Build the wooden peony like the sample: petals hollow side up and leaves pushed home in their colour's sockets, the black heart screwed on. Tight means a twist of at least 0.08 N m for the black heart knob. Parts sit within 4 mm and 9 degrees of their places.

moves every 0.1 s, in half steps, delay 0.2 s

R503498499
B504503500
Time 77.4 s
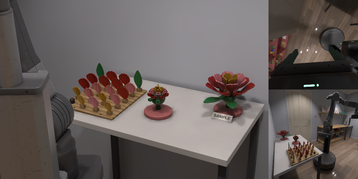C525 R336641568500600500600500495110e408541527

R502500501 B515512500
B527522500
B535528500
B535528500
B528523500
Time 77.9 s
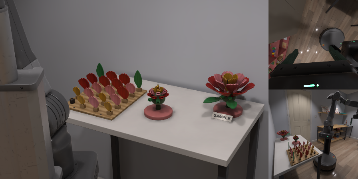C525 R331640576500600500600500495110e403541533

B516513500
hold
hold
hold
hold
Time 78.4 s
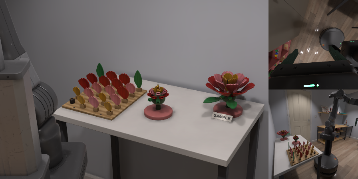C525 R323641587500600500600500495110e395540546

hold
hold
hold
hold
hold
R514494504500502500500
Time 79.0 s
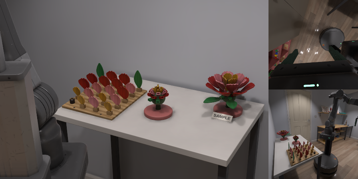C525 R323641587500600500600500495110e394541545

R531490508500504500500
R563492517500506500500
R591498525499508497494
R613506532498510496500
R620512535496508495500
R625516535496506495500
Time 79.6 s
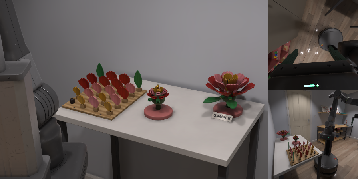C525 R335640590501600500600499491110e403539544

R625518535499504494500
R625518535498504496500
R623518534496506495500
R623520534496510495500
R623520534497512498500
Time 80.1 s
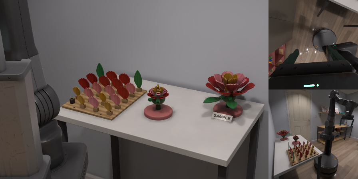C525 R368644599504600496599496485104e416537541

R623520534497514498500
R623522534497516498500
R622522536496518500500
R620524535496520500500
R620524535496518500500
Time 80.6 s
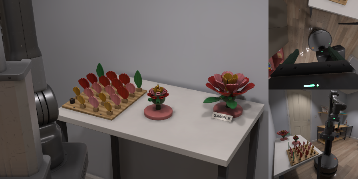C525 R400649608504600491596494474104e420537542

R622524536496518500500
R622524536497516501500
R621524537500514500500
R621526537502512501500
R621526537502510501500
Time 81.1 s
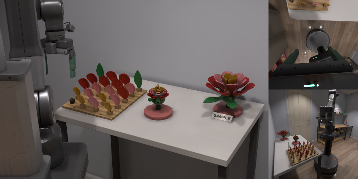C525 R432656617500599487591495458104e421538555

R621526537503506502500
R621528537504504500500
R621528537506502499500
R621528537507500500500
R621530537508496498500
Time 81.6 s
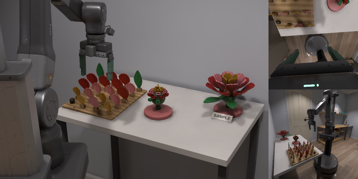C525 R465663626496599489587498451104e433543573

R621530537509496497500
R619532536508496495500
R619532536509498494500
R609534534509502494500
R595532530508504495500
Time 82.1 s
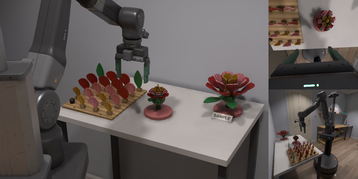C525 R497671636497600495588501453104e451553586

R571534522505506496500
R548534514
R523528508501502498500
R507518504
R498510499
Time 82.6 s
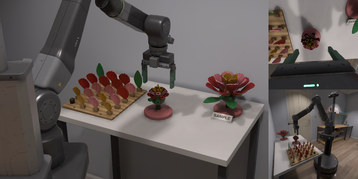C525 R520681643499600500587501450104e465564595

hold
hold
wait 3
R497496498
hold
hold
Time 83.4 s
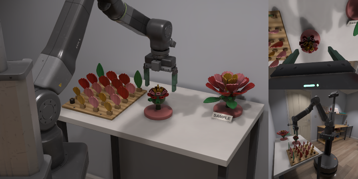C525 R521683643500600500586500450104e466566596

hold
R487504506
R477512514500502500500
R481528511
R490540505
R496536500
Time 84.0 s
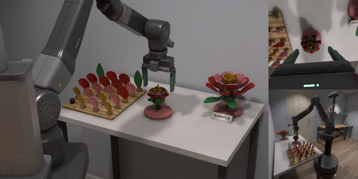C525 R518685645500600500586500449104e465566597

R497522498500500500460
R498508499501500498460
R498502499501500498460
hold
R499498497500500500460
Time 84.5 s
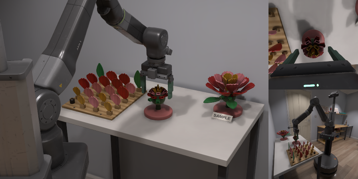C525 R517692645500600500586500449104e467570601

R499498497500500500460
R498498499500500500490
R498498499500500500490
R498498499500498500490
R498496499500490500500
R499494497500478500500
R500492496500462500500
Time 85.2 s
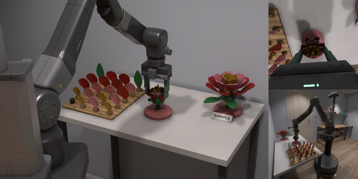C525 R517692645500600500586500449072e467570601

R502492497500446500500
R504492498501434498500
R502492497500430500500
R502492497500430500500
R506492502501430498500
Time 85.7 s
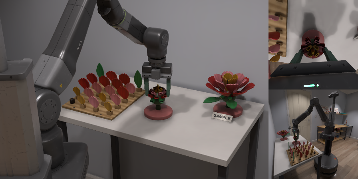C525 R518692645501600500599499486072e467570600

R506492499500428500500
R503492502502430501500
R504494500501434498500
R498494503502440501500
R500496500500456500500
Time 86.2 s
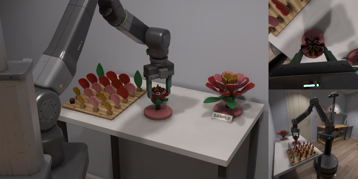C525 R520692645500600500587500549072e468571601

R501498498500472500500
R500498500500486500500
hold
hold
hold
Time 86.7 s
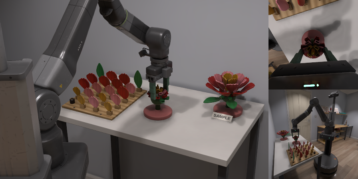C525 R520692646500600500565500576071e468571601

R498498499500500500529
hold
hold
hold
hold
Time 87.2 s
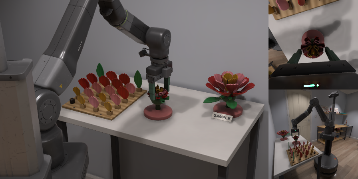C525 R520692646500600500565500576095e468571601

hold
R498490499
R498476499
R498458499
R498442499
R492430502502512497500
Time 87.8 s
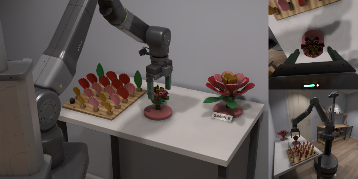C525 R520690646500600500565500576100e468570600

R484426506505534492500
R474434512508554488500
R468454513508568488500
R461470516506576490460
R459480516508578491460
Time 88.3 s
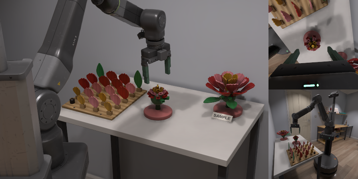C525 R517673647506600503580494559100e460561593

R458486518511578490460
R456490517513578491500
R455494518514578493500
R455498518517578492460
R455500518517578492460
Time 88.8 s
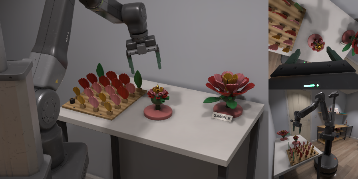C525 R507668653517598503598483491084e450556592

R455502518519578493461
R455508518522576495500
R455512518525576495500
R456514520525576495500
R458518521525576495500
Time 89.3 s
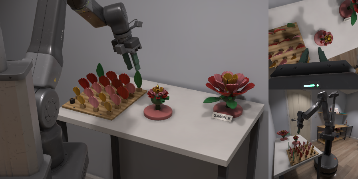C525 R495669658526596503566485427023e442556594

R461522520527576496500
R463526517528574497500
R468530517530574498500
R473536516529574500500
R484550514524566499500
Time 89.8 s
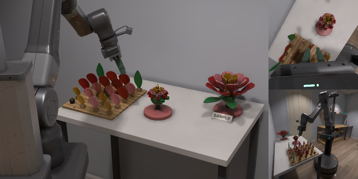C525 R484675664534594505502504400021e436558599

R498564511517552499500
R508570505509534501500
R518560502504516500500
R517544499
R511528498
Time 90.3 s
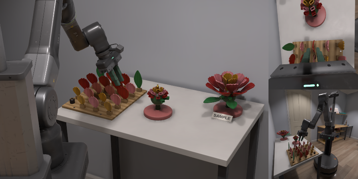C525 R482690668537593502452522415021e436567610

R506514499
R503504499
hold
hold
hold
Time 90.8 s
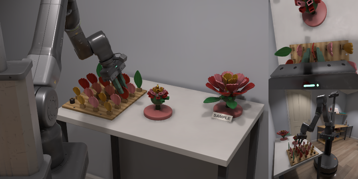C525 R484697668537593503450522416021e438571614

hold
R503498499
R506500502498500499479
hold
R500498500500500500500
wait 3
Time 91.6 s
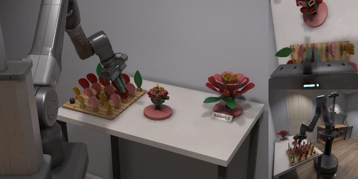C525 R485697668538593502450522416006e439572615

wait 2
R498484499
R498464499
R499444497
R501434498498496499500
R507434504487484494500
R514442511473468487500
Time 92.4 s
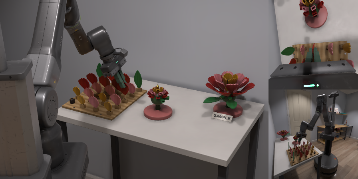C525 R485691668537593502450522416005e438568611

R526458519456454484500
R535472523443448485500
R540486523437450488500
R543494523433452490500
R545500519428456494500
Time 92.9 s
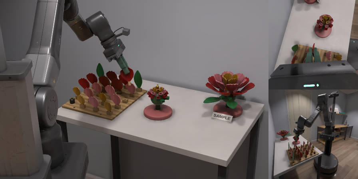C525 R491677672548587488481497402005e437569612

R545506515427462498500
R544512505430470502500
R541514491435478505500
R534516477450486508500
R526518467464494508500
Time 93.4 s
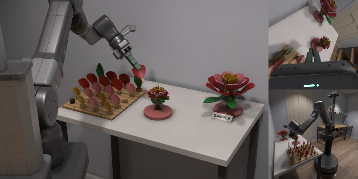C525 R503678677560568457516437424005e441592629

R516514468481498504500
R509510475
R504504486
hold
hold
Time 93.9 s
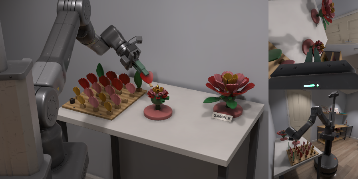C525 R509683671560556443524419446005e445601632

hold
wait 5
R500500493
R500502488
R501504487500498500500
R502502489
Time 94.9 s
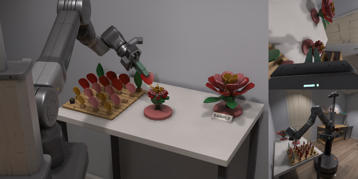C525 R509683670559556443524420446005e446600632

R504502491
R502502489
R503504488
R504504486
R504504486
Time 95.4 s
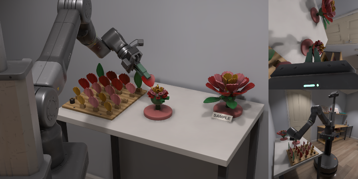C525 R510684667560556443525420446005e446599631

R503502488
hold
R500500496
hold
hold
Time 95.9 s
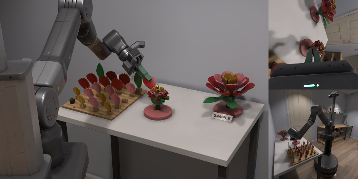C525 R511685665560557443525420446005e447598630

R499500497500500500516
hold
hold
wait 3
R493494503
R486490510
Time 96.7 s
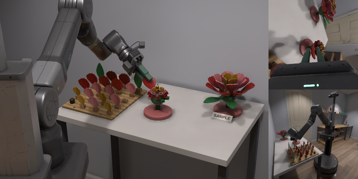C525 R511686664560556443525420446021e447598630

R477480521502500501500
R465468532503500499500
R453462539519504496500
R448466540543510492500
R445470538560516491500
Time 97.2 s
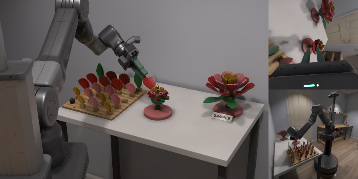C525 R506681670560558445524421444021e444598631

R443478537568524494500
R440486535569530497500
R439492532569534499500
R434498532566536504500
R434504529563540510500
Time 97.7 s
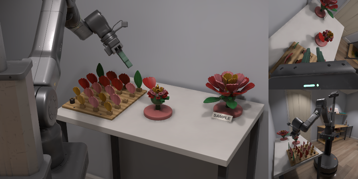C525 R491675681556578472504464407021e435583624

R439520525561546513500
R450536522556550517500
R470554517544546516500
R495566508527536513500
R512566503515524510500
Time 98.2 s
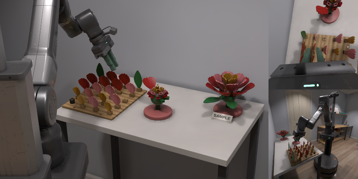C525 R475681688542591499464516408021e430574618

R519558500
R517542499
R510526499
R506512499
hold
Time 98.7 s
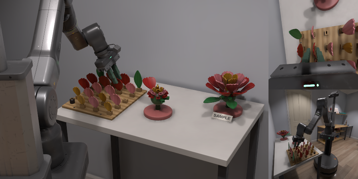C525 R478696690537593502450522416021e433581623

hold
hold
R499498497500500500479
hold
hold
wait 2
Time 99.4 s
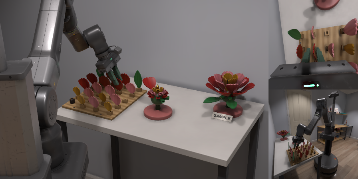C525 R479697690537593502450522416020e434582623

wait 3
R498484499
R498466499
R498444499
R501432498499496497500
R504426491493480488500
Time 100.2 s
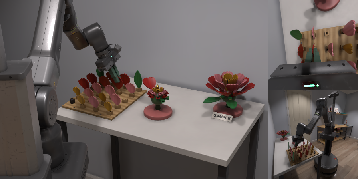C525 R479694690537593502450522416005e434580622

R506428480485462479500
R507444467475448472500
R510462459466440468500
R511480453458436466500
R514488449454438468500
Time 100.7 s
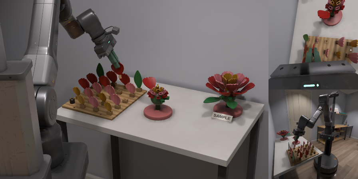C525 R480676686548587504476518404005e431570614

R515496448452440471500
R514502449449442472500
R513508451449442472500
R513510451448442474500
R514512452444444476500
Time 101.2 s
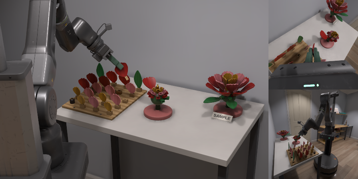C525 R484674673569572504532474409005e429566610

R516514453443446478500
R518518457448450481500
R519520460453456484500
R527522462464470489500
R532522468475484494500
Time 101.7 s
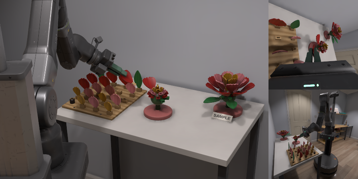C525 R488678661580559510558429460005e432565609

R530518479488494497500
R521510490
R510504495500500500500
hold
hold
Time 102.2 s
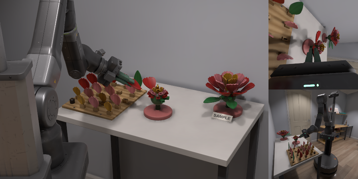C525 R495683654582556511557420484005e439568610

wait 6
R504500498
R508502495
R509502497
R508502495
R508502495
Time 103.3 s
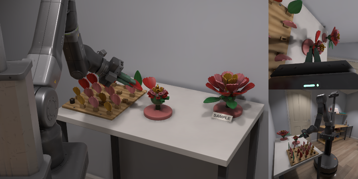C525 R496683654582557511558420484005e440568610

R508502495
R510504495
R512504496
R512504496
R509504497
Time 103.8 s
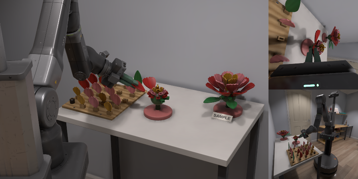C525 R499685653582556511557420484005e443569611

R505502496
hold
hold
R502500497497500501516
hold
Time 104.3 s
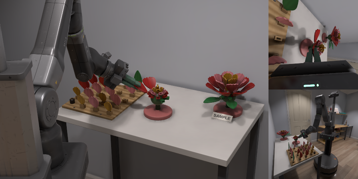C525 R500685653582556511557420484005e444570611

hold
hold
hold
hold
R491494499
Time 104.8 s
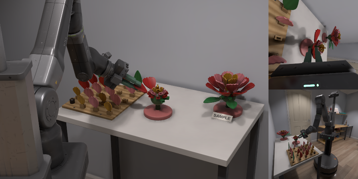C525 R501686653582557511558420485021e445570611

R478488498
R461476494503502499500
R443462492506502502500
R433454497521512509500
R433454504541532517500
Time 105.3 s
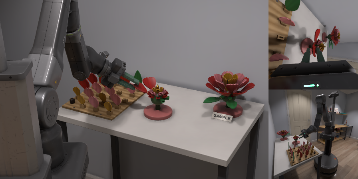C525 R497683652582557510558420485021e441568610

R441462517554546523500
R457474534558552525500
R474488548556556527500
R491500551554558527500
R502510552549560527500
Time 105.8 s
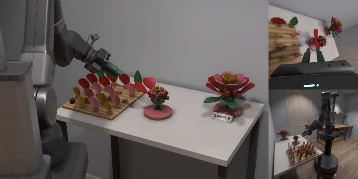C525 R481673656575565510557443440021e428559602

R511516550548562529500
R516522546545564529500
R518524542544564528500
R520530539541566529500
R521532537541566529500
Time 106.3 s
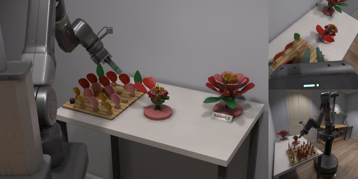C525 R482676670560580504517492402021e430563607

R524540532535562527500
R528552527525554523500
R529560521516538515500
R525560509507516507500
R519546500
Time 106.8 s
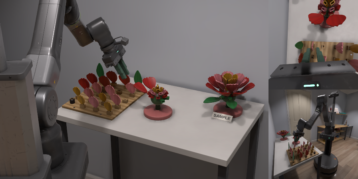C525 R488687680540591503458521412021e438573615

R513530499
R507516500
hold
R499500497
hold
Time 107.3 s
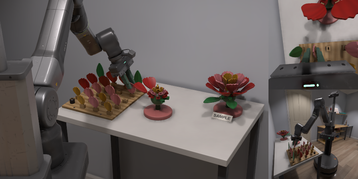C525 R493699682538593503451523416021e442580621

hold
hold
R499498497500500500479
hold
hold
R498498499
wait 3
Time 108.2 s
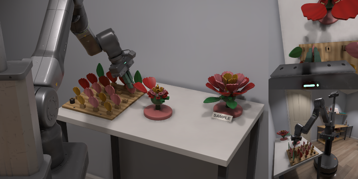C525 R493699681538593503451522416006e443580621

hold
R498482499
R498464499
R498444499
R501432498500498500500
R510424492489482495500
R519422486475464491500
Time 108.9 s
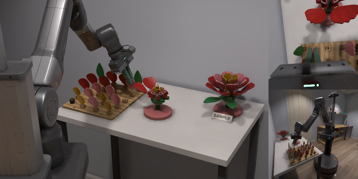C525 R493692681538593503451523416005e442577618

R529426481460450491500
R538432474450442492500
R546446465444440495500
R552462460439444499500
R551488457440452504500
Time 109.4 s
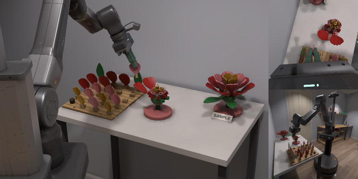C525 R499673678543590493484500401005e442570612

R545512460445460508500
R534528462457472508500
R524534466471484508500
R513528473485494505500
R506516480
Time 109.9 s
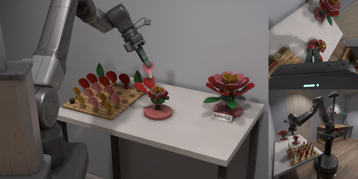C525 R511671667547582468525453416005e448576616

R500508488
hold
R498498499
hold
hold
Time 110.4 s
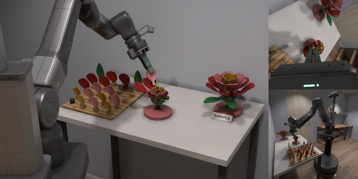C525 R514676663546581464529448420005e450578617

R498498499
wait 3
R500502496
R500506493
R500506493
R500504493
R501506491
R501506491
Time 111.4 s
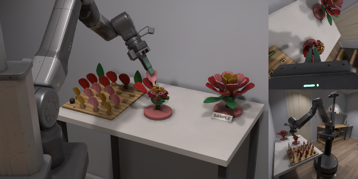C525 R514677662546581464529448420005e450578617

R502508489
R503510488
R502508489
R501506491
hold
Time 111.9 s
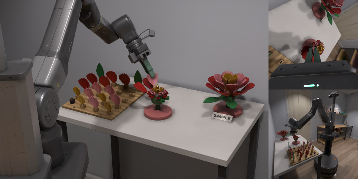C525 R515680660546581464529448420005e451578617

R499502497
hold
hold
R499502497500502500516
hold
R499502497500500500500
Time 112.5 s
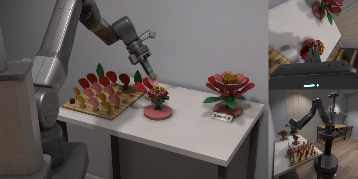C525 R515680659546581464528448420005e451579617

hold
hold
hold
R494490501
R488482507
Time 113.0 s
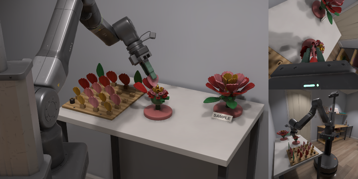C525 R515681659546581463528448420021e451579617

R479468515
R470454521503500499500
R453444522516504494500
R433442519539514487500
R412454508555526485500
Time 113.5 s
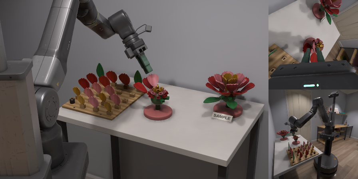C525 R510673663546581465527449418021e448577616

R398478492561536490500
R395508478562544497500
R398534466559550505500
R412558463555554511500
R433578464549558517500
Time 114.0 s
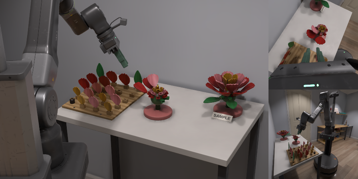C525 R485668662549587494495495400021e434559602

R463588472535552516500
R493588481519540512500
R511578490508524510500
R519564496
R517544499
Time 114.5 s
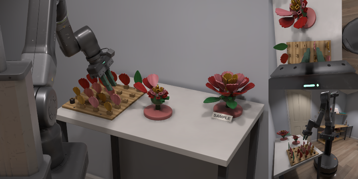C525 R474690655539592503452523415021e431560603

R511528498
R506514499
R503504499
hold
hold
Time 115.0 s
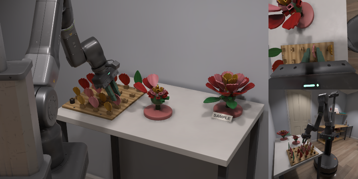C525 R477699655537593503451523416021e435567610

hold
R499498497500500500479
hold
hold
hold
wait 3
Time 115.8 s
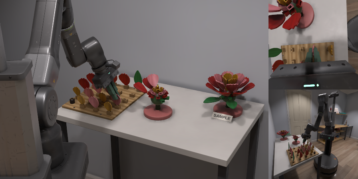C525 R478699655537593503451523416005e436567610

hold
R498484499
R498466499
R498448499
R499436497499498497500
R503430499497478493500
R504432500492456490500
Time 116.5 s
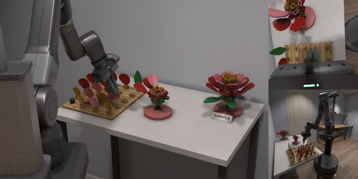C525 R477691656537593503451523416005e435563606

R507442500485440486500
R507452500480430483500
R512458500480426480500
R516458498478426479500
R523460494475428477500
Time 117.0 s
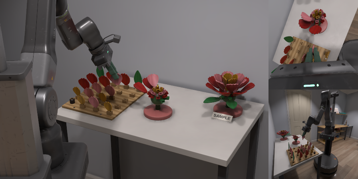C525 R479675656544589513499514401005e432554595

R529466492470428476500
R535478489467430474500
R538488489466432476500
R541502488463434476500
R540510490461436475500
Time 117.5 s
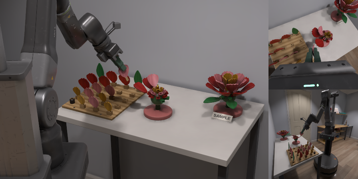C525 R487667654551583522561482423005e434550587

R535516489462440478500
R531518489466448483500
R531524489474464488500
R531530492481478493500
R526524493491490496500
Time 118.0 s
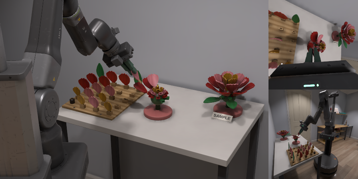C525 R497671652554581523584451476005e441551588

R516516494
R506506494500500500500
R501502498
hold
hold
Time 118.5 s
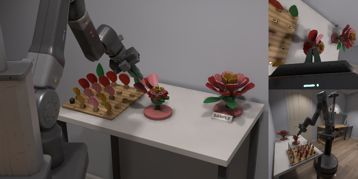C525 R502676651554581521584448485005e446555591

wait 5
R502500497
R507504497500502500500
R507506497
R504504498
R505504496
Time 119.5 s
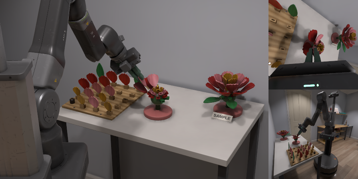C525 R503677651554581521584448484005e447555592

R507506497
R509508497
R509510497
R508508495
R505506496
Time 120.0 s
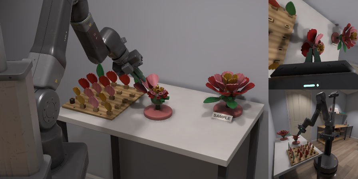C525 R505679650554581520584448484005e449556593

R504502498
R501500498
R501500498
hold
hold
R501500498500500500516
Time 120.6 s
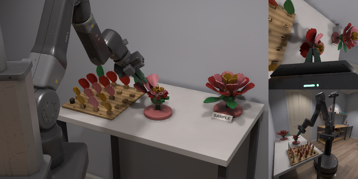C525 R506680650554581521584448484005e450557594

hold
hold
hold
R492492497
R484484495
R475468491501498498500
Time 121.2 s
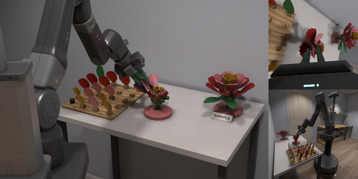C525 R506681650554581520584448484021e450558594

R466452486499496497500
R466442483491490496500
R476440482477478492500
R496450483467472493500
R519464486461472498500
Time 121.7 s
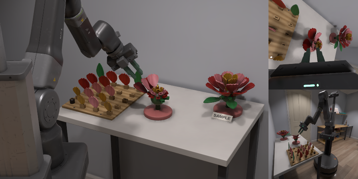C525 R499670647555581520583445492021e443551587

R537480491459474505540
R545496493459474512540
R547510494463472521540
R545518496467468529540
R542522498473464535540
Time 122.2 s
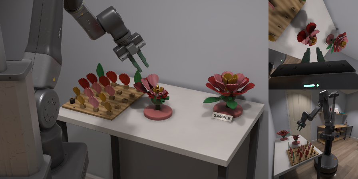C525 R507664645548588504583454532021e442550585

R535524501482460539540
R531526503490460538540
R527528503497460538540
R521534501500466533528
R514540500502476523500
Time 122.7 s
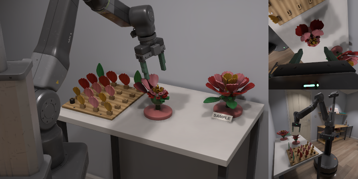C525 R517671645516599498575490566087e455558592

R507536500501486513500
R501526498
R499514497
hold
hold
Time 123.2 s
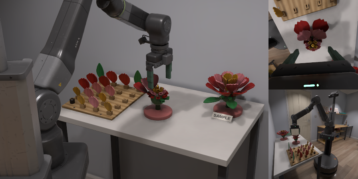C525 R520680646500600500564500577104e465565596

hold
R497514498
R497530498
R498546499
R498550499500500500500
R497540498
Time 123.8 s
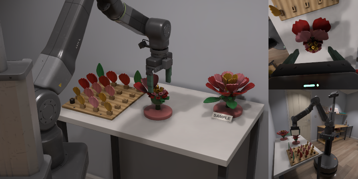C525 R520685646500600500564500576104e466567597

R497524498500500500460
R498510499500500500460
R498502499500500500460
R498496499500500500460
R498496499500500500460
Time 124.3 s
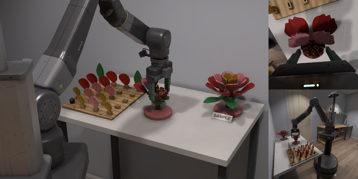C525 R520693646500600500564500577079e468571601

R498496499500500500490
R498496499500502500490
R498494499500510500490
R498494496500522500500
R496492495501540498500
R496492495501554498500
R494492498503564499500
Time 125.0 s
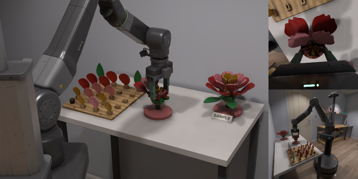C525 R520693646500600499570501571072e468571601

R495492497500570500500
R495492497501572498500
R493492500503570499500
R493492496500570500500
R494492501503570499500
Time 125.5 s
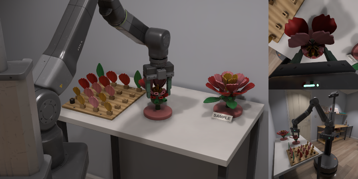C525 R519693645500600500598500521072e468570601

R494492498500566500500
R494494501501560498500
R494496498500544500500
R498496499501528498500
hold
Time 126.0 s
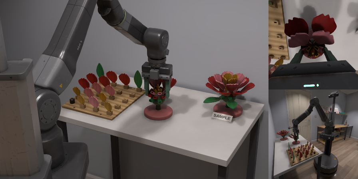C525 R517693645499600500592501461072e467570601

hold
hold
R498496499501500498529
hold
hold
hold
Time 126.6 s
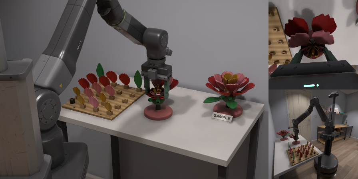C525 R517693645500600500586500449071e467570601

hold
R498500499500500500500
R498492499
R498480499
R499460497
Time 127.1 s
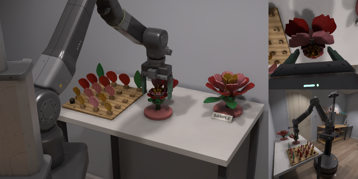C525 R517693645500600500586500449100e467570601

R498444496
R492434509504494498500
R482434531509482497500
R471442553514464497500
R460454569518442497500
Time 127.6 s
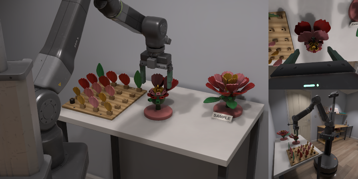C525 R516680647501600502588500452100e463564596

R454468580519430496460
R451482583520426494460
R450496582519426493460
R449506583520426491500
R449516583520426491460
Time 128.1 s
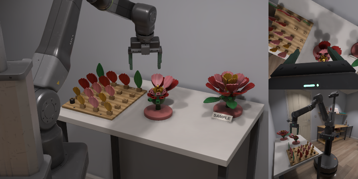C525 R506671667498598519600500508100e457562597

R450526582520426491460
R451536580519426489467
R453546577519428489500
R457556567516440489500
R464564556512460493500
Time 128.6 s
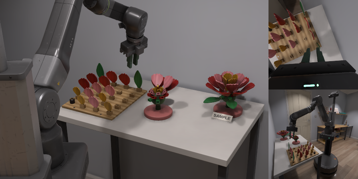C525 R493678690489594531571485569022e454569607

R474562540505478496500
R485554526
R490540515
R493526507
R496514502
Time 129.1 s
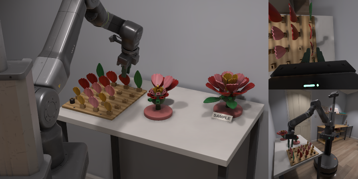C525 R486694702485593534549478584022e454583619

hold
R500498500
hold
hold
hold
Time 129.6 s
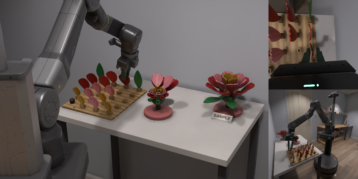C525 R485697703485593534550478584022e454585621

R497498498500500500479
hold
hold
R499498497
hold
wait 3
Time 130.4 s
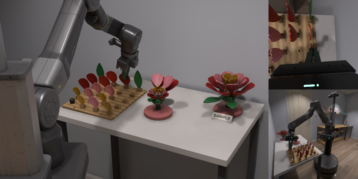C525 R485697703484593534550478584005e454585621

hold
hold
R501498498
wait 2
R501482498
R501464498
R499444497
R500432496
R515416484503506502500
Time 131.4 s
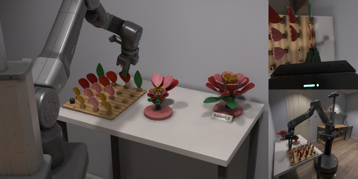C525 R486693703484593534550478584005e454584620

R534404469506516506500
R550400456502528516500
R560406444498536525500
R569414437497542531500
R573424431497544534500
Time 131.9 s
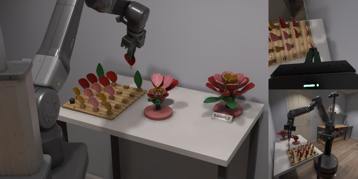C525 R494669696483591538564481575005e455571609

R578436427496544536500
R581446422495544537500
R584462418491544540500
R587476416491544540500
R587496416492542542500
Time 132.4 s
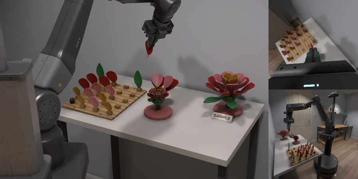C525 R515652677471585545590509542005e467564594

R584514414490540546500
R580536416489538547500
R574552419489534547500
R560570425487530549500
R549580434486528551500
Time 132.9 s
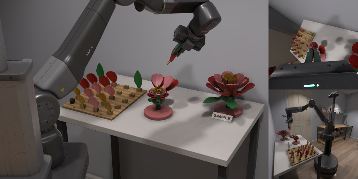C525 R538655654455574551587550504005e486571585

R532588447488520545500
R512586460490512534500
R485570479493506522500
R470548495494502513500
R467526503
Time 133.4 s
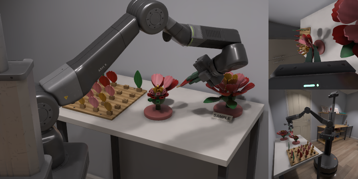C525 R547677640439558554560578483005e506592580

R476514504499498502500
hold
R496500500500500500500
hold
hold
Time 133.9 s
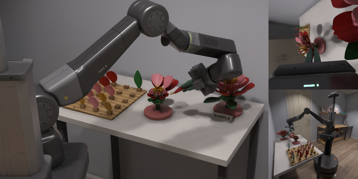C525 R542683640436557552556581481005e507595582

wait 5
R496500500497498501500
R490502501494498501500
R489502502
R489500502
R489502502
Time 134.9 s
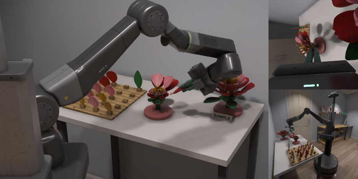C525 R541684640436557551556580480005e507595583

R487502501
R487504501
R484504502
R486504503
R489502502
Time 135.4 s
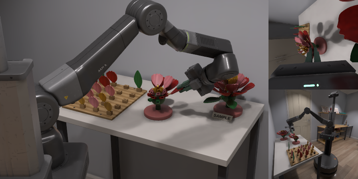C525 R539685641436558550556580480005e506594584

R493502500
hold
hold
R496500500500500500516
hold
hold
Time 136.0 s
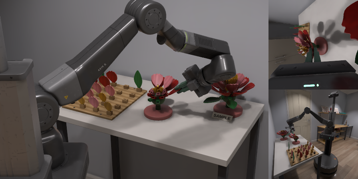C525 R537686642436557551556580480005e505594584

hold
R504494493
R513486487
R523476479
R528466475
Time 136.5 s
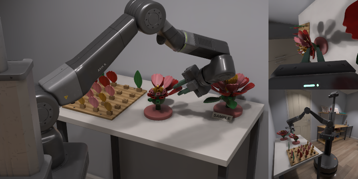C525 R537686642436557550556580480021e505594584

R513456487502496494500
R479444510503492488500
R444440535504486479500
R423442550507480467500
R413452558510472459500
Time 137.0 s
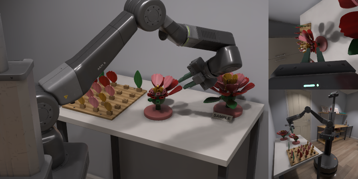C525 R540676639437560549560578482021e503588582

R408464562510468454500
R406476565511464453500
R405484567514460452500
R405496567515456455500
R405506567515456455500
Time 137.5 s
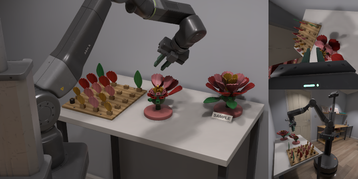C525 R517665656451577541586551507021e479569588

R403516569515454458500
R405522567515452458500
R407534566514450459500
R408542565514450459500
R414550564515452462500
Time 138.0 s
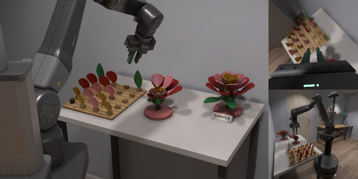C525 R492668674470589535586510550021e458562596

R418558561512454467500
R427566555508462477500
R439568546504474486500
R459564533502486494500
R478556524
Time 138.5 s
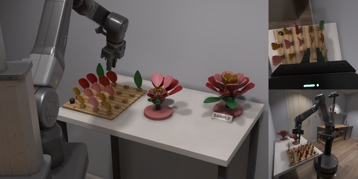C525 R469683692484592535555479581021e444568609

R490544515500500500500
R495528511
R498514503
R498504499
hold
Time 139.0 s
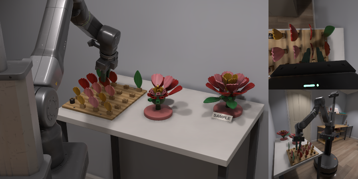C525 R463697699484593534549478584021e442577618

hold
R499498497500500500479
hold
hold
hold
hold
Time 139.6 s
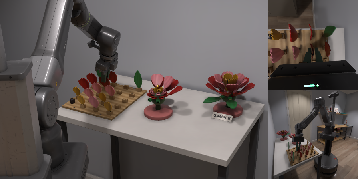C525 R463697699484593534549478584006e442578619

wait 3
R498484499
R498466499
R499446497
R502432497502502501500
R514420483503508502500
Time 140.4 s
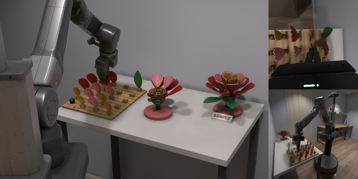C525 R463693699484593534549478584005e442576617

R528412463506518509500
R544420438505536522500
R561438420504552534500
R569456411502562542500
R571468408500566545500
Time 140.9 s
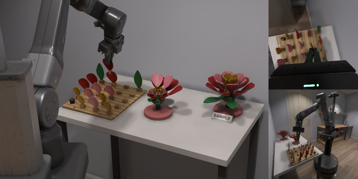C525 R471672689481589541568481571005e444563604

R570478410501566546500
R570486410501566546500
R571494412501566546500
R570500414503564547500
R570504414504564545500
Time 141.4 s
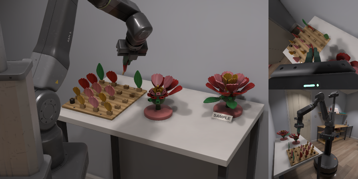C525 R490666665476579556597517518005e455554586

R570508417506564547500
R569514418506564547500
R569520418507564548500
R568526420509564549500
R569530423510562547500
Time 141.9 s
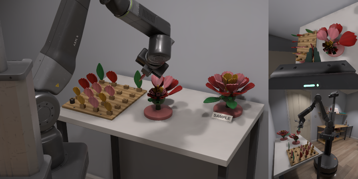C525 R509668643483566573574558465005e468554573

R566538426508554539500
R558540435505542529500
R540540459503526518500
R521536485501514510500
R504526505
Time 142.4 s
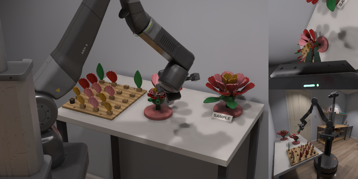C525 R527678623499557582525580445005e485560563

R496512514
R494504510
hold
hold
hold
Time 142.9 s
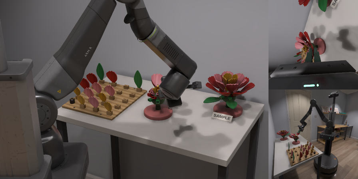C525 R528683624501557582521580445005e489564564

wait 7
R497498501
hold
hold
hold
hold
hold
hold
R497502505499502502500
R496502509498504503500
R496502509
R496502507
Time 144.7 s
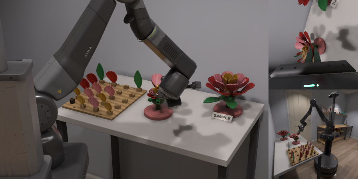C525 R528683625501557582520580444005e489564564

R495504508
R495504508
R494504510
R492506512
R492504512
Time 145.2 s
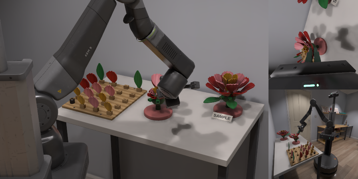C525 R527684628501557582519580444005e489564566

R495504508
R497502505
hold
hold
R498500503500500500516
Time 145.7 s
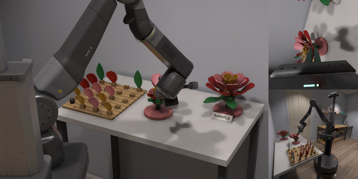C525 R526685630501557582519580444005e489565568

hold
hold
hold
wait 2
R497496491
R498488477
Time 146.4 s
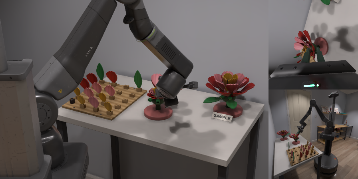C525 R526686631501557582519580444021e489565568

R497476467
R493466462501500498500
R475458487500494500500
R453454529497486505500
R431456567487482516500
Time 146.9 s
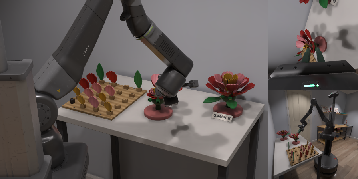C525 R525680624501557582520580444021e487562563

R419462586475480527500
R416470593463482531500
R418478595453488529500
R419484596447498520500
R422490595445506512500
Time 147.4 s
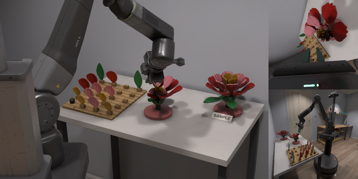C525 R506670644476571567514570430021e471555573

R427496595444516502500
R432500594446524491500
R434504595453532481500
R437510598459538471500
R441518600469546463500
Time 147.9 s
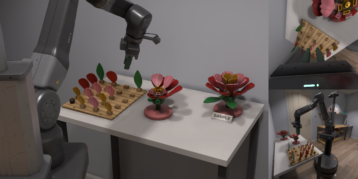C525 R486669670478594527501528404021e454558593

R444524602478552457500
R451532602490554453500
R456544602501552453500
R467558588506542461500
R486572567507528474500
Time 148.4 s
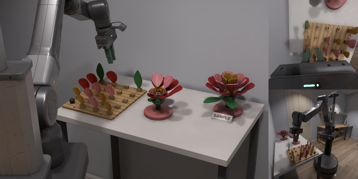C525 R471676698520598505464512408021e435573616

R506576539504516486500
R521568516
R522550502
R517532496
R509518497
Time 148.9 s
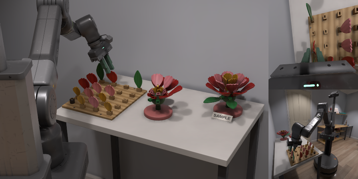C525 R470694711538593502450522416021e428594632

hold
hold
hold
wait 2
R502498497
hold
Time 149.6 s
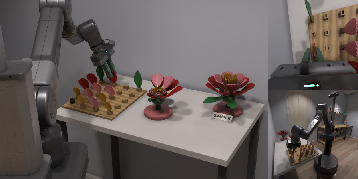C525 R472697711537593502450522416021e429597633

hold
hold
R498498499500500500479
hold
hold
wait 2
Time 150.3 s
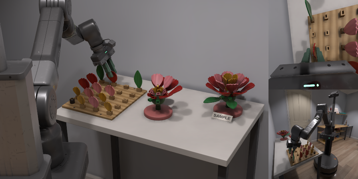C525 R472697711537593502450522416013e430597633

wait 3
R499484497
R499466497
R499444497
R502432494502502501500
R505418477506508509500
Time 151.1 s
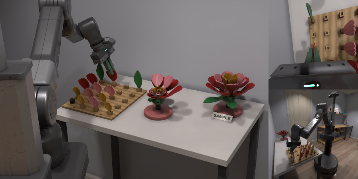C525 R472694711537593502450522416005e430595632

R509414453511516519500
R514426430517532537500
R516446415521544552500
R516464413523552557500
R515472414521554559500
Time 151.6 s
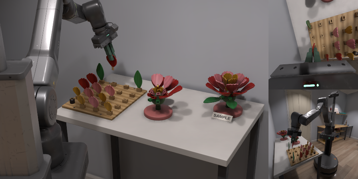C525 R474674702524597506437521425005e434577620

R515480417520558558500
R517484418519560555500
R519490419516560553500
R519492422515562550500
R522496426514564549500
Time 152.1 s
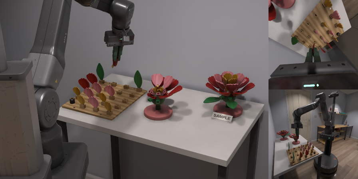C525 R478667680480594527405489469005e447560599

R522498426515566547500
R524502430513566546500
R526504431511566545500
R527506432510568544500
R527510432508568543500
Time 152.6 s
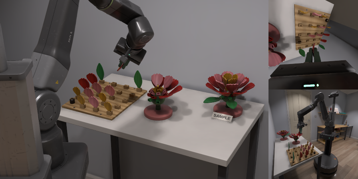C525 R484667660466575556418447521005e458553582

R528514435508568543500
R531516434508570543500
R531520434506570542500
R533524433506568539500
R536532433503562535500
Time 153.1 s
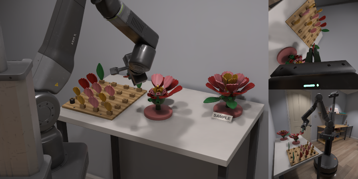C525 R493670642484559579472420553005e466552571

R538538434499556531500
R535540453498538522500
R528536478497520512500
R521526501500508504500
R511512512
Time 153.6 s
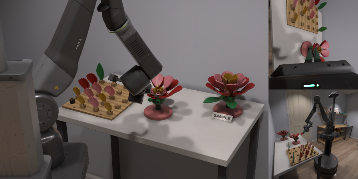C525 R503679625510556582526419552005e476555564

hold
R499500502
hold
hold
hold
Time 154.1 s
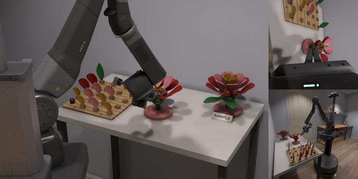C525 R506683626512556582530419551005e480558566

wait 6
R497498501
hold
hold
R497500501
hold
hold
R498498499
hold
hold
hold
R500500504498498499500
R502502508497498498500
R502504508
R503504507
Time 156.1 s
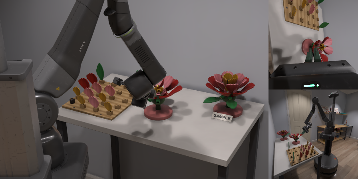C525 R506683627512557582529419552005e480558566

R504504505
R503504507
R503504509
R506506513
R505504510
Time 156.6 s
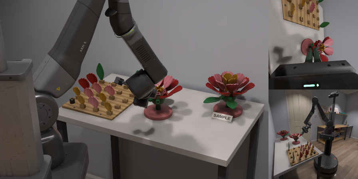C525 R507684629512557581529420552005e481559568

R502502508
R500500504
R501500503
hold
hold
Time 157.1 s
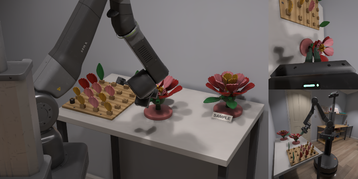C525 R508685631512557581529420553005e482560569

R501500503499500497516
hold
hold
hold
R495496492
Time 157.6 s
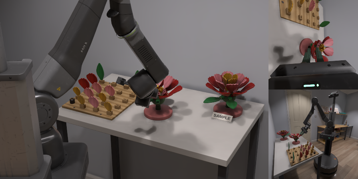C525 R509686632512558581528420553021e482560570

R494490480
R492480469
R488468459
R473460475500492496500
R450456511499476490500
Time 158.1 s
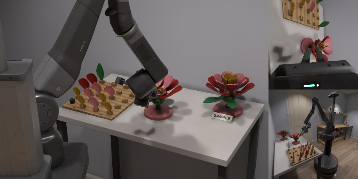C525 R508683627512558581528420553021e480558567

R434458540497458482500
R426464552494442472500
R425472554492432469500
R429478552490430467500
R435482549489430465500
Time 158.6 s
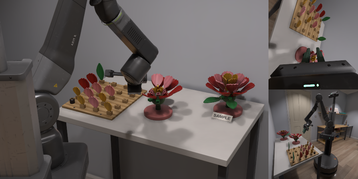C525 R493672633493560580494420559021e467551566

R436486547489430465500
R436490547489430465500
R436492547488432464500
R438494548488432464500
R440496549488432464500
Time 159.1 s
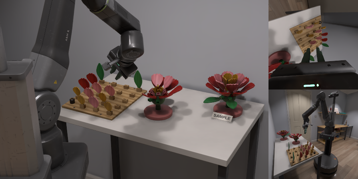C525 R476669647468574559435438543021e455549574

R444500550487434461500
R444502550488434459500
R446506551487436458500
R447508554488436456500
R447512556486438455500
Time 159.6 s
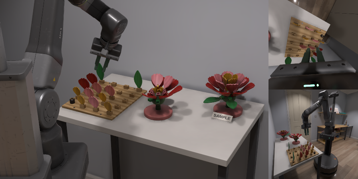C525 R460669661471591528404471495021e442550585

R449514557487440454500
R452518560488440452500
R454522561488440449500
R456532565488444449500
R456544572488448449500
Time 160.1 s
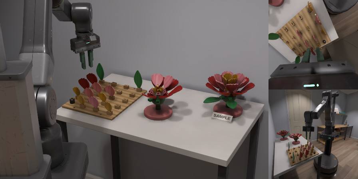C525 R447673677504600506418507443021e427558600

R469558563488458459500
R487570546490476475500
R507570526496490488500
R518562509
R519544500500500500500
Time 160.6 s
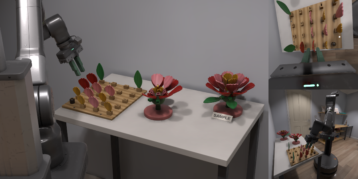C525 R439688693537593502450522417021e412575618

R514528497
R508516498
hold
hold
hold
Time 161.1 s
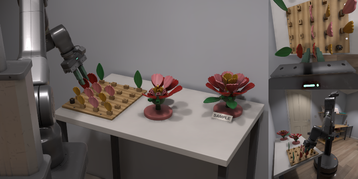C525 R442698694537593502450522416021e413582624

hold
hold
hold
hold
R501498498500500500479
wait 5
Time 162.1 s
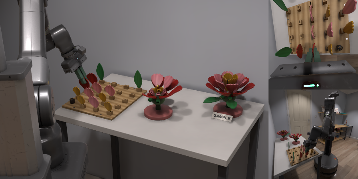C525 R442697694537593502450522416005e413582624

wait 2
R501484498
R501466498
R499448497
R503436495501498498500
R511424486499488490500
R523422475496474481500
R534438462486458470500
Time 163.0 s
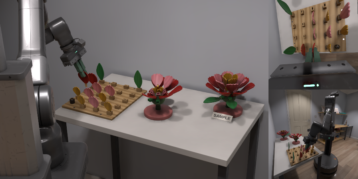C525 R443688693538593503451522416005e414577620

R544458454478446460500
R546476451472442456500
R544484450468440458500
R543488452464440460500
R546492451461442461500
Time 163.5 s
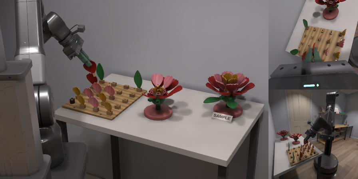C525 R452673684560579510494516402005e414566610

R546496451459444464500
R543500452458444466500
R544502450455442466500
R545506448454442468500
R547508445452444471500
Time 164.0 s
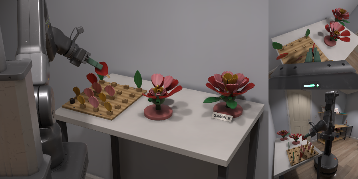C525 R464672671576561522546473415005e418562606

R548512443451444473500
R551516443451444473500
R554520442451446476500
R557522441455452481500
R557524444462462485500
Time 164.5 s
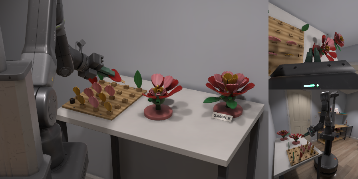C525 R477675656576553538565430469005e433559601

R555524459475478491500
R548524476488494497500
R536516492
R523508498
hold
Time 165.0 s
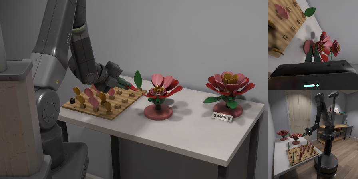C525 R492682644570557542559420510005e453560597

R501500498
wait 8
R498498499
R497498501
hold
hold
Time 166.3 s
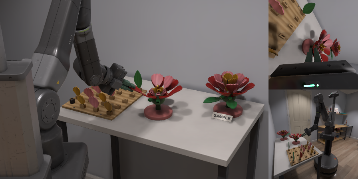C525 R495683644571557542559420509005e455561597

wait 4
R504502498497500498500
R508504498495500497500
R508502498
R507502500
R507502500
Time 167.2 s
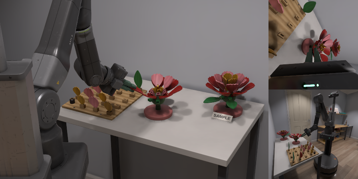C525 R496684644571557540558419511005e456562598

R509504501
R510504499
R513504499
R512504500
R509504501
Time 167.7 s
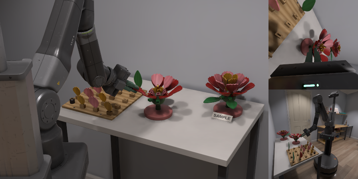C525 R498685645571557540558419511005e458563598

hold
R501500498
hold
hold
R501500498500500500516
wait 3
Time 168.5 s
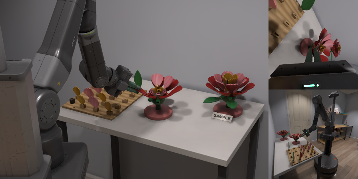C525 R500686645571557541558419511005e459564598

hold
hold
R493494496
R481488488
R465476480500498500500
R450460475498496499500
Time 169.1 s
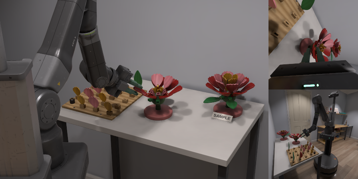C525 R500686645571557540558419511021e459564598

R438448489490492494500
R430440517476488485500
R431446544464486482500
R439460558458488487500
R449476565457492496500
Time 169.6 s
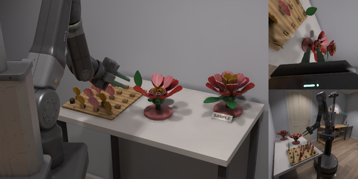C525 R487675643572557540553418522021e445555592

R453486570460492507500
R455498573465492518500
R457506574470492528500
R456516576473488538500
R455522578480482546500
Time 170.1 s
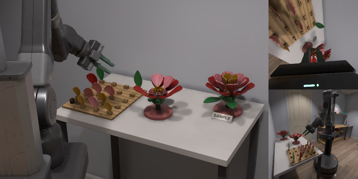C525 R472669661568570524550433555021e426554595

R455528578487476553500
R455532578495472556500
R455536581505468558500
R455542581515466557500
R459548578519468548500
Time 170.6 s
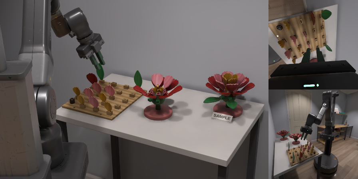C525 R460675683528594520559467573021e426561604

R464556574516476534500
R474562559511484519500
R483562534
R490550515
R494532506
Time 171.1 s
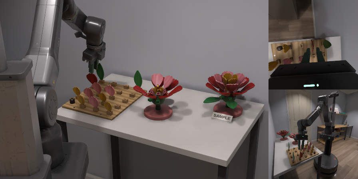C525 R450689704486593533550478584021e434574618

R498516503
R500506500
hold
hold
R499498497
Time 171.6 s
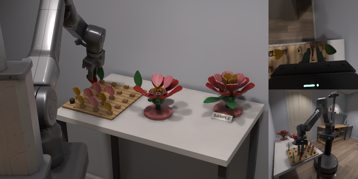C525 R449697707485593534549477584021e434580622

hold
R498498499499500502479
hold
hold
hold
hold
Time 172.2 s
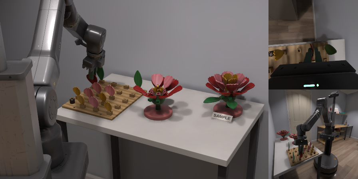C525 R449698707484593533550478584006e434580622

hold
R499484497
R499468497
R499448497
R502436497501498498500
R511424490500488493500
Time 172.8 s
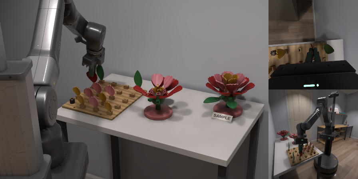C525 R449693707484593533550478584005e434579621

R524422482495476485500
R541438467485460476500
R556464453472448470500
R565484447461444468500
R568496442456444469500
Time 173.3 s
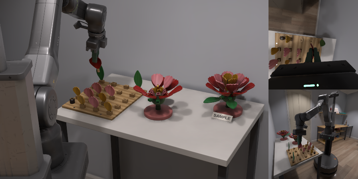C525 R456676702490597523526480594005e434570614

R569504440449444472500
R571508438445448474500
R571512438440452478500
R572512437435456482500
R571514438430462486500
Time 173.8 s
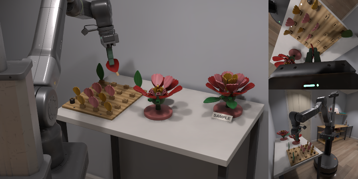C525 R474675686514597480476523594005e436577619

R568516439429468488500
R561516442433476493500
R557516444441484495500
R550518451458494499500
R540520459477502499500
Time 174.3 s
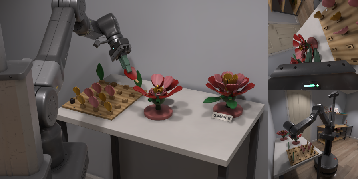C525 R492679671534568435457573553005e441597631

R527514472491502499500
R516508482
R505502492
hold
hold
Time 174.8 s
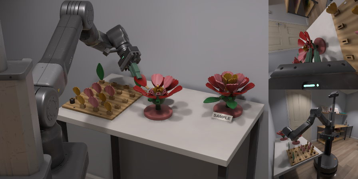C525 R501683663535556425457581540005e447606634

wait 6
R502500494
R503502492503502499500
R504502491
R504502493
R507504493
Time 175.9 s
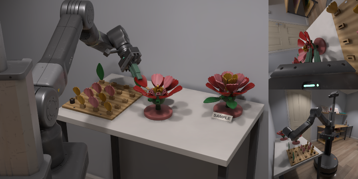C525 R501684662535557425457580541005e448605633

R508504491
R508504488
R508506488
R506504490
R505502492
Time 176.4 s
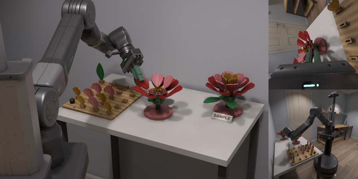C525 R503685660534557426457580542005e449604633

R503502495
hold
hold
R500500496500500500516
hold
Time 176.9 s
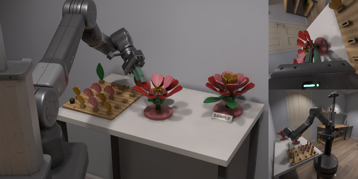C525 R504686659534557425457580542005e450604633

hold
hold
hold
hold
R494494506
R489488517
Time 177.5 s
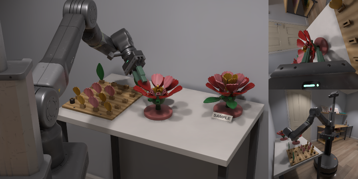C525 R505686659534557425457580542021e450604633

R482478531504500500500
R474466545512500500500
R465466547530502505500
R459476538552510512500
R452484524567520517500
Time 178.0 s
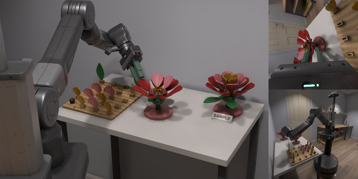C525 R501682666534560428457578545021e448605633

R444492514572532520500
R441498507570542524500
R442502501565550525500
R446508499559556523500
R447512497551560524500
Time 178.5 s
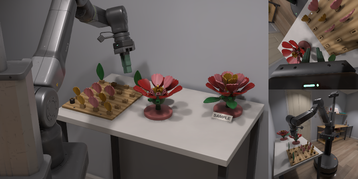C525 R488679672511594469465533587021e445578619

R453518499546564525500
R460522500541568524500
R468532506535566523500
R474542512526558519500
R480552516515540514500
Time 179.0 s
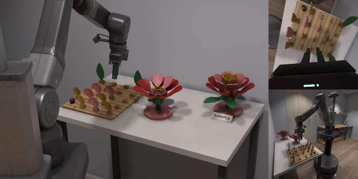C525 R475683672486598517519486597021e446564604

R484556518507518507500
R489548517
R492532512
R495516504
R497504501
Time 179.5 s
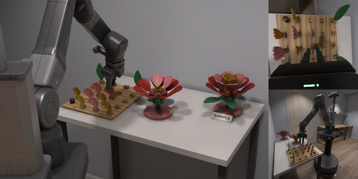C525 R470697677484592535550477584021e447568609

hold
hold
R499498497500500500479
hold
hold
hold
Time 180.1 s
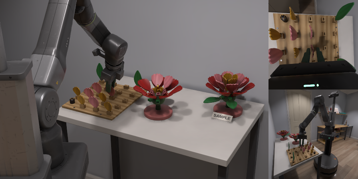C525 R470699678484592535549477584021e448570610

hold
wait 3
R498484499
R498468499
R498448499
R501434498500502500500
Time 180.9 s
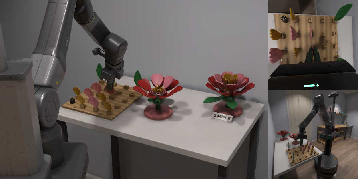C525 R470697678484592535549477584005e447569610

R513418491503510502500
R530408483506520506500
R554408468505538515500
R574420455500554526500
R588436445497564534500
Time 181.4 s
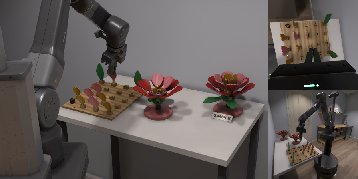C525 R474677675485591539559477577005e445559598

R596450440493568536500
R599464438492568538500
R602476437493568541500
R603490436492566542500
R603500436492566542500
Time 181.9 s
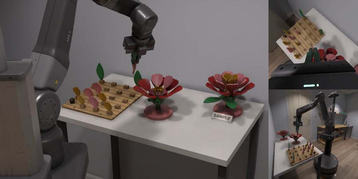C525 R499663660482587545596506528005e455553584

R600510436491564544500
R595522437491560544500
R585534445491550537500
R569540456494538527500
R542542472495522518500
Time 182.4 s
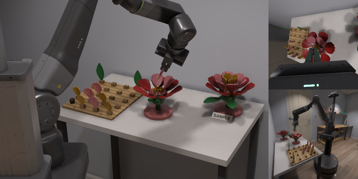C525 R527665643475582551585544470005e473559578

R516540486496510509500
R496530500
R489518502
R492506502
R496500500500500500500
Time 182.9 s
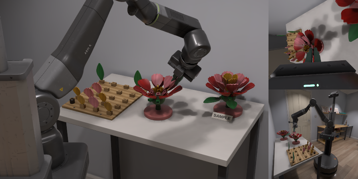C525 R534676639473581552573552457005e485567578

hold
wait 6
R496502502
R492504505
R490506505
R492506502
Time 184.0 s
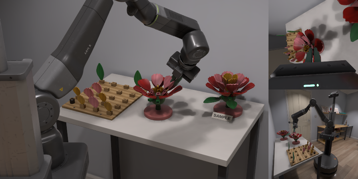C525 R533677639473581552573552457005e484567579

R492506502
R492506502
R491508503
R491508503
R491508503
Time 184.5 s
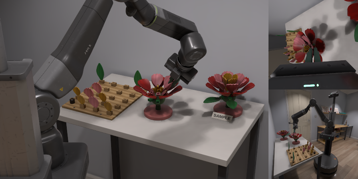C525 R531679641473581552573552457005e484567580

R492506502
R494504501
hold
hold
R496500500500500500516
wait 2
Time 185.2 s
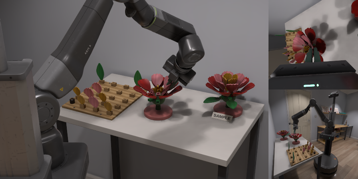C525 R530680641473581552573552457005e484568581

hold
hold
R498498499
R502492494
R506482487
R510468478
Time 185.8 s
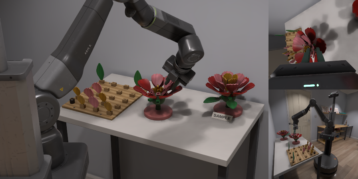C525 R530681642473581552573552457021e484568581

R508456472
R486450474502494494500
R447454487503484485500
R409464501505470474500
R386478510507454464500
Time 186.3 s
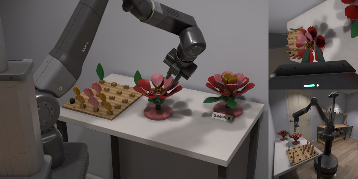C525 R529671636474581552576550459021e481563576

R380492513509442456500
R379504515509436453500
R380516516508432455500
R384524518508430458500
R388532518507430459500
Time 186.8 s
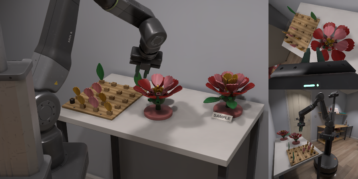C525 R499668640481586547598518506021e459550574

R393538519506430461500
R395546518505430463500
R400552519504430464500
R409560520501440472500
R423566520496456483500
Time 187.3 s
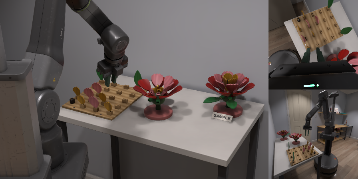C525 R470679645486590540574483565021e445548580

R448566519495474492500
R474558519
R489544517
R494528510
R496514502
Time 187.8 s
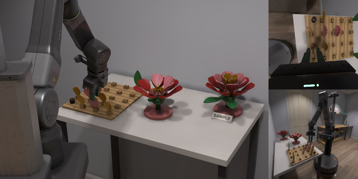C525 R455696651485593534549477584021e440556596

R500504500
R500500500
hold
hold
R499498497500498500479
hold
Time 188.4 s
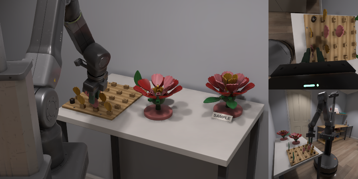C525 R454699652485593534550477584021e440559600

hold
hold
hold
hold
hold
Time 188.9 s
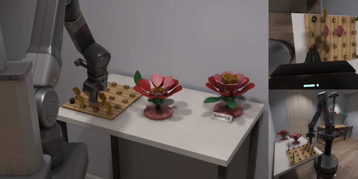C525 R454699652485593534549477584006e441559600

hold
R498484499
R498466499
R498446499
R501430498502504501500
R514414493507520504500
R531406489512540508500
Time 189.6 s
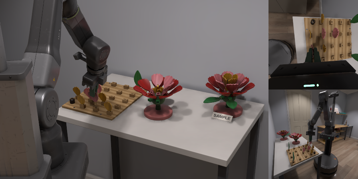C525 R454690652485593534549477584005e439555595

R542416482513558513500
R551434480511572519500
R557450477510578525500
R561458475510578528500
R563466472510576528500
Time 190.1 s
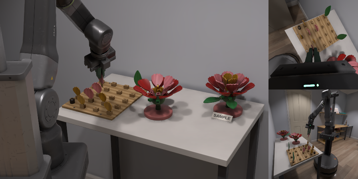C525 R465670648494587548585479548005e436544574

R566472471510576528500
R569478471511576531500
R569486471513576532500
R569492471513576532500
R570496469513576532500
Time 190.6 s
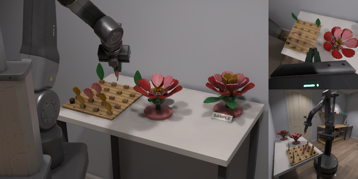C525 R483662641508582556597505478005e437541564

R570502469514574533500
R570510469514574533500
R569516471516574534500
R568522472516572534500
R567530474515566531500
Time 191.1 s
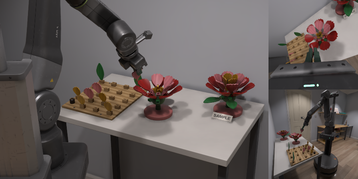C525 R502663633523580556555537425005e443542563

R563536479512558526500
R550542492507540519500
R533544504502522511500
R514534511500510504500
R502518511
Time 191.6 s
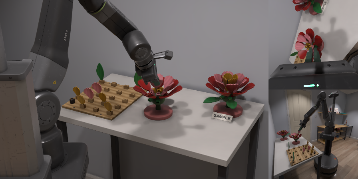C525 R518672628531581551502553415005e454547570

R497506508
hold
hold
hold
hold
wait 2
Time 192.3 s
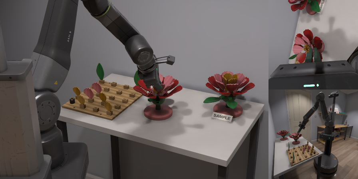C525 R519676630531581549499552415005e458550575

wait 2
R499502502
R497506505
R497506505
R497504505
R498504506
R498506506
R498510506
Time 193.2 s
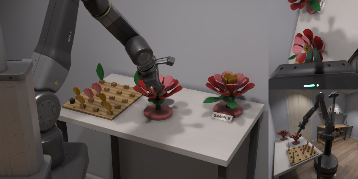C525 R519678632531581549499552415005e458551576

R499510509
R499508509
R498506506
R498502503500500500500
hold
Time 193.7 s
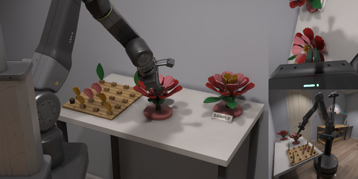C525 R519680634531581549499552415005e460552579

R499502502
hold
hold
R499502502500500500516
hold
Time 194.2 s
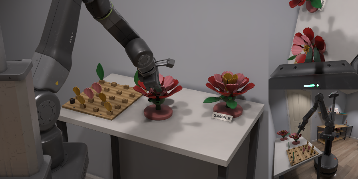C525 R519681634531581549499552415005e460553579

hold
hold
hold
hold
R494490494
R491480485
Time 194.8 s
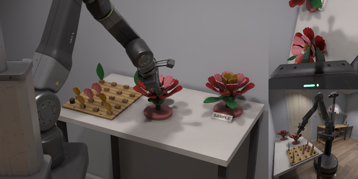C525 R519681635531581549499552415021e460553580

R484468478
R475456477
R456462495500496504500
R431478527500492512500
R413496554494496520500
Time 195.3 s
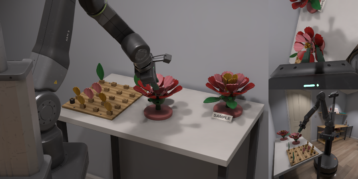C525 R515674631530581550499552415021e455549574

R402508570486504529500
R399514575481510530500
R400518578475516527500
R401520577472520518500
R404522579471526508500
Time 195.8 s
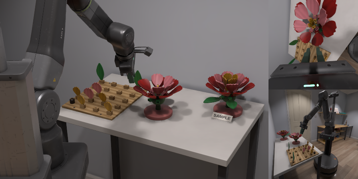C525 R491674647512591539487541410021e446548579

R407524578473530497500
R411526579475534487500
R416526579482536479500
R421530582490536472500
R434534574497528472500
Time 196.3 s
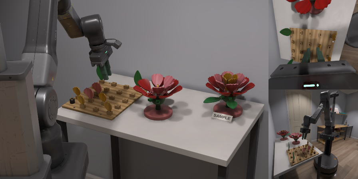C525 R467681669520597511462518409021e433558600

R450540558500516481500
R476546537503506492500
R504552517
R517548504
R517532499
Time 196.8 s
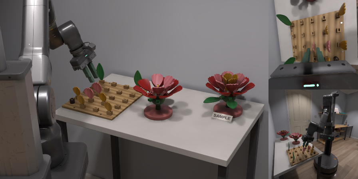C525 R454692685538592503451523416021e420573617

R508516498
R504506498500500500500
hold
hold
hold
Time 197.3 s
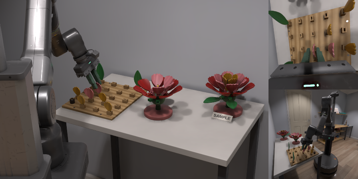C525 R457699685538593503451523416021e421578621

hold
hold
hold
hold
R501498498500500500479
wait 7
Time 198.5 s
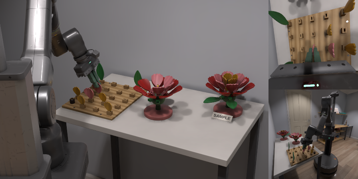C525 R457699685538593503451523416005e421578621

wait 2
R499484497
R499466497
R499446497
R501432498500498500500
R506418490501482503500
R515412481500462507500
R521422471497442508500
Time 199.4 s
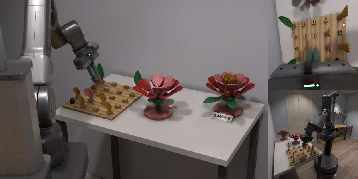C525 R457688685538593503451523416005e421572616

R523440467496428507500
R527454465495420504500
R530460460496418500500
R533466457499418494500
R534470455502418489500
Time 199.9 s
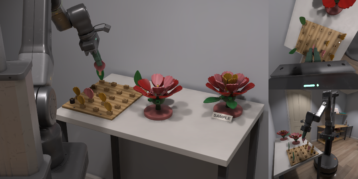C525 R462670678525595519502519402005e427556599

R538474453504420483500
R541480451502422478500
R542486449503424473500
R542490449505426470500
R542494449503430466500
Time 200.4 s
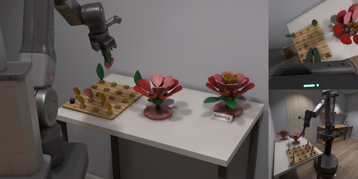C525 R472663666516592536570515430005e433548583

R544500450502432461500
R544506450501434458500
R547510449498436456500
R547514449495438452500
R547520452494440451500
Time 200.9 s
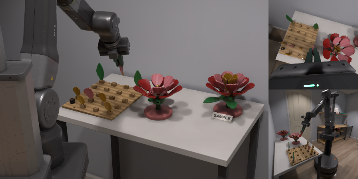C525 R484662653517586549598488488005e437544573

R549528453490446453500
R550536456487458458500
R546540470488474474500
R540540483491490487500
R529530495
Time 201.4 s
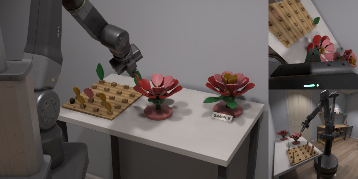C525 R497669641526581553579451537005e443545573

R516518501497498498500
R506508502
R500502500500500500500
hold
hold
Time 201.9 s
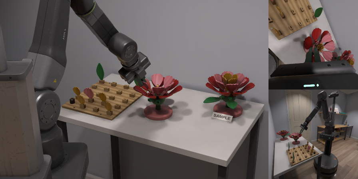C525 R504676639528582551574448544005e450549578

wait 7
R497498498
hold
hold
hold
hold
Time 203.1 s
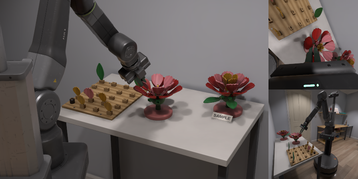C525 R504676639528581551574448543005e449549578

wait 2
R502504501
R504508505
R504506505
R503504502
R504506500
R506508502
R505508503
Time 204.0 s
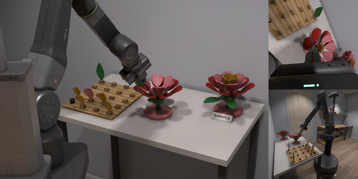C525 R505677640528581551574448543005e451550580

R507508504
R507508504
R505508503
hold
R500502500
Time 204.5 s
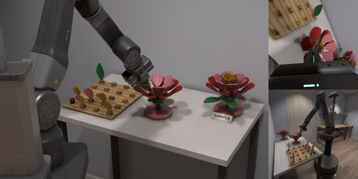C525 R507680641528581551574448543005e453552582

hold
hold
R500502500498500499516
hold
hold
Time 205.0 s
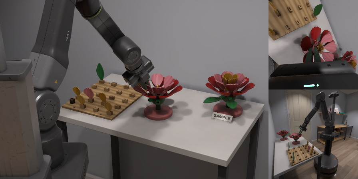C525 R507680641528581551574448543005e454552582

hold
hold
hold
R494492494
R490482486
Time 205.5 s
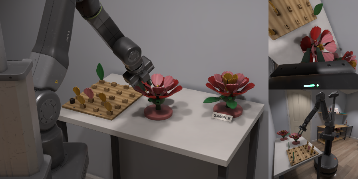C525 R507681642528582551574448543021e454552583

R484468478
R477456473503498499500
R455460488502492501500
R427480517497484505500
R403502544492476509500
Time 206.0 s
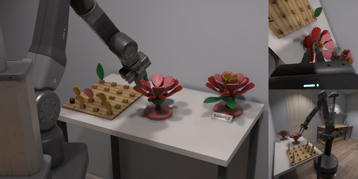C525 R503674637527581552573447544021e449548576

R389516562489470514500
R385526568487468516500
R384532570485468516500
R385536571485468516500
R390540572485470516500
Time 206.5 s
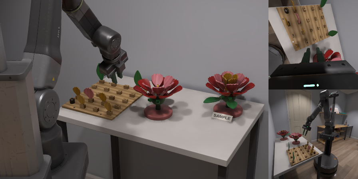C525 R476677651506587548565460565021e441547580

R401546565486474515500
R417552558489478510500
R442556546493486507500
R469558533498494503500
R488550519
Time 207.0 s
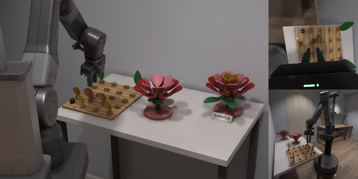C525 R451689669486593535551476583021e435557598

R494534510
R497516505500500500500
R499504502
hold
hold
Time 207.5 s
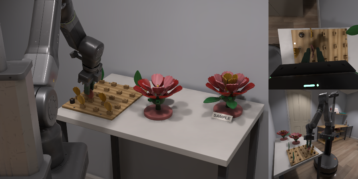C525 R448699673485593534550477584021e435565608

hold
hold
R501498498
hold
hold
hold
R501500498500500500479
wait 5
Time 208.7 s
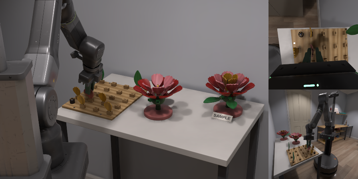C525 R448699673485593534550477584006e435565608

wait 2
R500484500
R500468500
R498450499
R501436498503498499500
R507420497503486495500
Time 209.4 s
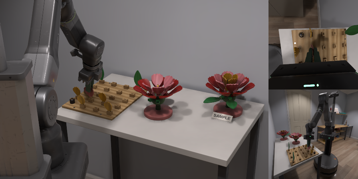C525 R448696673484593534550478584005e434564607

R517412496501472487500
R533420493495454478500
R548436488488440471500
R562452488482434469500
R572460484477434469500
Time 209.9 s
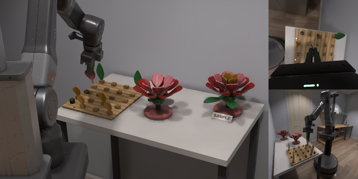C525 R452676672487594531529474592005e433554594

R580470480470436469500
R583480478465438470500
R586492474457440475500
R587498473452442479500
R583506470447446483500
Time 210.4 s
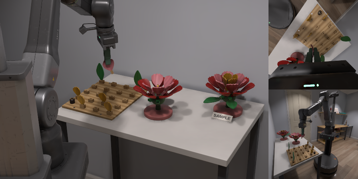C525 R472666668503600503466498594005e437556597

R580514468443452485500
R573524468444462490500
R566528468451470495500
R552532471466484497500
R537534476481494500500
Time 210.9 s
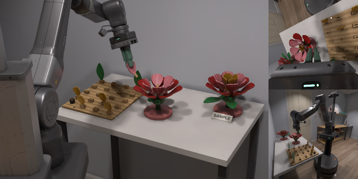C525 R494669661524589462431543558005e444570612

R524526482
R512516489
R504506493
hold
hold
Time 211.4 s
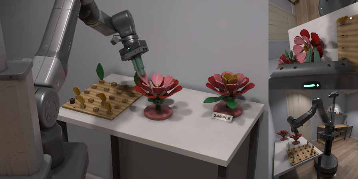C525 R504676655527581449427552544005e449579618

hold
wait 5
R501502498500502500500
R503504495
R504504493
R503504495
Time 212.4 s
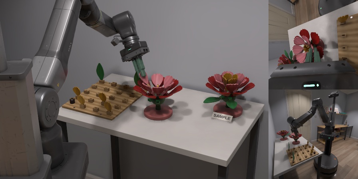C525 R504677655527582449427552544005e450579618

R503506495
R506506494
R507508493
R507510493
R506508494
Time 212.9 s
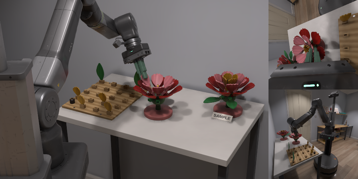C525 R506679654527582449427552545005e451580618

R505506496
R502504497
hold
hold
R499500497503500499516
hold
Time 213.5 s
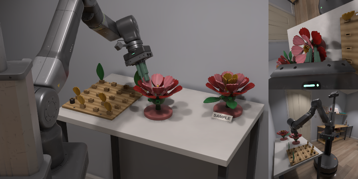C525 R507681653527581449427552544005e452581618

R499500497500500500500
hold
hold
hold
R496492502
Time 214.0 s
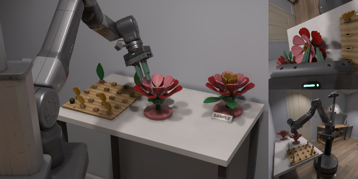C525 R507681653527582449427552545021e452581618

R491482511
R486466522503502499500
R481450533508504498500
R480448542522516500500
R483456549539536499500
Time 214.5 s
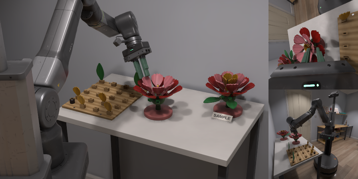C525 R506676657527582450428552546021e451580618

R490468553549552501506
R493480559552560505500
R496492562548564510500
R500502562545566512500
R502512560540568516500
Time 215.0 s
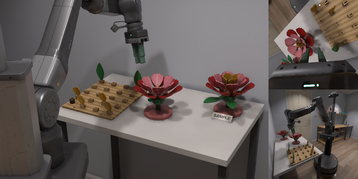C525 R502667671510597477456525586027e451574613

R501522558536570521500
R500532552530570524500
R497538546524570530500
R492548538518564531500
R488558530512552526500
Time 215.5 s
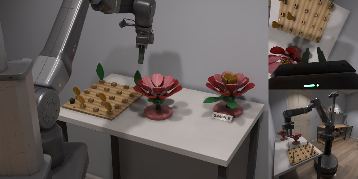C525 R503673687489599510517492598027e458577612

R485560524505534518500
R485558516502516508500
R486546510
R490530505
R494516501
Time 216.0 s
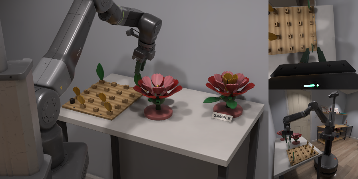C525 R500689695477595523551492586027e464585617

R496504500
hold
hold
hold
hold
hold
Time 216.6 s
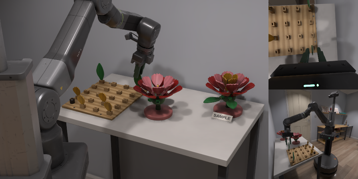C525 R499692695477595523551491586027e464588618

R497498498
hold
hold
hold
R498496499500500500473
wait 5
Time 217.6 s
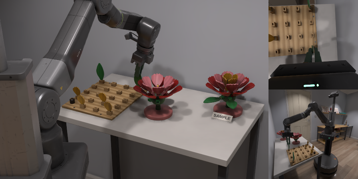C525 R499692695477595523551492586005e463588618

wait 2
R499484497
R499464497
R497444498
R497430493
R499414476505504503500
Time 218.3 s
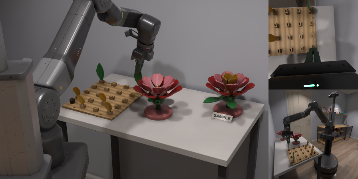C525 R499687695477595523551492586004e463586617

R501404451508512510500
R501404425513522525500
R500412407515530540500
R501426396517538551500
R500438388518542557500
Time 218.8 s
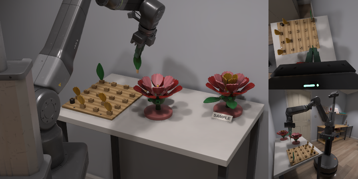C525 R499664683469589533562492578004e462570604

R504450383519548560500
R506462383518550561500
R508480384518552561500
R509494389518554561500
R512506396516556560500
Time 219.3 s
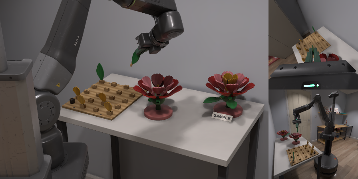C525 R501650653451559564586522546004e468556578

R515514403516556560500
R518524409516558560500
R519534415515558557500
R519544422514558556500
R520552428514558556500
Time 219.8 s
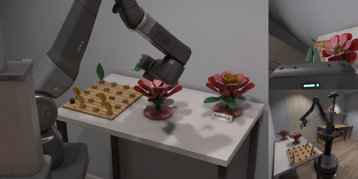C525 R505654627472522593575565507004e479556560

R521560430514558556500
R523570434512560555500
R523584441512560555500
R523596453509556553500
R520602480505540541500
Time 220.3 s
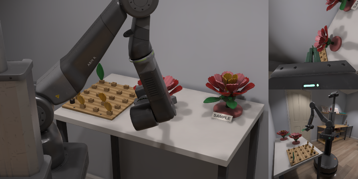C525 R511670608520507598530595488004e500569547

R515594510503522525500
R510564540502506508500
R503530554501494498500
R500510545
R499502528
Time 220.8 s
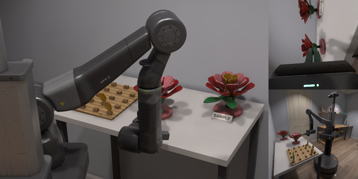C525 R516692609541510591501599488004e518595549

R500498512
R500498504
hold
hold
hold
hold
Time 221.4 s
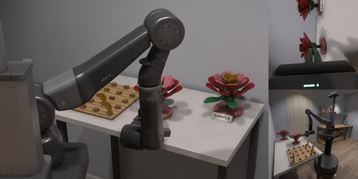C525 R517693614539510592502599488004e518596556

hold
hold
hold
hold
hold
R499500502
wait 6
R500500504
R501498510501500503500
R502498511
R501498510
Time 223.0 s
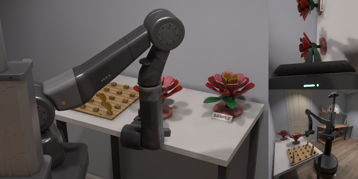C525 R517693614539510592502599488004e517596556

R499500509
R498500511
R499500513
R500500514
R500500512
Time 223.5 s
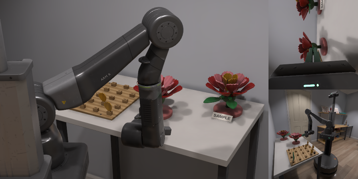C525 R517693617539510592501599489004e517596559

R498500511
R498500506
R500498504
hold
hold
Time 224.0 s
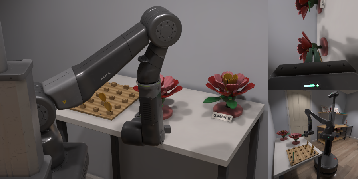C525 R517693620539510592501599489004e516596562

R499500502500500500500
hold
R499500502500500500523
hold
hold
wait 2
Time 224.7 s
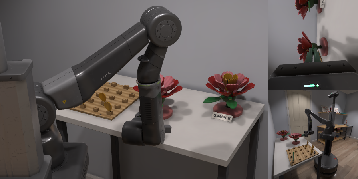C525 R517693620539510592501599488004e516596562

hold
hold
R493500486
R487500472
R479496455499502502500
R472486451
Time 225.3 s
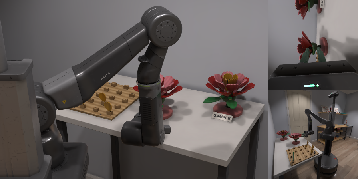C525 R517694619539511592501599488027e516596561

R460466474500492500500
R447448511500480496500
R438436548500462481500
R435434572501444469500
R438442581500434462500
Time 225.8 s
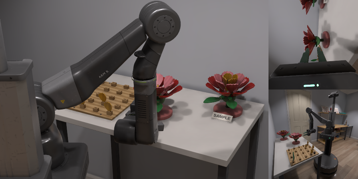C525 R506685614530510595504599488027e514590555

R442452579500432460500
R447460575497434457500
R448466574496436455500
R449472576495436452500
R451476576494438451500
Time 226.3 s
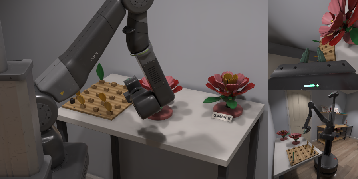C525 R491672635474511596544590501027e496573570

R455482578494440451500
R455486581495442449500
R456492583494444446500
R456494586494444444500
R459500593494446444500
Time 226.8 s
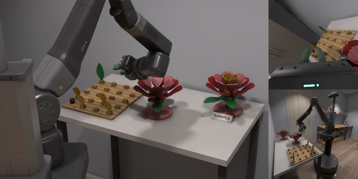C525 R479667657437538568572563531027e478565584

R461504598495450442500
R463512602496452440500
R463516605498454440500
R465524606500460441500
R468530605502464442500
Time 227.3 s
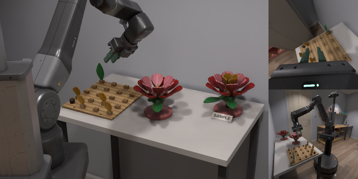C525 R469669683443575534572525565027e459566601

R470538606502470449500
R470544602504476457500
R472552584506484473500
R475556560504490486500
R484558535
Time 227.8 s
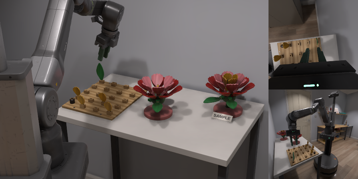C525 R460678713475594522553494584027e443580620

R488554519
R491540506
R493522503
R498510499
hold
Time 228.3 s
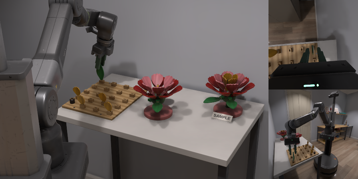C525 R456691720478595523551491586027e439592629

R499498497
hold
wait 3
R500498496
hold
hold
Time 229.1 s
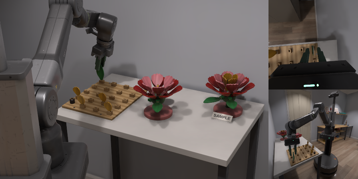C525 R456692720478595523551491586027e439593630

hold
R498498499500498500473
hold
hold
hold
hold
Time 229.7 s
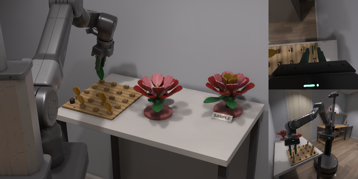C525 R456692720477595523550491586027e440593629

hold
hold
R499498497
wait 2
R499484497
R499466497
R499446497
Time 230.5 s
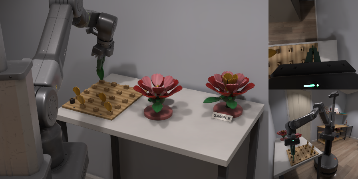C525 R456692720477595523550491586004e440593629

R499436494
R497430475499498494500
R498434448491494487500
R499450413481482471500
R503470388470470454500
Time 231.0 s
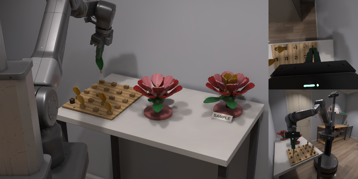C525 R456676717480596522549491587004e438585625

R506484383462464445500
R512492389457462441500
R512498396454460442500
R514500400456458443500
R514502404455458445500
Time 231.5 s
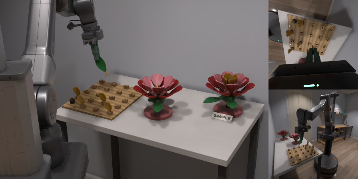C525 R458670689521597491520505598004e427571615

R515502410454458446500
R516504415453456448500
R516506420450456451500
R514506423449456453500
R513508428448456455500
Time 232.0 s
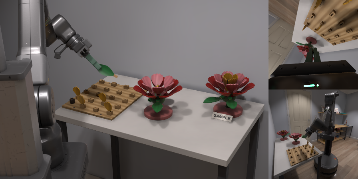C525 R462671665571566474493543590004e416570614

R514510430449454458500
R514512433447454461500
R515514436446454465500
R517520437444454469500
R519528436442454472500
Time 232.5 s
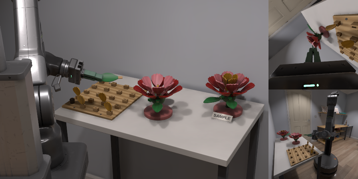C525 R466674646597521490487584552004e409576618

R526536434441454477500
R538548429442456487500
R552560431447462497500
R569558452466480504500
R578548479488498507500
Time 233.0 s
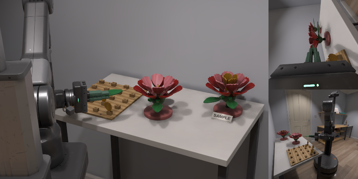C525 R473684628596506526495600496004e416590629

R571528505503506502500
R555512519510506499500
R536502518
R521500511
R510498506
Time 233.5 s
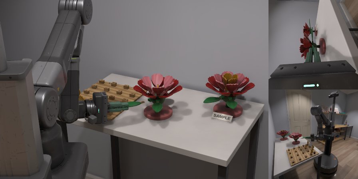C525 R490693627596510527493599490004e447600632

hold
hold
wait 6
R502500501502502501500
R505500503503502502500
R507500504
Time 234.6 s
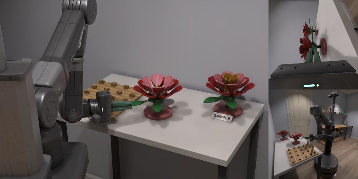C525 R492693628596510527492599490004e450600630

R507500504
R507498504
R507498504
R510500506
R512500508
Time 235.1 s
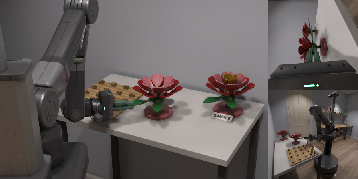C525 R494693630596510527491599492004e452599630

R511500505
R508500503
R503498502
R502498501
hold
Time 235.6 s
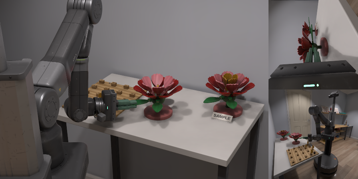C525 R497693631596510527492599492004e455599629

hold
R502500501503500499523
hold
R502498501500500500500
hold
hold
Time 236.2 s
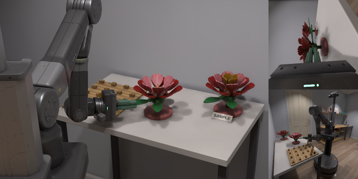C525 R497693631596510526492599493004e455599629

hold
R492500495
R478502490
R457498489500498500500
R440490490
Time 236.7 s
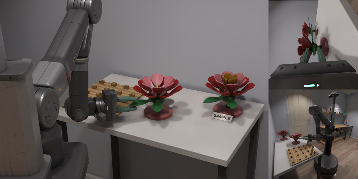C525 R497693631596510526491599492027e455599629

R430476502500502500500
R422460526502514501500
R419456541509530508505
R419462545520546525500
R423474546528554542500
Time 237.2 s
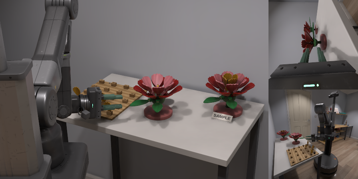C525 R481689633597511524491599493027e431594631

R428486546532552554500
R433496545533548559500
R434502543533544564500
R433508545533540567500
R434510548532536568500
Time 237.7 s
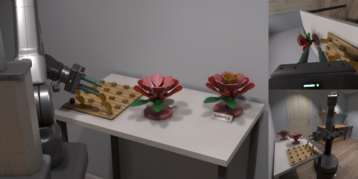C525 R461683646588547488458586527032e408573616

R433514552532536568500
R429516554531534570500
R428522556530532567500
R431526555528530561500
R443534549520522546500
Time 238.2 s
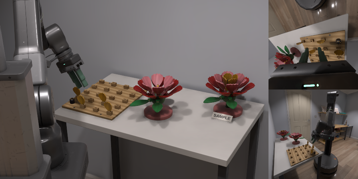C525 R442687660537592488434536566032e413564607

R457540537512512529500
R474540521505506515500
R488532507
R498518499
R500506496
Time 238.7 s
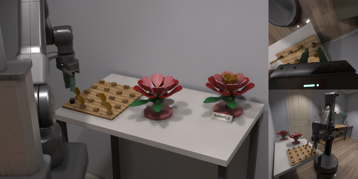C525 R429696672501600500440500580032e417568612

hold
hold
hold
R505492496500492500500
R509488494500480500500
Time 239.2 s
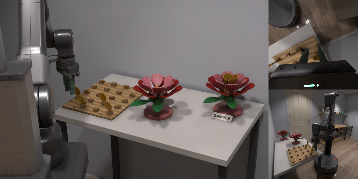C525 R428698672500600500440500580032e416569613

R515486491502460501500
R521488490502444501500
R523490486500438500500
R523494486498438499500
R521500490498448499500
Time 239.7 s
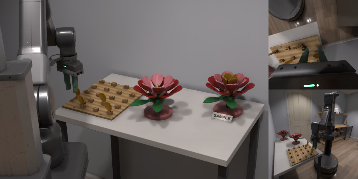C525 R431696671500600501421499561032e418567611

R517508492500462500500
R510514492500478500500
R503514495
R499510497
hold
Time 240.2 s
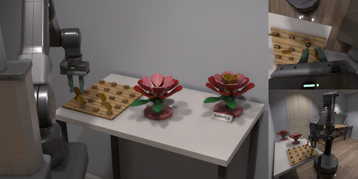C525 R436697669500600500403500524032e421567611

hold
hold
R507490497500502500500
R516484494500504500500
R524490492500506500500
R526500488500506500500
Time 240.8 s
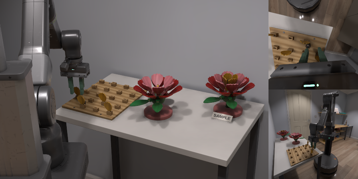C525 R436698668500600500403500524032e421567612

R517506492
R507510497
hold
hold
hold
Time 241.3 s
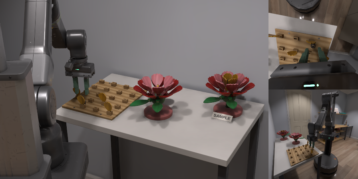C525 R441698667500600500404500527032e424567612

R499514497
R501528498
R501542498
R500546500
R499538497
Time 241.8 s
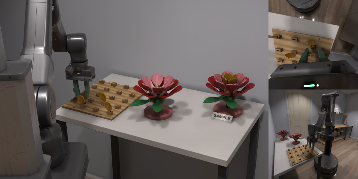C525 R441703667500600500404500527032e424569614

R500522500503500499468
R501508498
R499502497
hold
hold
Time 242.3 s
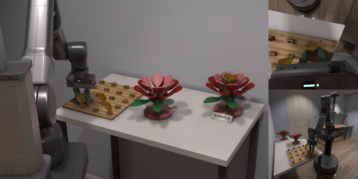C525 R442710667500600501404500527032e424574618

hold
R500496500
R500482500
R504464498
R518436495504504500500
R537416491507508500500
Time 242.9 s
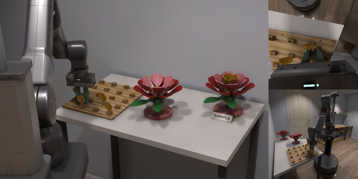C525 R442708667500600501404500527021e424573617

R564410482504514500500
R589418476500520500500
R606428473500524500500
R612438470498526499500
R616446468498526499500
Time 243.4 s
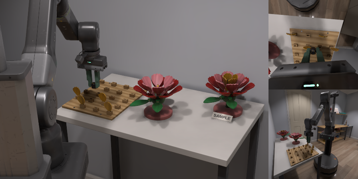C525 R458687663500600504408499539021e431561604

R618452469497526501500
R619456467497528501500
R620462468496528500500
R622468466496526500500
R619476467498524499500
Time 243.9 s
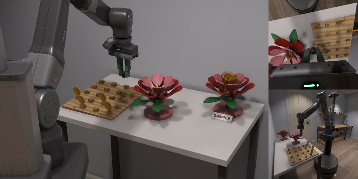C525 R489673655500600502421499561021e446557595

R608488469500522500500
R589502476500518500500
R553524484498512499500
R519540493
R501538498
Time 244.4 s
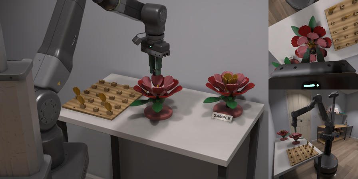C525 R518671647499600501434499575021e461561593

R498526499
hold
R498502496
hold
hold
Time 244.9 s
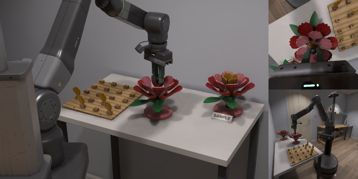C525 R519678647500600500435500576021e464565596

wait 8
R496502500
R494508501
R496510500
R497508498
R498506499
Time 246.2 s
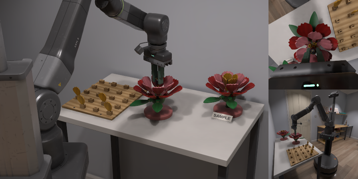C525 R518680647500600500435500576021e464565596

R498506499
R498506499
R497504498500508500500
R497500498500548500500
R498500499500594500500
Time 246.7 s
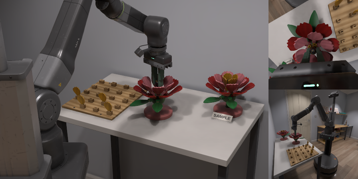C525 R518682647500600500436500576021e465566597

R498500499500616500500
R498500499500620500500
R498500499500620500500
R498500499501620498500
R498500499501620498500
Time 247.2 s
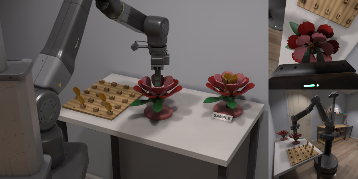C525 R518682647500600500520500598021e465566598

R498500499502620501500
R498500499502620501500
R498500499500620500500
R498500499500620500500
R498500499501620498500
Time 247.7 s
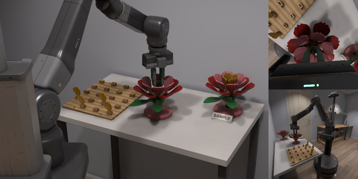C525 R518682647500600500596500526021e465566598

R499500497501620498500
R499500497500620500500
R499500497500620500500
R498500499500620500500
R497500498500620500500
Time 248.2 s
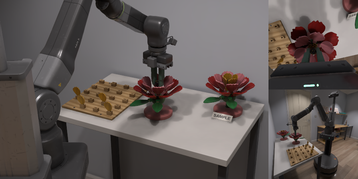C525 R518682647500600500567500426021e465566598

R497500498501620498500
R498500496501620498500
R498500496500618500500
R497500498502618501500
R497500498500620500500
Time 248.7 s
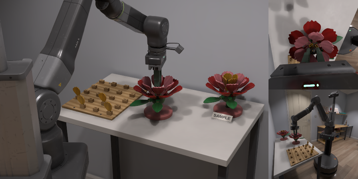C525 R518682647500600500463500407021e465566598

R497500498500620500500
R497502498500620500500
R497502498500620500500
R497502498500610500500
R497500498500570500500
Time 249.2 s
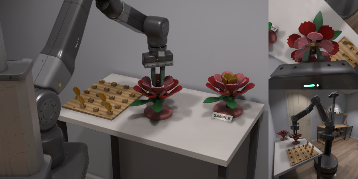C525 R518682647500600500400500492021e465566598

hold
hold
hold
R497500498500500500510
R497500498500500500507
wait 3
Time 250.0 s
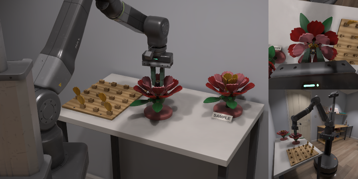C525 R518682647500600500406500534021e465566598

hold
R499498497501472498500
R499498497501426498500
R498498499500394500500
R500498500500382500500
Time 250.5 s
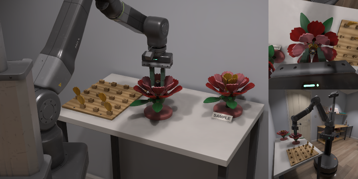C525 R518682647500600500403500526028e465566598

R498498499500380500500
R498498499500382500500
R498498499500382500500
R498498499500382500500
R498498496500380500500
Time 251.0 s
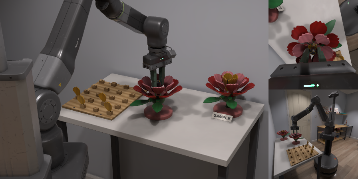C525 R518682647500600500430500429028e465566598

R498498496500380500500
R498498499500382500500
R498498499500382500500
R498498499500380500500
R498498499500380500500
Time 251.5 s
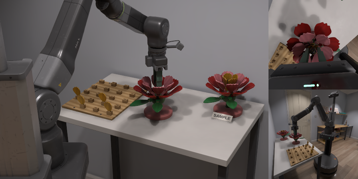C525 R518682647500600500532500405028e465566598

R498498499501382498500
R498498496501382498500
R498498496498382499500
R498498499498382499500
R497498501500380500500
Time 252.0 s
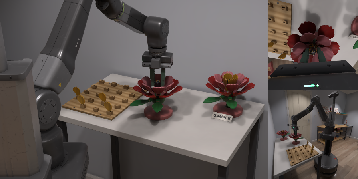C525 R518682647500600501599500486028e465566597

R498498499500380500500
R499498497500382500500
R498498496500382500500
R497498498501380498500
R498498499501380498500
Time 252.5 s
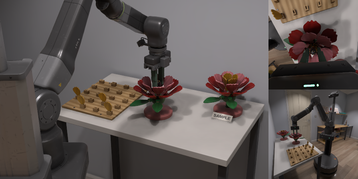C525 R519682647500600500557500582028e465566598

R498498499500382500500
R498498499500382500500
R498498499500408500486
R498498499500454500500
hold
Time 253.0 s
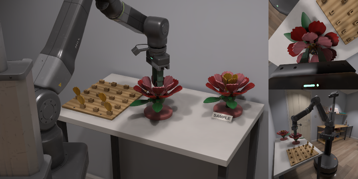C525 R518682647500600500452500587028e465566598

hold
hold
hold
R497498498500526500500
R497498498500574500500
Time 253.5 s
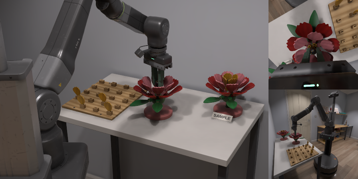C525 R519682647500600500435500576021e465566598

R497498498500608500490
R497498498500618500500
R497498498500618500500
R497498498500618500500
R497498498500618500500
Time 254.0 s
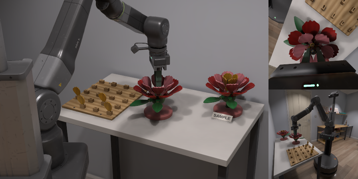C525 R519682647500600500498500600021e465566598

R497498498500620500500
R498498499500620500500
R498498499500618500500
R498498499501618498500
R498498499501620498500
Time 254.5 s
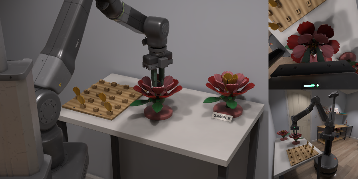C525 R519682647500600500589500546021e465566598

R498498499500620500500
R498498499500618500500
R498498499501618498500
R498498499501618498500
R498498499500620500500
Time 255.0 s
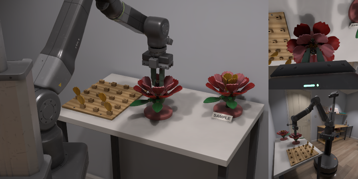C525 R518682647500600500581500442021e465566598

R498498499500620500500
R498498499501618498500
R498498499501618498500
R498498499500620500500
R498498499502620501500
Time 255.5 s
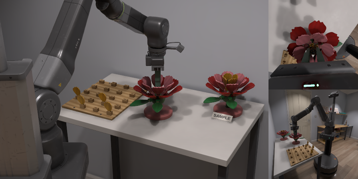C525 R518683647500600500484500401021e465566598

R498498499501618498500
R498498499501618498500
R498498499501620498500
R497498498501620498500
R497498498501592498500
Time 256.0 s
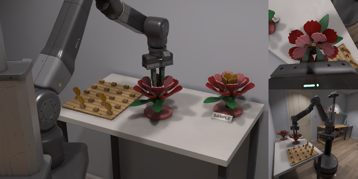C525 R518683647500600500405500470021e465567598

R497498498501546498500
hold
R498498496500500500500
hold
hold
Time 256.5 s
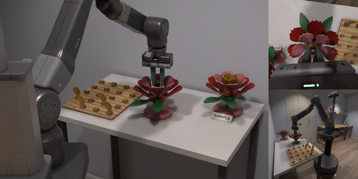C525 R519683647500600500406500534021e465566598

R497498498500500500510
R497498498500500500507
hold
hold
hold
hold
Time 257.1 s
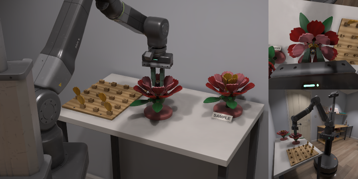C525 R518683647500600500406500534024e465566598

R501498498500472500500
R499498497500426500500
R498498499500394500500
R498498499500382500500
R498498499500380500500
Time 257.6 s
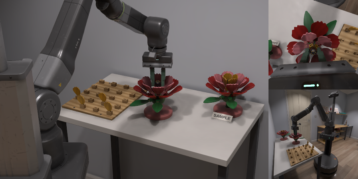C525 R519683647500600500400500509028e465566598

R497498498500382500500
R497498498500382500500
R498498499500380500500
R499498497500380500500
R499498497500382500500
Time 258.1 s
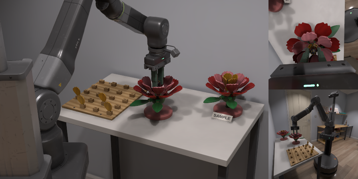C525 R518683647500600500447500415028e465566598

R497498498500382500500
R498498499500380500500
R498498499500380500500
R498498499501382498500
R497498498501382498500
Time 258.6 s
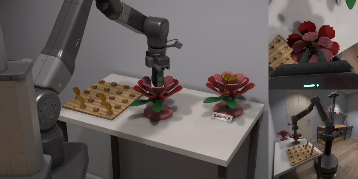C525 R518683647500600500552500415028e465566598

R497498498500382500500
R498498499498380499500
R499498497498380499500
R499498497500382500500
R498498499500382500500
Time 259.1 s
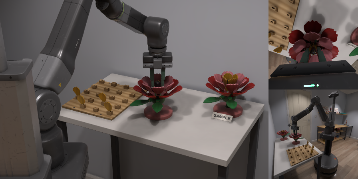C525 R518683647500600500600500508028e465566598

R498498499500382500500
R497498498500380500500
R499498497500380500500
R498498499500382500500
R498498499500382500500
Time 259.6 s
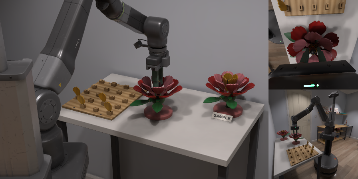C525 R518683647500600500537500593028e465566598

R497498498501382498500
R497498498501408498486
R498498499500454500500
hold
hold
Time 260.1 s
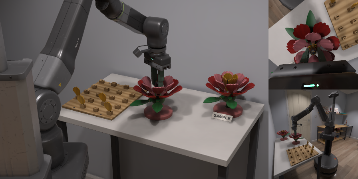C525 R518683647500600500439500580028e465566598

hold
hold
R497498498500526500500
R497498498500574500490
R497498498502606501500
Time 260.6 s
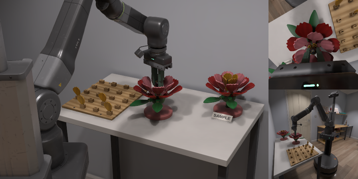C525 R519683647500600500437500577021e465566598

R497498498502616501500
R497498498500618500500
R497498498500620500500
R497498498500620500500
R497498498500620500500
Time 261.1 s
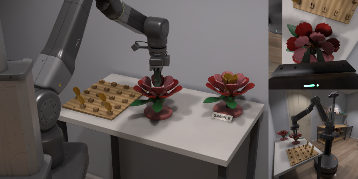C525 R519683647500600500530500595021e465566598

R498498499500618500500
R498498499500618500500
R498498499501620498500
R498498499501620498500
R498498499501618498500
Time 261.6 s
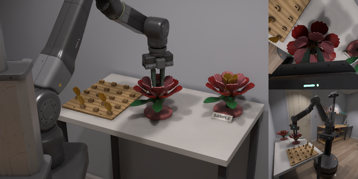C525 R518683647500600500599500516021e465567598

R498498499500618500500
R498498499500620500500
R498498499501620498500
R498498499501618498500
R498498499500618500500
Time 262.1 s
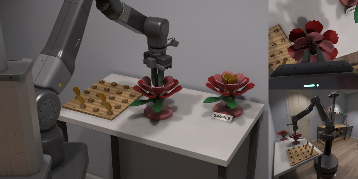C525 R518683647500600500558500418021e465567598

R498498499500620500500
R498498499501620498500
R498498499501618498500
R498498499500618500500
R498498499500620500500
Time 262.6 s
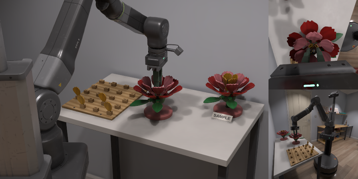C525 R518683647500600500453500412021e465567598

R499498497501620498500
R499500497501618498500
R497500498500618500500
R497500498500592500500
R497498498501546498500
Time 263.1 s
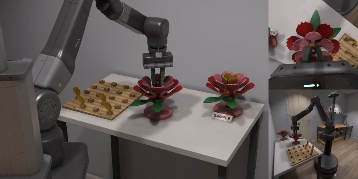C525 R518683647500600500400500502021e465567598

hold
hold
R497498498500500500510
R498498496500500500507
hold
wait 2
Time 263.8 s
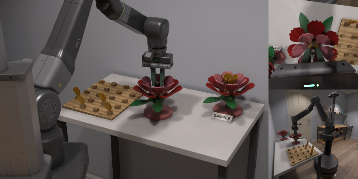C525 R518683647500600500406500534021e465566598

R500498500
R500498500500492500500
R498498499500450500500
R497498498500406500500
R497498498500386500500
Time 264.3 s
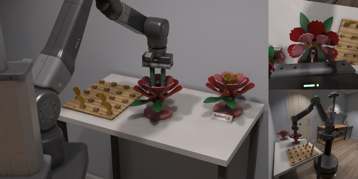C525 R519683647500600500405500532028e465567598

R498498499500382500500
R498498499500380500500
R498498499500380500500
R498498499500382500500
R498498499500382500500
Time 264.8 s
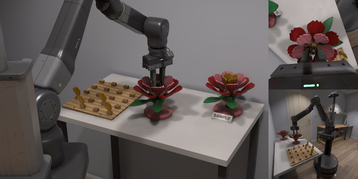C525 R518683647500600500422500437028e465567598

R498498496500380500500
R498498496500380500500
R498498499500382500500
R498498499500382500500
R498498499500382500500
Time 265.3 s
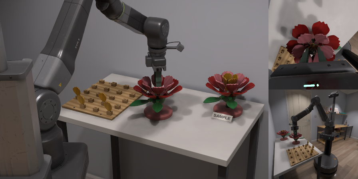C525 R518683647500600500522500402028e465566598

R498498499501380498500
R498498499501380498500
R497498498500382500500
R498498499500382500500
R499498497500380500500
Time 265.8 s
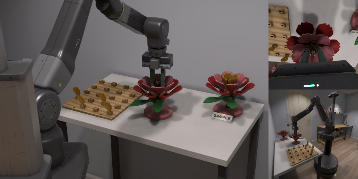C525 R518683647500600500597500476028e465566598

R499498497498380499500
R498498499499382497500
R497498498500382500500
R497498498500382500500
R498498499500382500500
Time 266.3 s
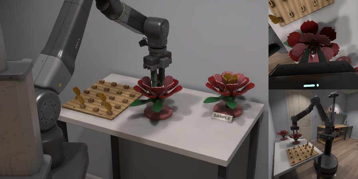C525 R519683647500600500565500576028e465567598

R498498499500380500500
R499498497500380500500
R499498497500390500486
R498498499500430500500
hold
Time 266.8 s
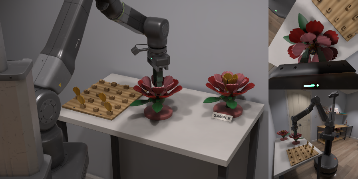C525 R518683647500600500461500592028e465567598

hold
hold
hold
R497498498500508500500
R497498498500548500490
R497498498501592498500
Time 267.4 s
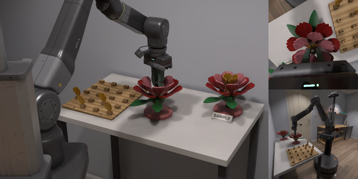C525 R519683647500600500435500576021e465567598

R497498498501614498500
R497498498502618501500
R497498498502620501500
R497498498500620500500
R497498498500618500500
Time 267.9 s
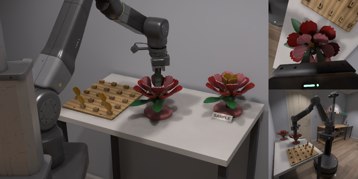C525 R519683647500600500508500600021e465566598

R497498498502618501500
R498500499500620500500
R498500499500620500500
R498500499500618500500
R498500499500618500500
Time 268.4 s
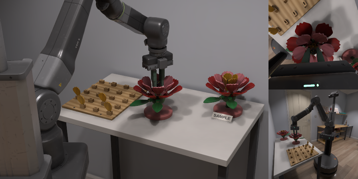C525 R519683647500600500593500537021e465567598

R498500499501620498500
R498500499501620498500
R498500499500618500500
R498500499500618500500
R498500499501620498500
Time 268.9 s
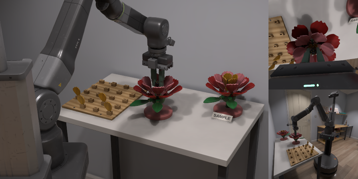C525 R518683647500600500574500433021e465567598

R498500499501620498500
R498500499500618500500
R498500499500618500500
R499500497501620498500
R499500497501620498500
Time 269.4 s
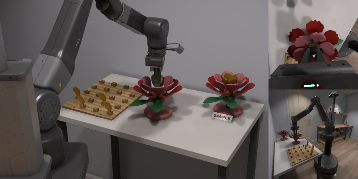C525 R518683647500600500474500404021e465567598

R499500497500620500500
R499500497500618500500
R498500496501618498500
R497500498501612498500
R497500498500570500500
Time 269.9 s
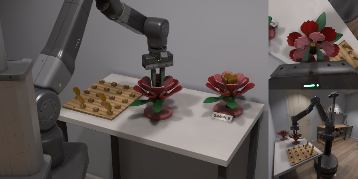C525 R518683647500600500402500481021e465567598

R497500498500526500500
hold
hold
R498500496500498500510
R498500496500498500507
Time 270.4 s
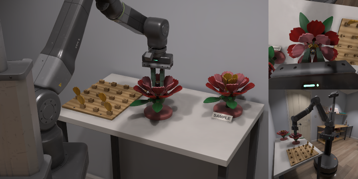C525 R519683647500600500406500534021e465567598

hold
hold
R498498499500492500500
R498496499500456500500
R498498499501418498500
R498498499501398498500
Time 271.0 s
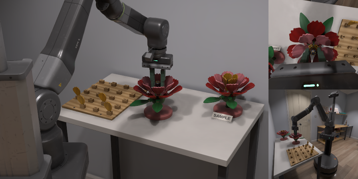C525 R518683647500600500405500531028e465567598

R498498499500394500500
R498498499500394500500
R498498499500396500500
R498498499500396500500
R498498499500394500500
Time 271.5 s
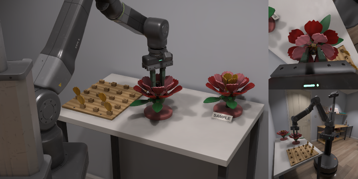C525 R518683647500600500416500446028e465567598

R499498497500394500500
R499498497500396500500
R498498499500396500500
R497498498500394500500
R497498498500394500500
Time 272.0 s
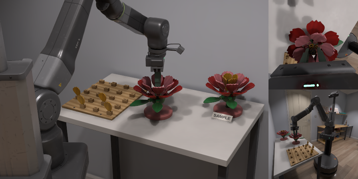C525 R519683647500600500497500400028e465567598

R498498499501394498500
R498498499501394498500
R498498499498402499492
R498498499498440499500
R498498499500478500500
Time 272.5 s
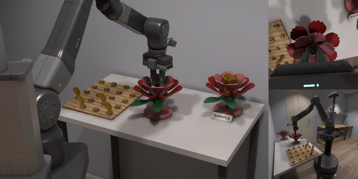C525 R518683647500600501582500443028e465567598

hold
R498498496500500500492
hold
R498498496500508500500
R497498498500550500500
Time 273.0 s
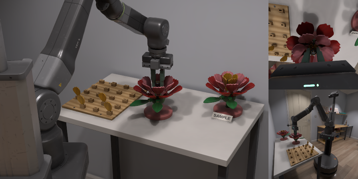C525 R519683647500600500594500467021e465567598

R497498498500592500500
R497498498500614500500
R497498498500618500500
R497498498500618500500
R497498498500618500500
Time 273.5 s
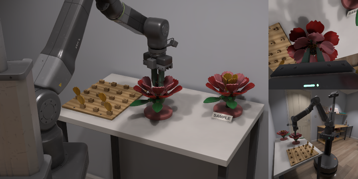C525 R519683647500600500562500421021e465567598

R497498498501618498500
R497498498501616498500
R497498498502616501500
R497498498502618501500
R497498498500618500500
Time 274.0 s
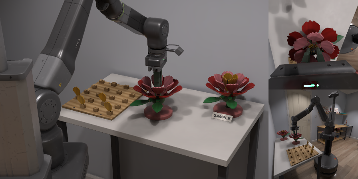C525 R519683647500600500459500409021e465567598

R498498499500610500500
R498498499500570500500
R497498498501526498500
R497498498501506498500
hold
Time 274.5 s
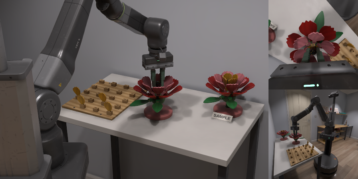C525 R518683647500600500402500479021e465567598

hold
hold
hold
R498498496500500500511
hold
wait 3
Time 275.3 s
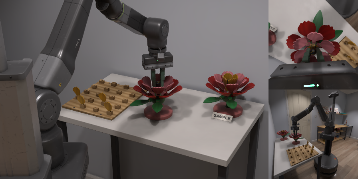C525 R518683647500600500402500482025e465567598

hold
R498490499
R498478499
R498460499
R498444499
R489442498500498500500
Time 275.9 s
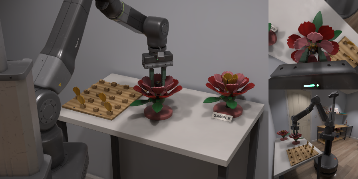C525 R518681647500600500402500482032e464566597

R474452495499494497500
R449474494495486490500
R421498490489476481500
R401518488487464472485
R392530487488454471500
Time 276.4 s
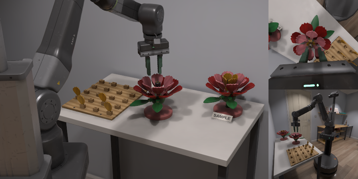C525 R513670646504600499403503477032e457559592

R392536487490450472500
R392542490492446476500
R394550491493444481500
R398556492496446488500
R417558492494456494500
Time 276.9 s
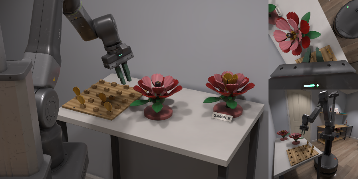C525 R485678644530595496424521438017e438554593

R449558494492472497500
R483558496494488501500
R507556497
R516544498
R511528498500500500500
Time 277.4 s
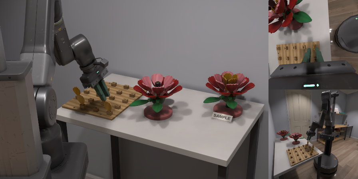C525 R468694643537593501451521416017e430559602

R506512499
R503504499
hold
hold
hold
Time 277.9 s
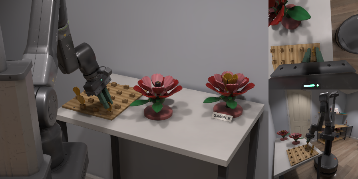C525 R470701643537593501451520416017e433564607

R498498499500500500483
hold
hold
hold
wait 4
R501484498
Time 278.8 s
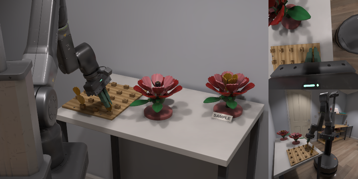C525 R470701643537593501450520416005e433564607

R501468498
R499448497
R501434498501500498500
R512416500504506498500
R529404502507514497500
R554402504502526497500
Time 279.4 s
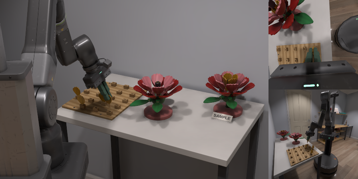C525 R470691643537593502451521416005e431557600

R578408505495538497500
R593422507489546502500
R602438508485550509500
R609456508485548516500
R611472509486546522500
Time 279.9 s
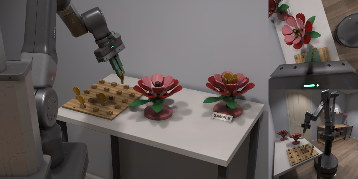C525 R486667644536593491430521432005e435551589

R611492509487542527500
R605510511489536531500
R592526509492528528500
R574536507494520525500
R547542504496512517500
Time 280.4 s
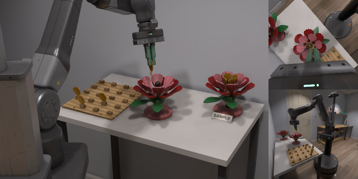C525 R516661647506595469407494465005e459566602

R522544500497506508500
R501534498
R494522498
hold
hold
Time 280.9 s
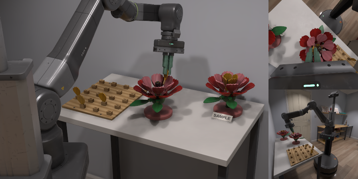C525 R527672648489593465405480475005e472582609

R498498496
hold
hold
hold
hold
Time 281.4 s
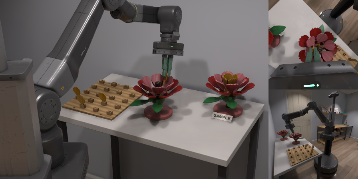C525 R527674648490593465405480475005e472582609

R498498499
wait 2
R496500500500504500500
R494504498
R494506498
R494506498500502500500
R494506498
R493508496
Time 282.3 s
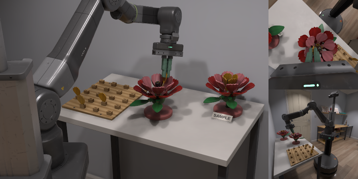C525 R526675649489593465405480477005e472582609

R493510496
R492514497
R492512497
R494508498
R497504498
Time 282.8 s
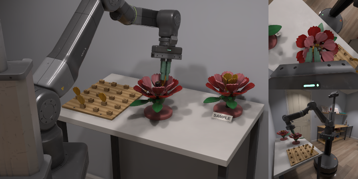C525 R525678648489593465405480478005e472583610

R497502498
hold
hold
R497502498500500500512
hold
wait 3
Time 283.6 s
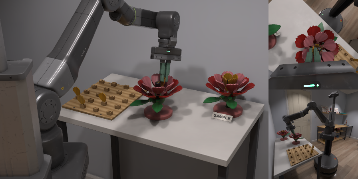C525 R524679648489593465405480478009e472583610

hold
R497492501
R501480506
R505460515502498501500
R503442521504496500500
R494434525512480503500
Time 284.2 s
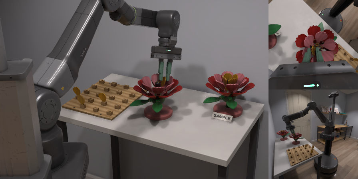C525 R525677649489593465405480478017e472583610

R478436524521456509500
R465450518527438513500
R461466513528430516500
R459480509525428516500
R457490508522426514500
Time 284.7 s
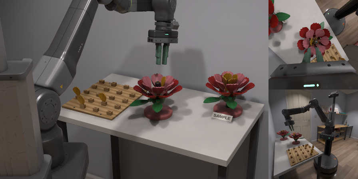C525 R521663655492597476417480448017e467574605

R455494507523424512500
R453498506524424511500
R455502504523424508500
R453504503525424506500
R453506503523424505500
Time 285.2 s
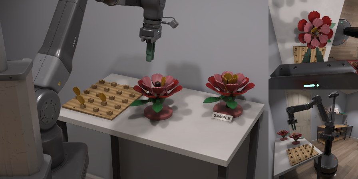C525 R510660658490599492473490404017e459564599

R454510501522424502500
R454514501523424501500
R454514501524424499500
R454518501524424496500
R456520502523424494500
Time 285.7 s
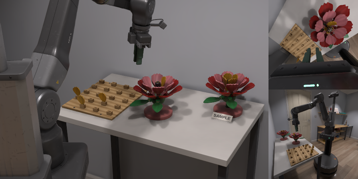C525 R498663659487599506542511410017e454558593

R457520501524424492500
R458522499525424490500
R458524499525424487500
R458526502524424485500
R458528502522426484500
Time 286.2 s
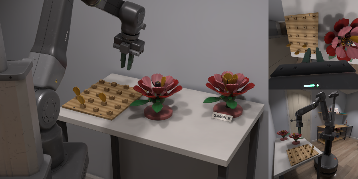C525 R487669660485597519591521463017e449555591

R460528500524426482500
R462530500523426479500
R464530501522426476500
R464534501522426476500
R462538500521428475500
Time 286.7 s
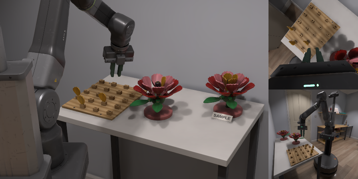C525 R476677661484594529594506534017e446555591

R460548500515436476500
R458560506509448482500
R465566511505464489500
R477560514
R488544511
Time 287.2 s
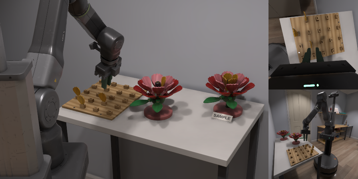C525 R466690662484593533556481581017e444559598

R495528508500500500500
R497514505
R497504501
hold
hold
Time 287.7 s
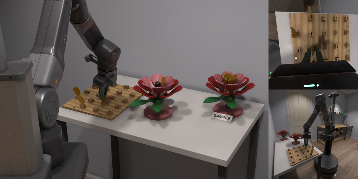C525 R462701665483593533549479584017e445565606

hold
R499498497500500500483
hold
hold
R498500499
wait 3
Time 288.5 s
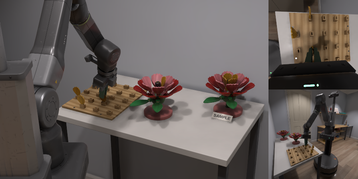C525 R462701665483593533550479584006e445565606

hold
R498484499
R498466499
R500444500
R504430498502504501500
R519422489501520503500
R539422480502540504500
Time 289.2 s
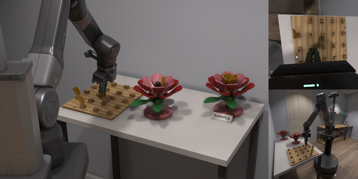C525 R462694665483593533550479584005e443562602

R552430474500560507500
R558442473497574512500
R561452472496580517500
R563458469498582518500
R564462467499584516500
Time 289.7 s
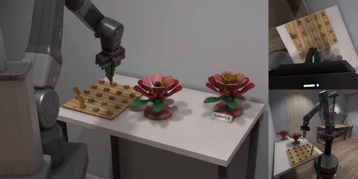C525 R473675660493592537581484556005e442551587

R564468467502584516500
R567472467504582517500
R567476467504582517500
R569482466504584517500
R568488465506584516500
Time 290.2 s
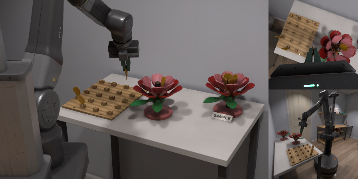C525 R491666652507592538599499483005e443547578

R568494465509582515500
R568500465509580515500
R568508468507576514500
R563518472507568512500
R549532479502548508500
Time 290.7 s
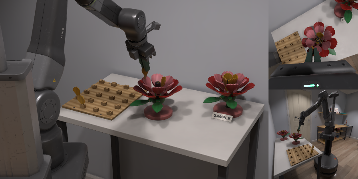C525 R509664643520592533559516420005e448547576

R533540490498528506500
R514534500
R502522504
R496510502
hold
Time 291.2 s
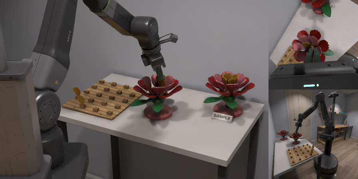C525 R521672639524594525523520405005e456552581

hold
hold
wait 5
R497502501501500498500
R496506502501498498500
R496508502501498498500
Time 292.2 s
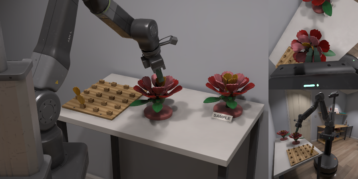C525 R521673639525593526523520405005e456553583

R498506503
R498506503
R496508502
R496510502
R498512503
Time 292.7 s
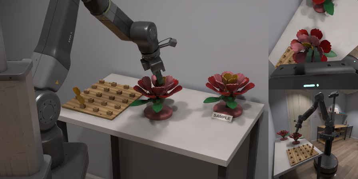C525 R521676640525593526524520405005e457554584

R498510503
R496508502
R497504501
R497502501
hold
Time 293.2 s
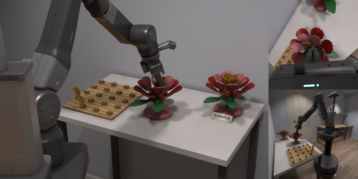C525 R520679641525593526524520405005e458555586

hold
R498502499500500500512
hold
hold
hold
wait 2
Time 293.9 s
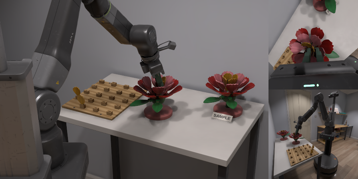C525 R520679641525593526524520405017e458556587

R496492495
R494480491
R487464487
R479452484
R456456491502500501500
R426476505500504504500
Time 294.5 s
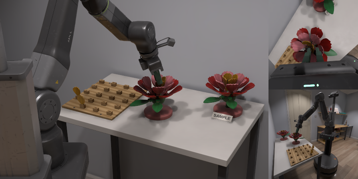C525 R519674640525593526524520405017e456553584

R398496518496514509500
R382510524494528513500
R377520525494538513500
R377524528494542510500
R379526529494544506500
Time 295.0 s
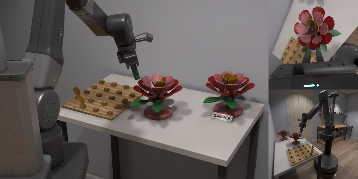C525 R495671643522595520509519402017e444548581

R379528529494544501500
R381532530498542496500
R383534530502542494500
R388538530504542491500
R391542532506538487500
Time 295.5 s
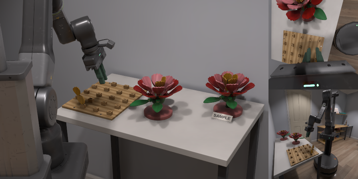C525 R463679652527596507470515406017e429552591

R408546529505526489500
R435550520502512494500
R468552513
R500552504500500500500
R516546501
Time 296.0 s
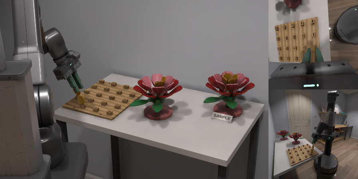C525 R439692659537593501450521416017e413562605

R516532498
R508516498
hold
hold
hold
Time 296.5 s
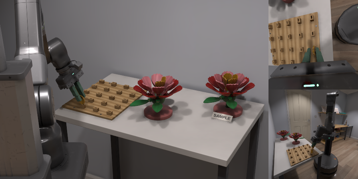C525 R442701660537593501450521416017e413568612

R501498498500500500483
hold
hold
hold
hold
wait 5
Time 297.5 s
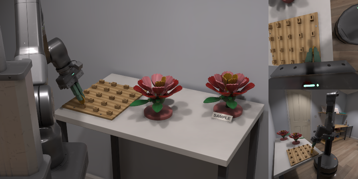C525 R442701660537593501450520416005e413568612

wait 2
R503486499
R503470499
R500450500
R503434499
R512420496501488503500
R524410492501474506500
R539420487496456509500
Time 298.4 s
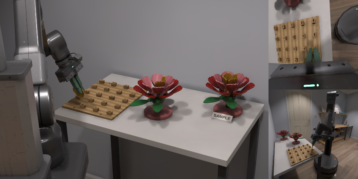C525 R442691660537593501451521416005e413562606

R547438485489440510500
R553452484488432507500
R555460485490428505500
R559464483492428502500
R561468482493430500500
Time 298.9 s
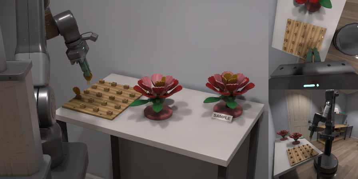C525 R452672657526596511490514401005e422550589

R561472482495430497500
R563474483496430495500
R564478482498430492500
R567480481499430490500
R567484481499430487500
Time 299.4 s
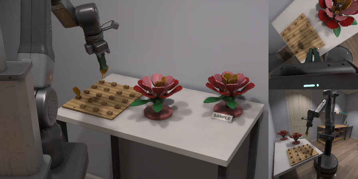C525 R468664653516597519553508415005e431546579

R569490482501430484500
R567494484502430482500
R567496484501430479500
R569502485500432478500
R569510485501434477500
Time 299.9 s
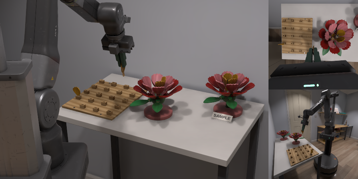C525 R487661649512595529594499465005e439545575

R567522488500442478500
R563532491497452482500
R549542494497470491500
R533544497497486498500
R516534501
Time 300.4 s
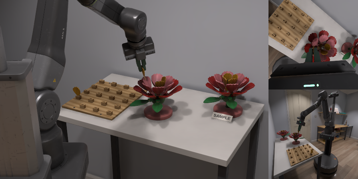C525 R505665645511593535596481520005e449548577

R507520500
R501508498
hold
hold
R498498499
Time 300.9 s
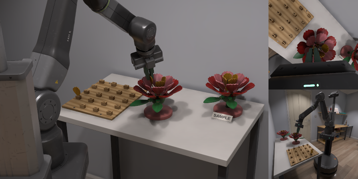C525 R511673645510593535595481526005e455552582

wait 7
R495498497
hold
hold
hold
R498498499
hold
hold
R500500500501502498500
R502504501501504498500
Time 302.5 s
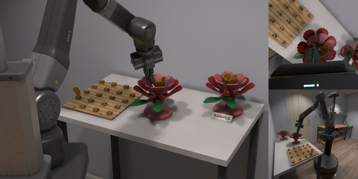C525 R510673645510593535595481526005e455552582

R502506501
R500506500
R501508498
R503508499
R504510500
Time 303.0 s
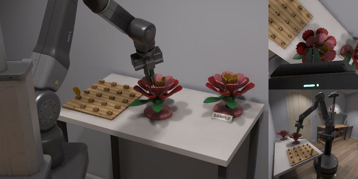C525 R511675646511593535595480524005e456553583

R503512499
R503512499
R503508499
R500504500
hold
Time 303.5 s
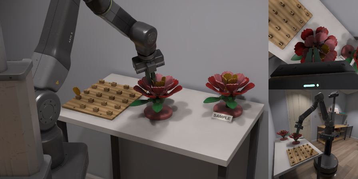C525 R512678646511593535595480524005e458555585

R498502499
hold
hold
R500502500498500499512
hold
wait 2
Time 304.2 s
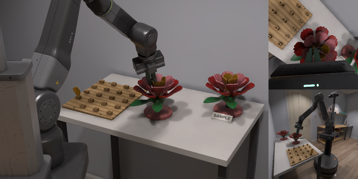C525 R513679646511593535595480524005e458555586

hold
hold
R496492495
R494480491
R490464486
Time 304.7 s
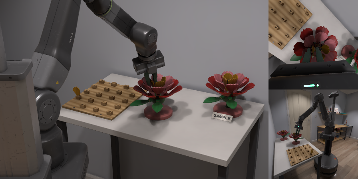C525 R513679646511593534595480524017e458555586

R486452481503500499500
R466456490503494499500
R439474510500486500500
R411496531497476501500
R392510542499468502500
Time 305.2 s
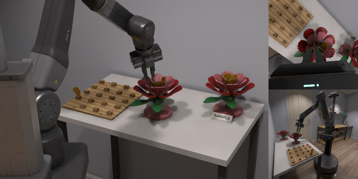C525 R509670643511593536594479525017e453550579

R385518550500464500500
R384524551500464500500
R384528551500464500500
R387530551502464501500
R388532552502464501500
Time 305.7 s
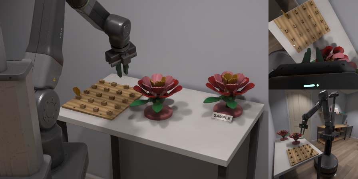C525 R482673655501593536584479551017e443550584

R390534553502464501500
R391536551502466501500
R395540552502468501500
R406546549502472501500
R425550542500480500500
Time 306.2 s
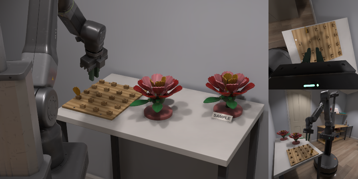C525 R452682670489593535562479575017e433555596

R451552532500490500500
R474552521500496500500
R490544515
R496528509
R498514503
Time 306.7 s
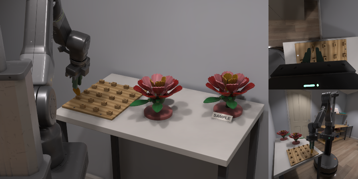C525 R434696680484593532550479584017e426566610

hold
hold
R500498500
hold
R501498498500500500483
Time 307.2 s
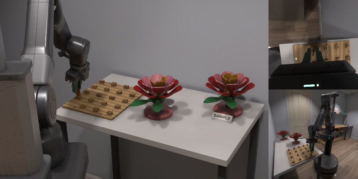C525 R434701682484593533550479584017e426569613

hold
hold
hold
hold
hold
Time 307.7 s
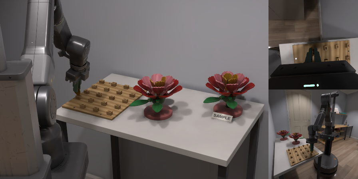C525 R434701682484593532550479584006e426569613

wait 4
R503500499
hold
hold
R503484499
R502466501
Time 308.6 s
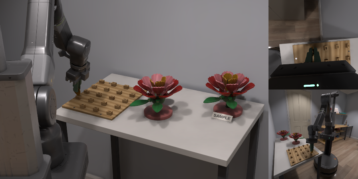C525 R434701682483593532550480584005e426569613

R500446500
R504434498503500499500
R522432492503500499500
R546436491501498498500
R576440485496486495500
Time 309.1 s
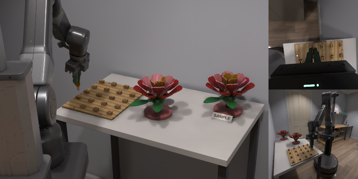C525 R435689682484593533550479584005e426563607

R601442479489474491500
R614448474483464489500
R617452470480460490500
R619458470478460493500
R620462468477460495500
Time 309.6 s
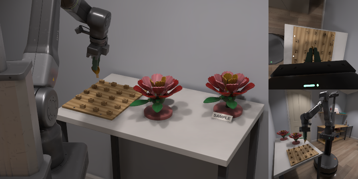C525 R459674677484596522530484594005e436558599

R620466465478460498500
R619470463477462502500
R620478461475464505500
R617488459476466508500
R606504457477472509500
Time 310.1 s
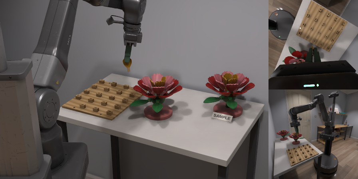C525 R492664668482598495493504600005e452564602

R588518456482482510500
R557534463486492507500
R529542469490498505500
R509536479
R501522487
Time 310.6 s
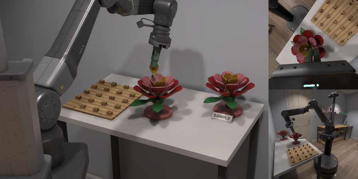C525 R515669657476594475474519595005e469579609

R499508494500500500500
hold
R498498499
hold
hold
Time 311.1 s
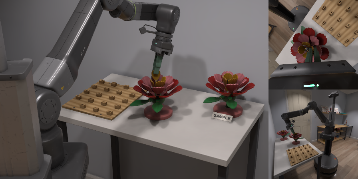C525 R516673655475593473474520594005e471582610

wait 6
R497498498
hold
R497498498
R497498498
hold
hold
hold
hold
hold
R499500494
R500504493501498498500
R500506493
R497506493
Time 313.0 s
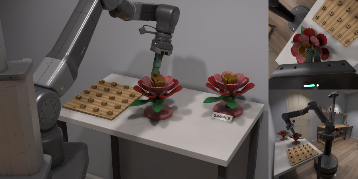C525 R516674655475593473474520594005e471582610

R499508494
R499508494
R499510494
R500512493
R500510493
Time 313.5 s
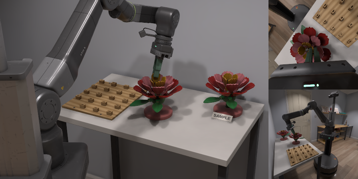C525 R516676654476593473473520594005e471582609

R499508494
R498504496
R498502496
hold
hold
R498502496500500500512
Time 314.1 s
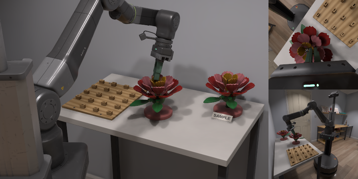C525 R516679653476593474473520594005e472582609

hold
hold
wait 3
R500492500
R503480507
R509460513500500500540
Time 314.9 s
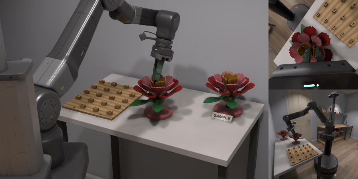C525 R516679653476593474473520594017e472582609

R516438515500500500540
R526424512500500500540
R534424506500500500540
R537434498500500500540
R536446492500500500523
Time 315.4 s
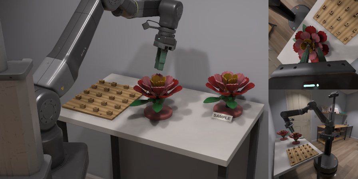C525 R520667656476593474473520594038e472582609

R529460492
R519474493
R509484497
R502492497
hold
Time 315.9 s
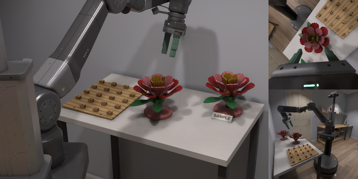C525 R529654655476593474473520594080e476584608

hold
hold
hold
hold
hold
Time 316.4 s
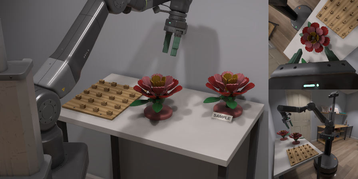C525 R530653655476593473473520594080e477584608

hold
hold
hold
hold
hold
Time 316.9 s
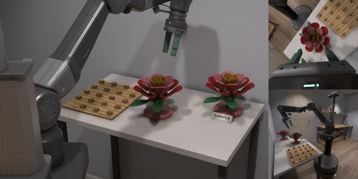C525 R530653655476593473473520594080e477584608

done
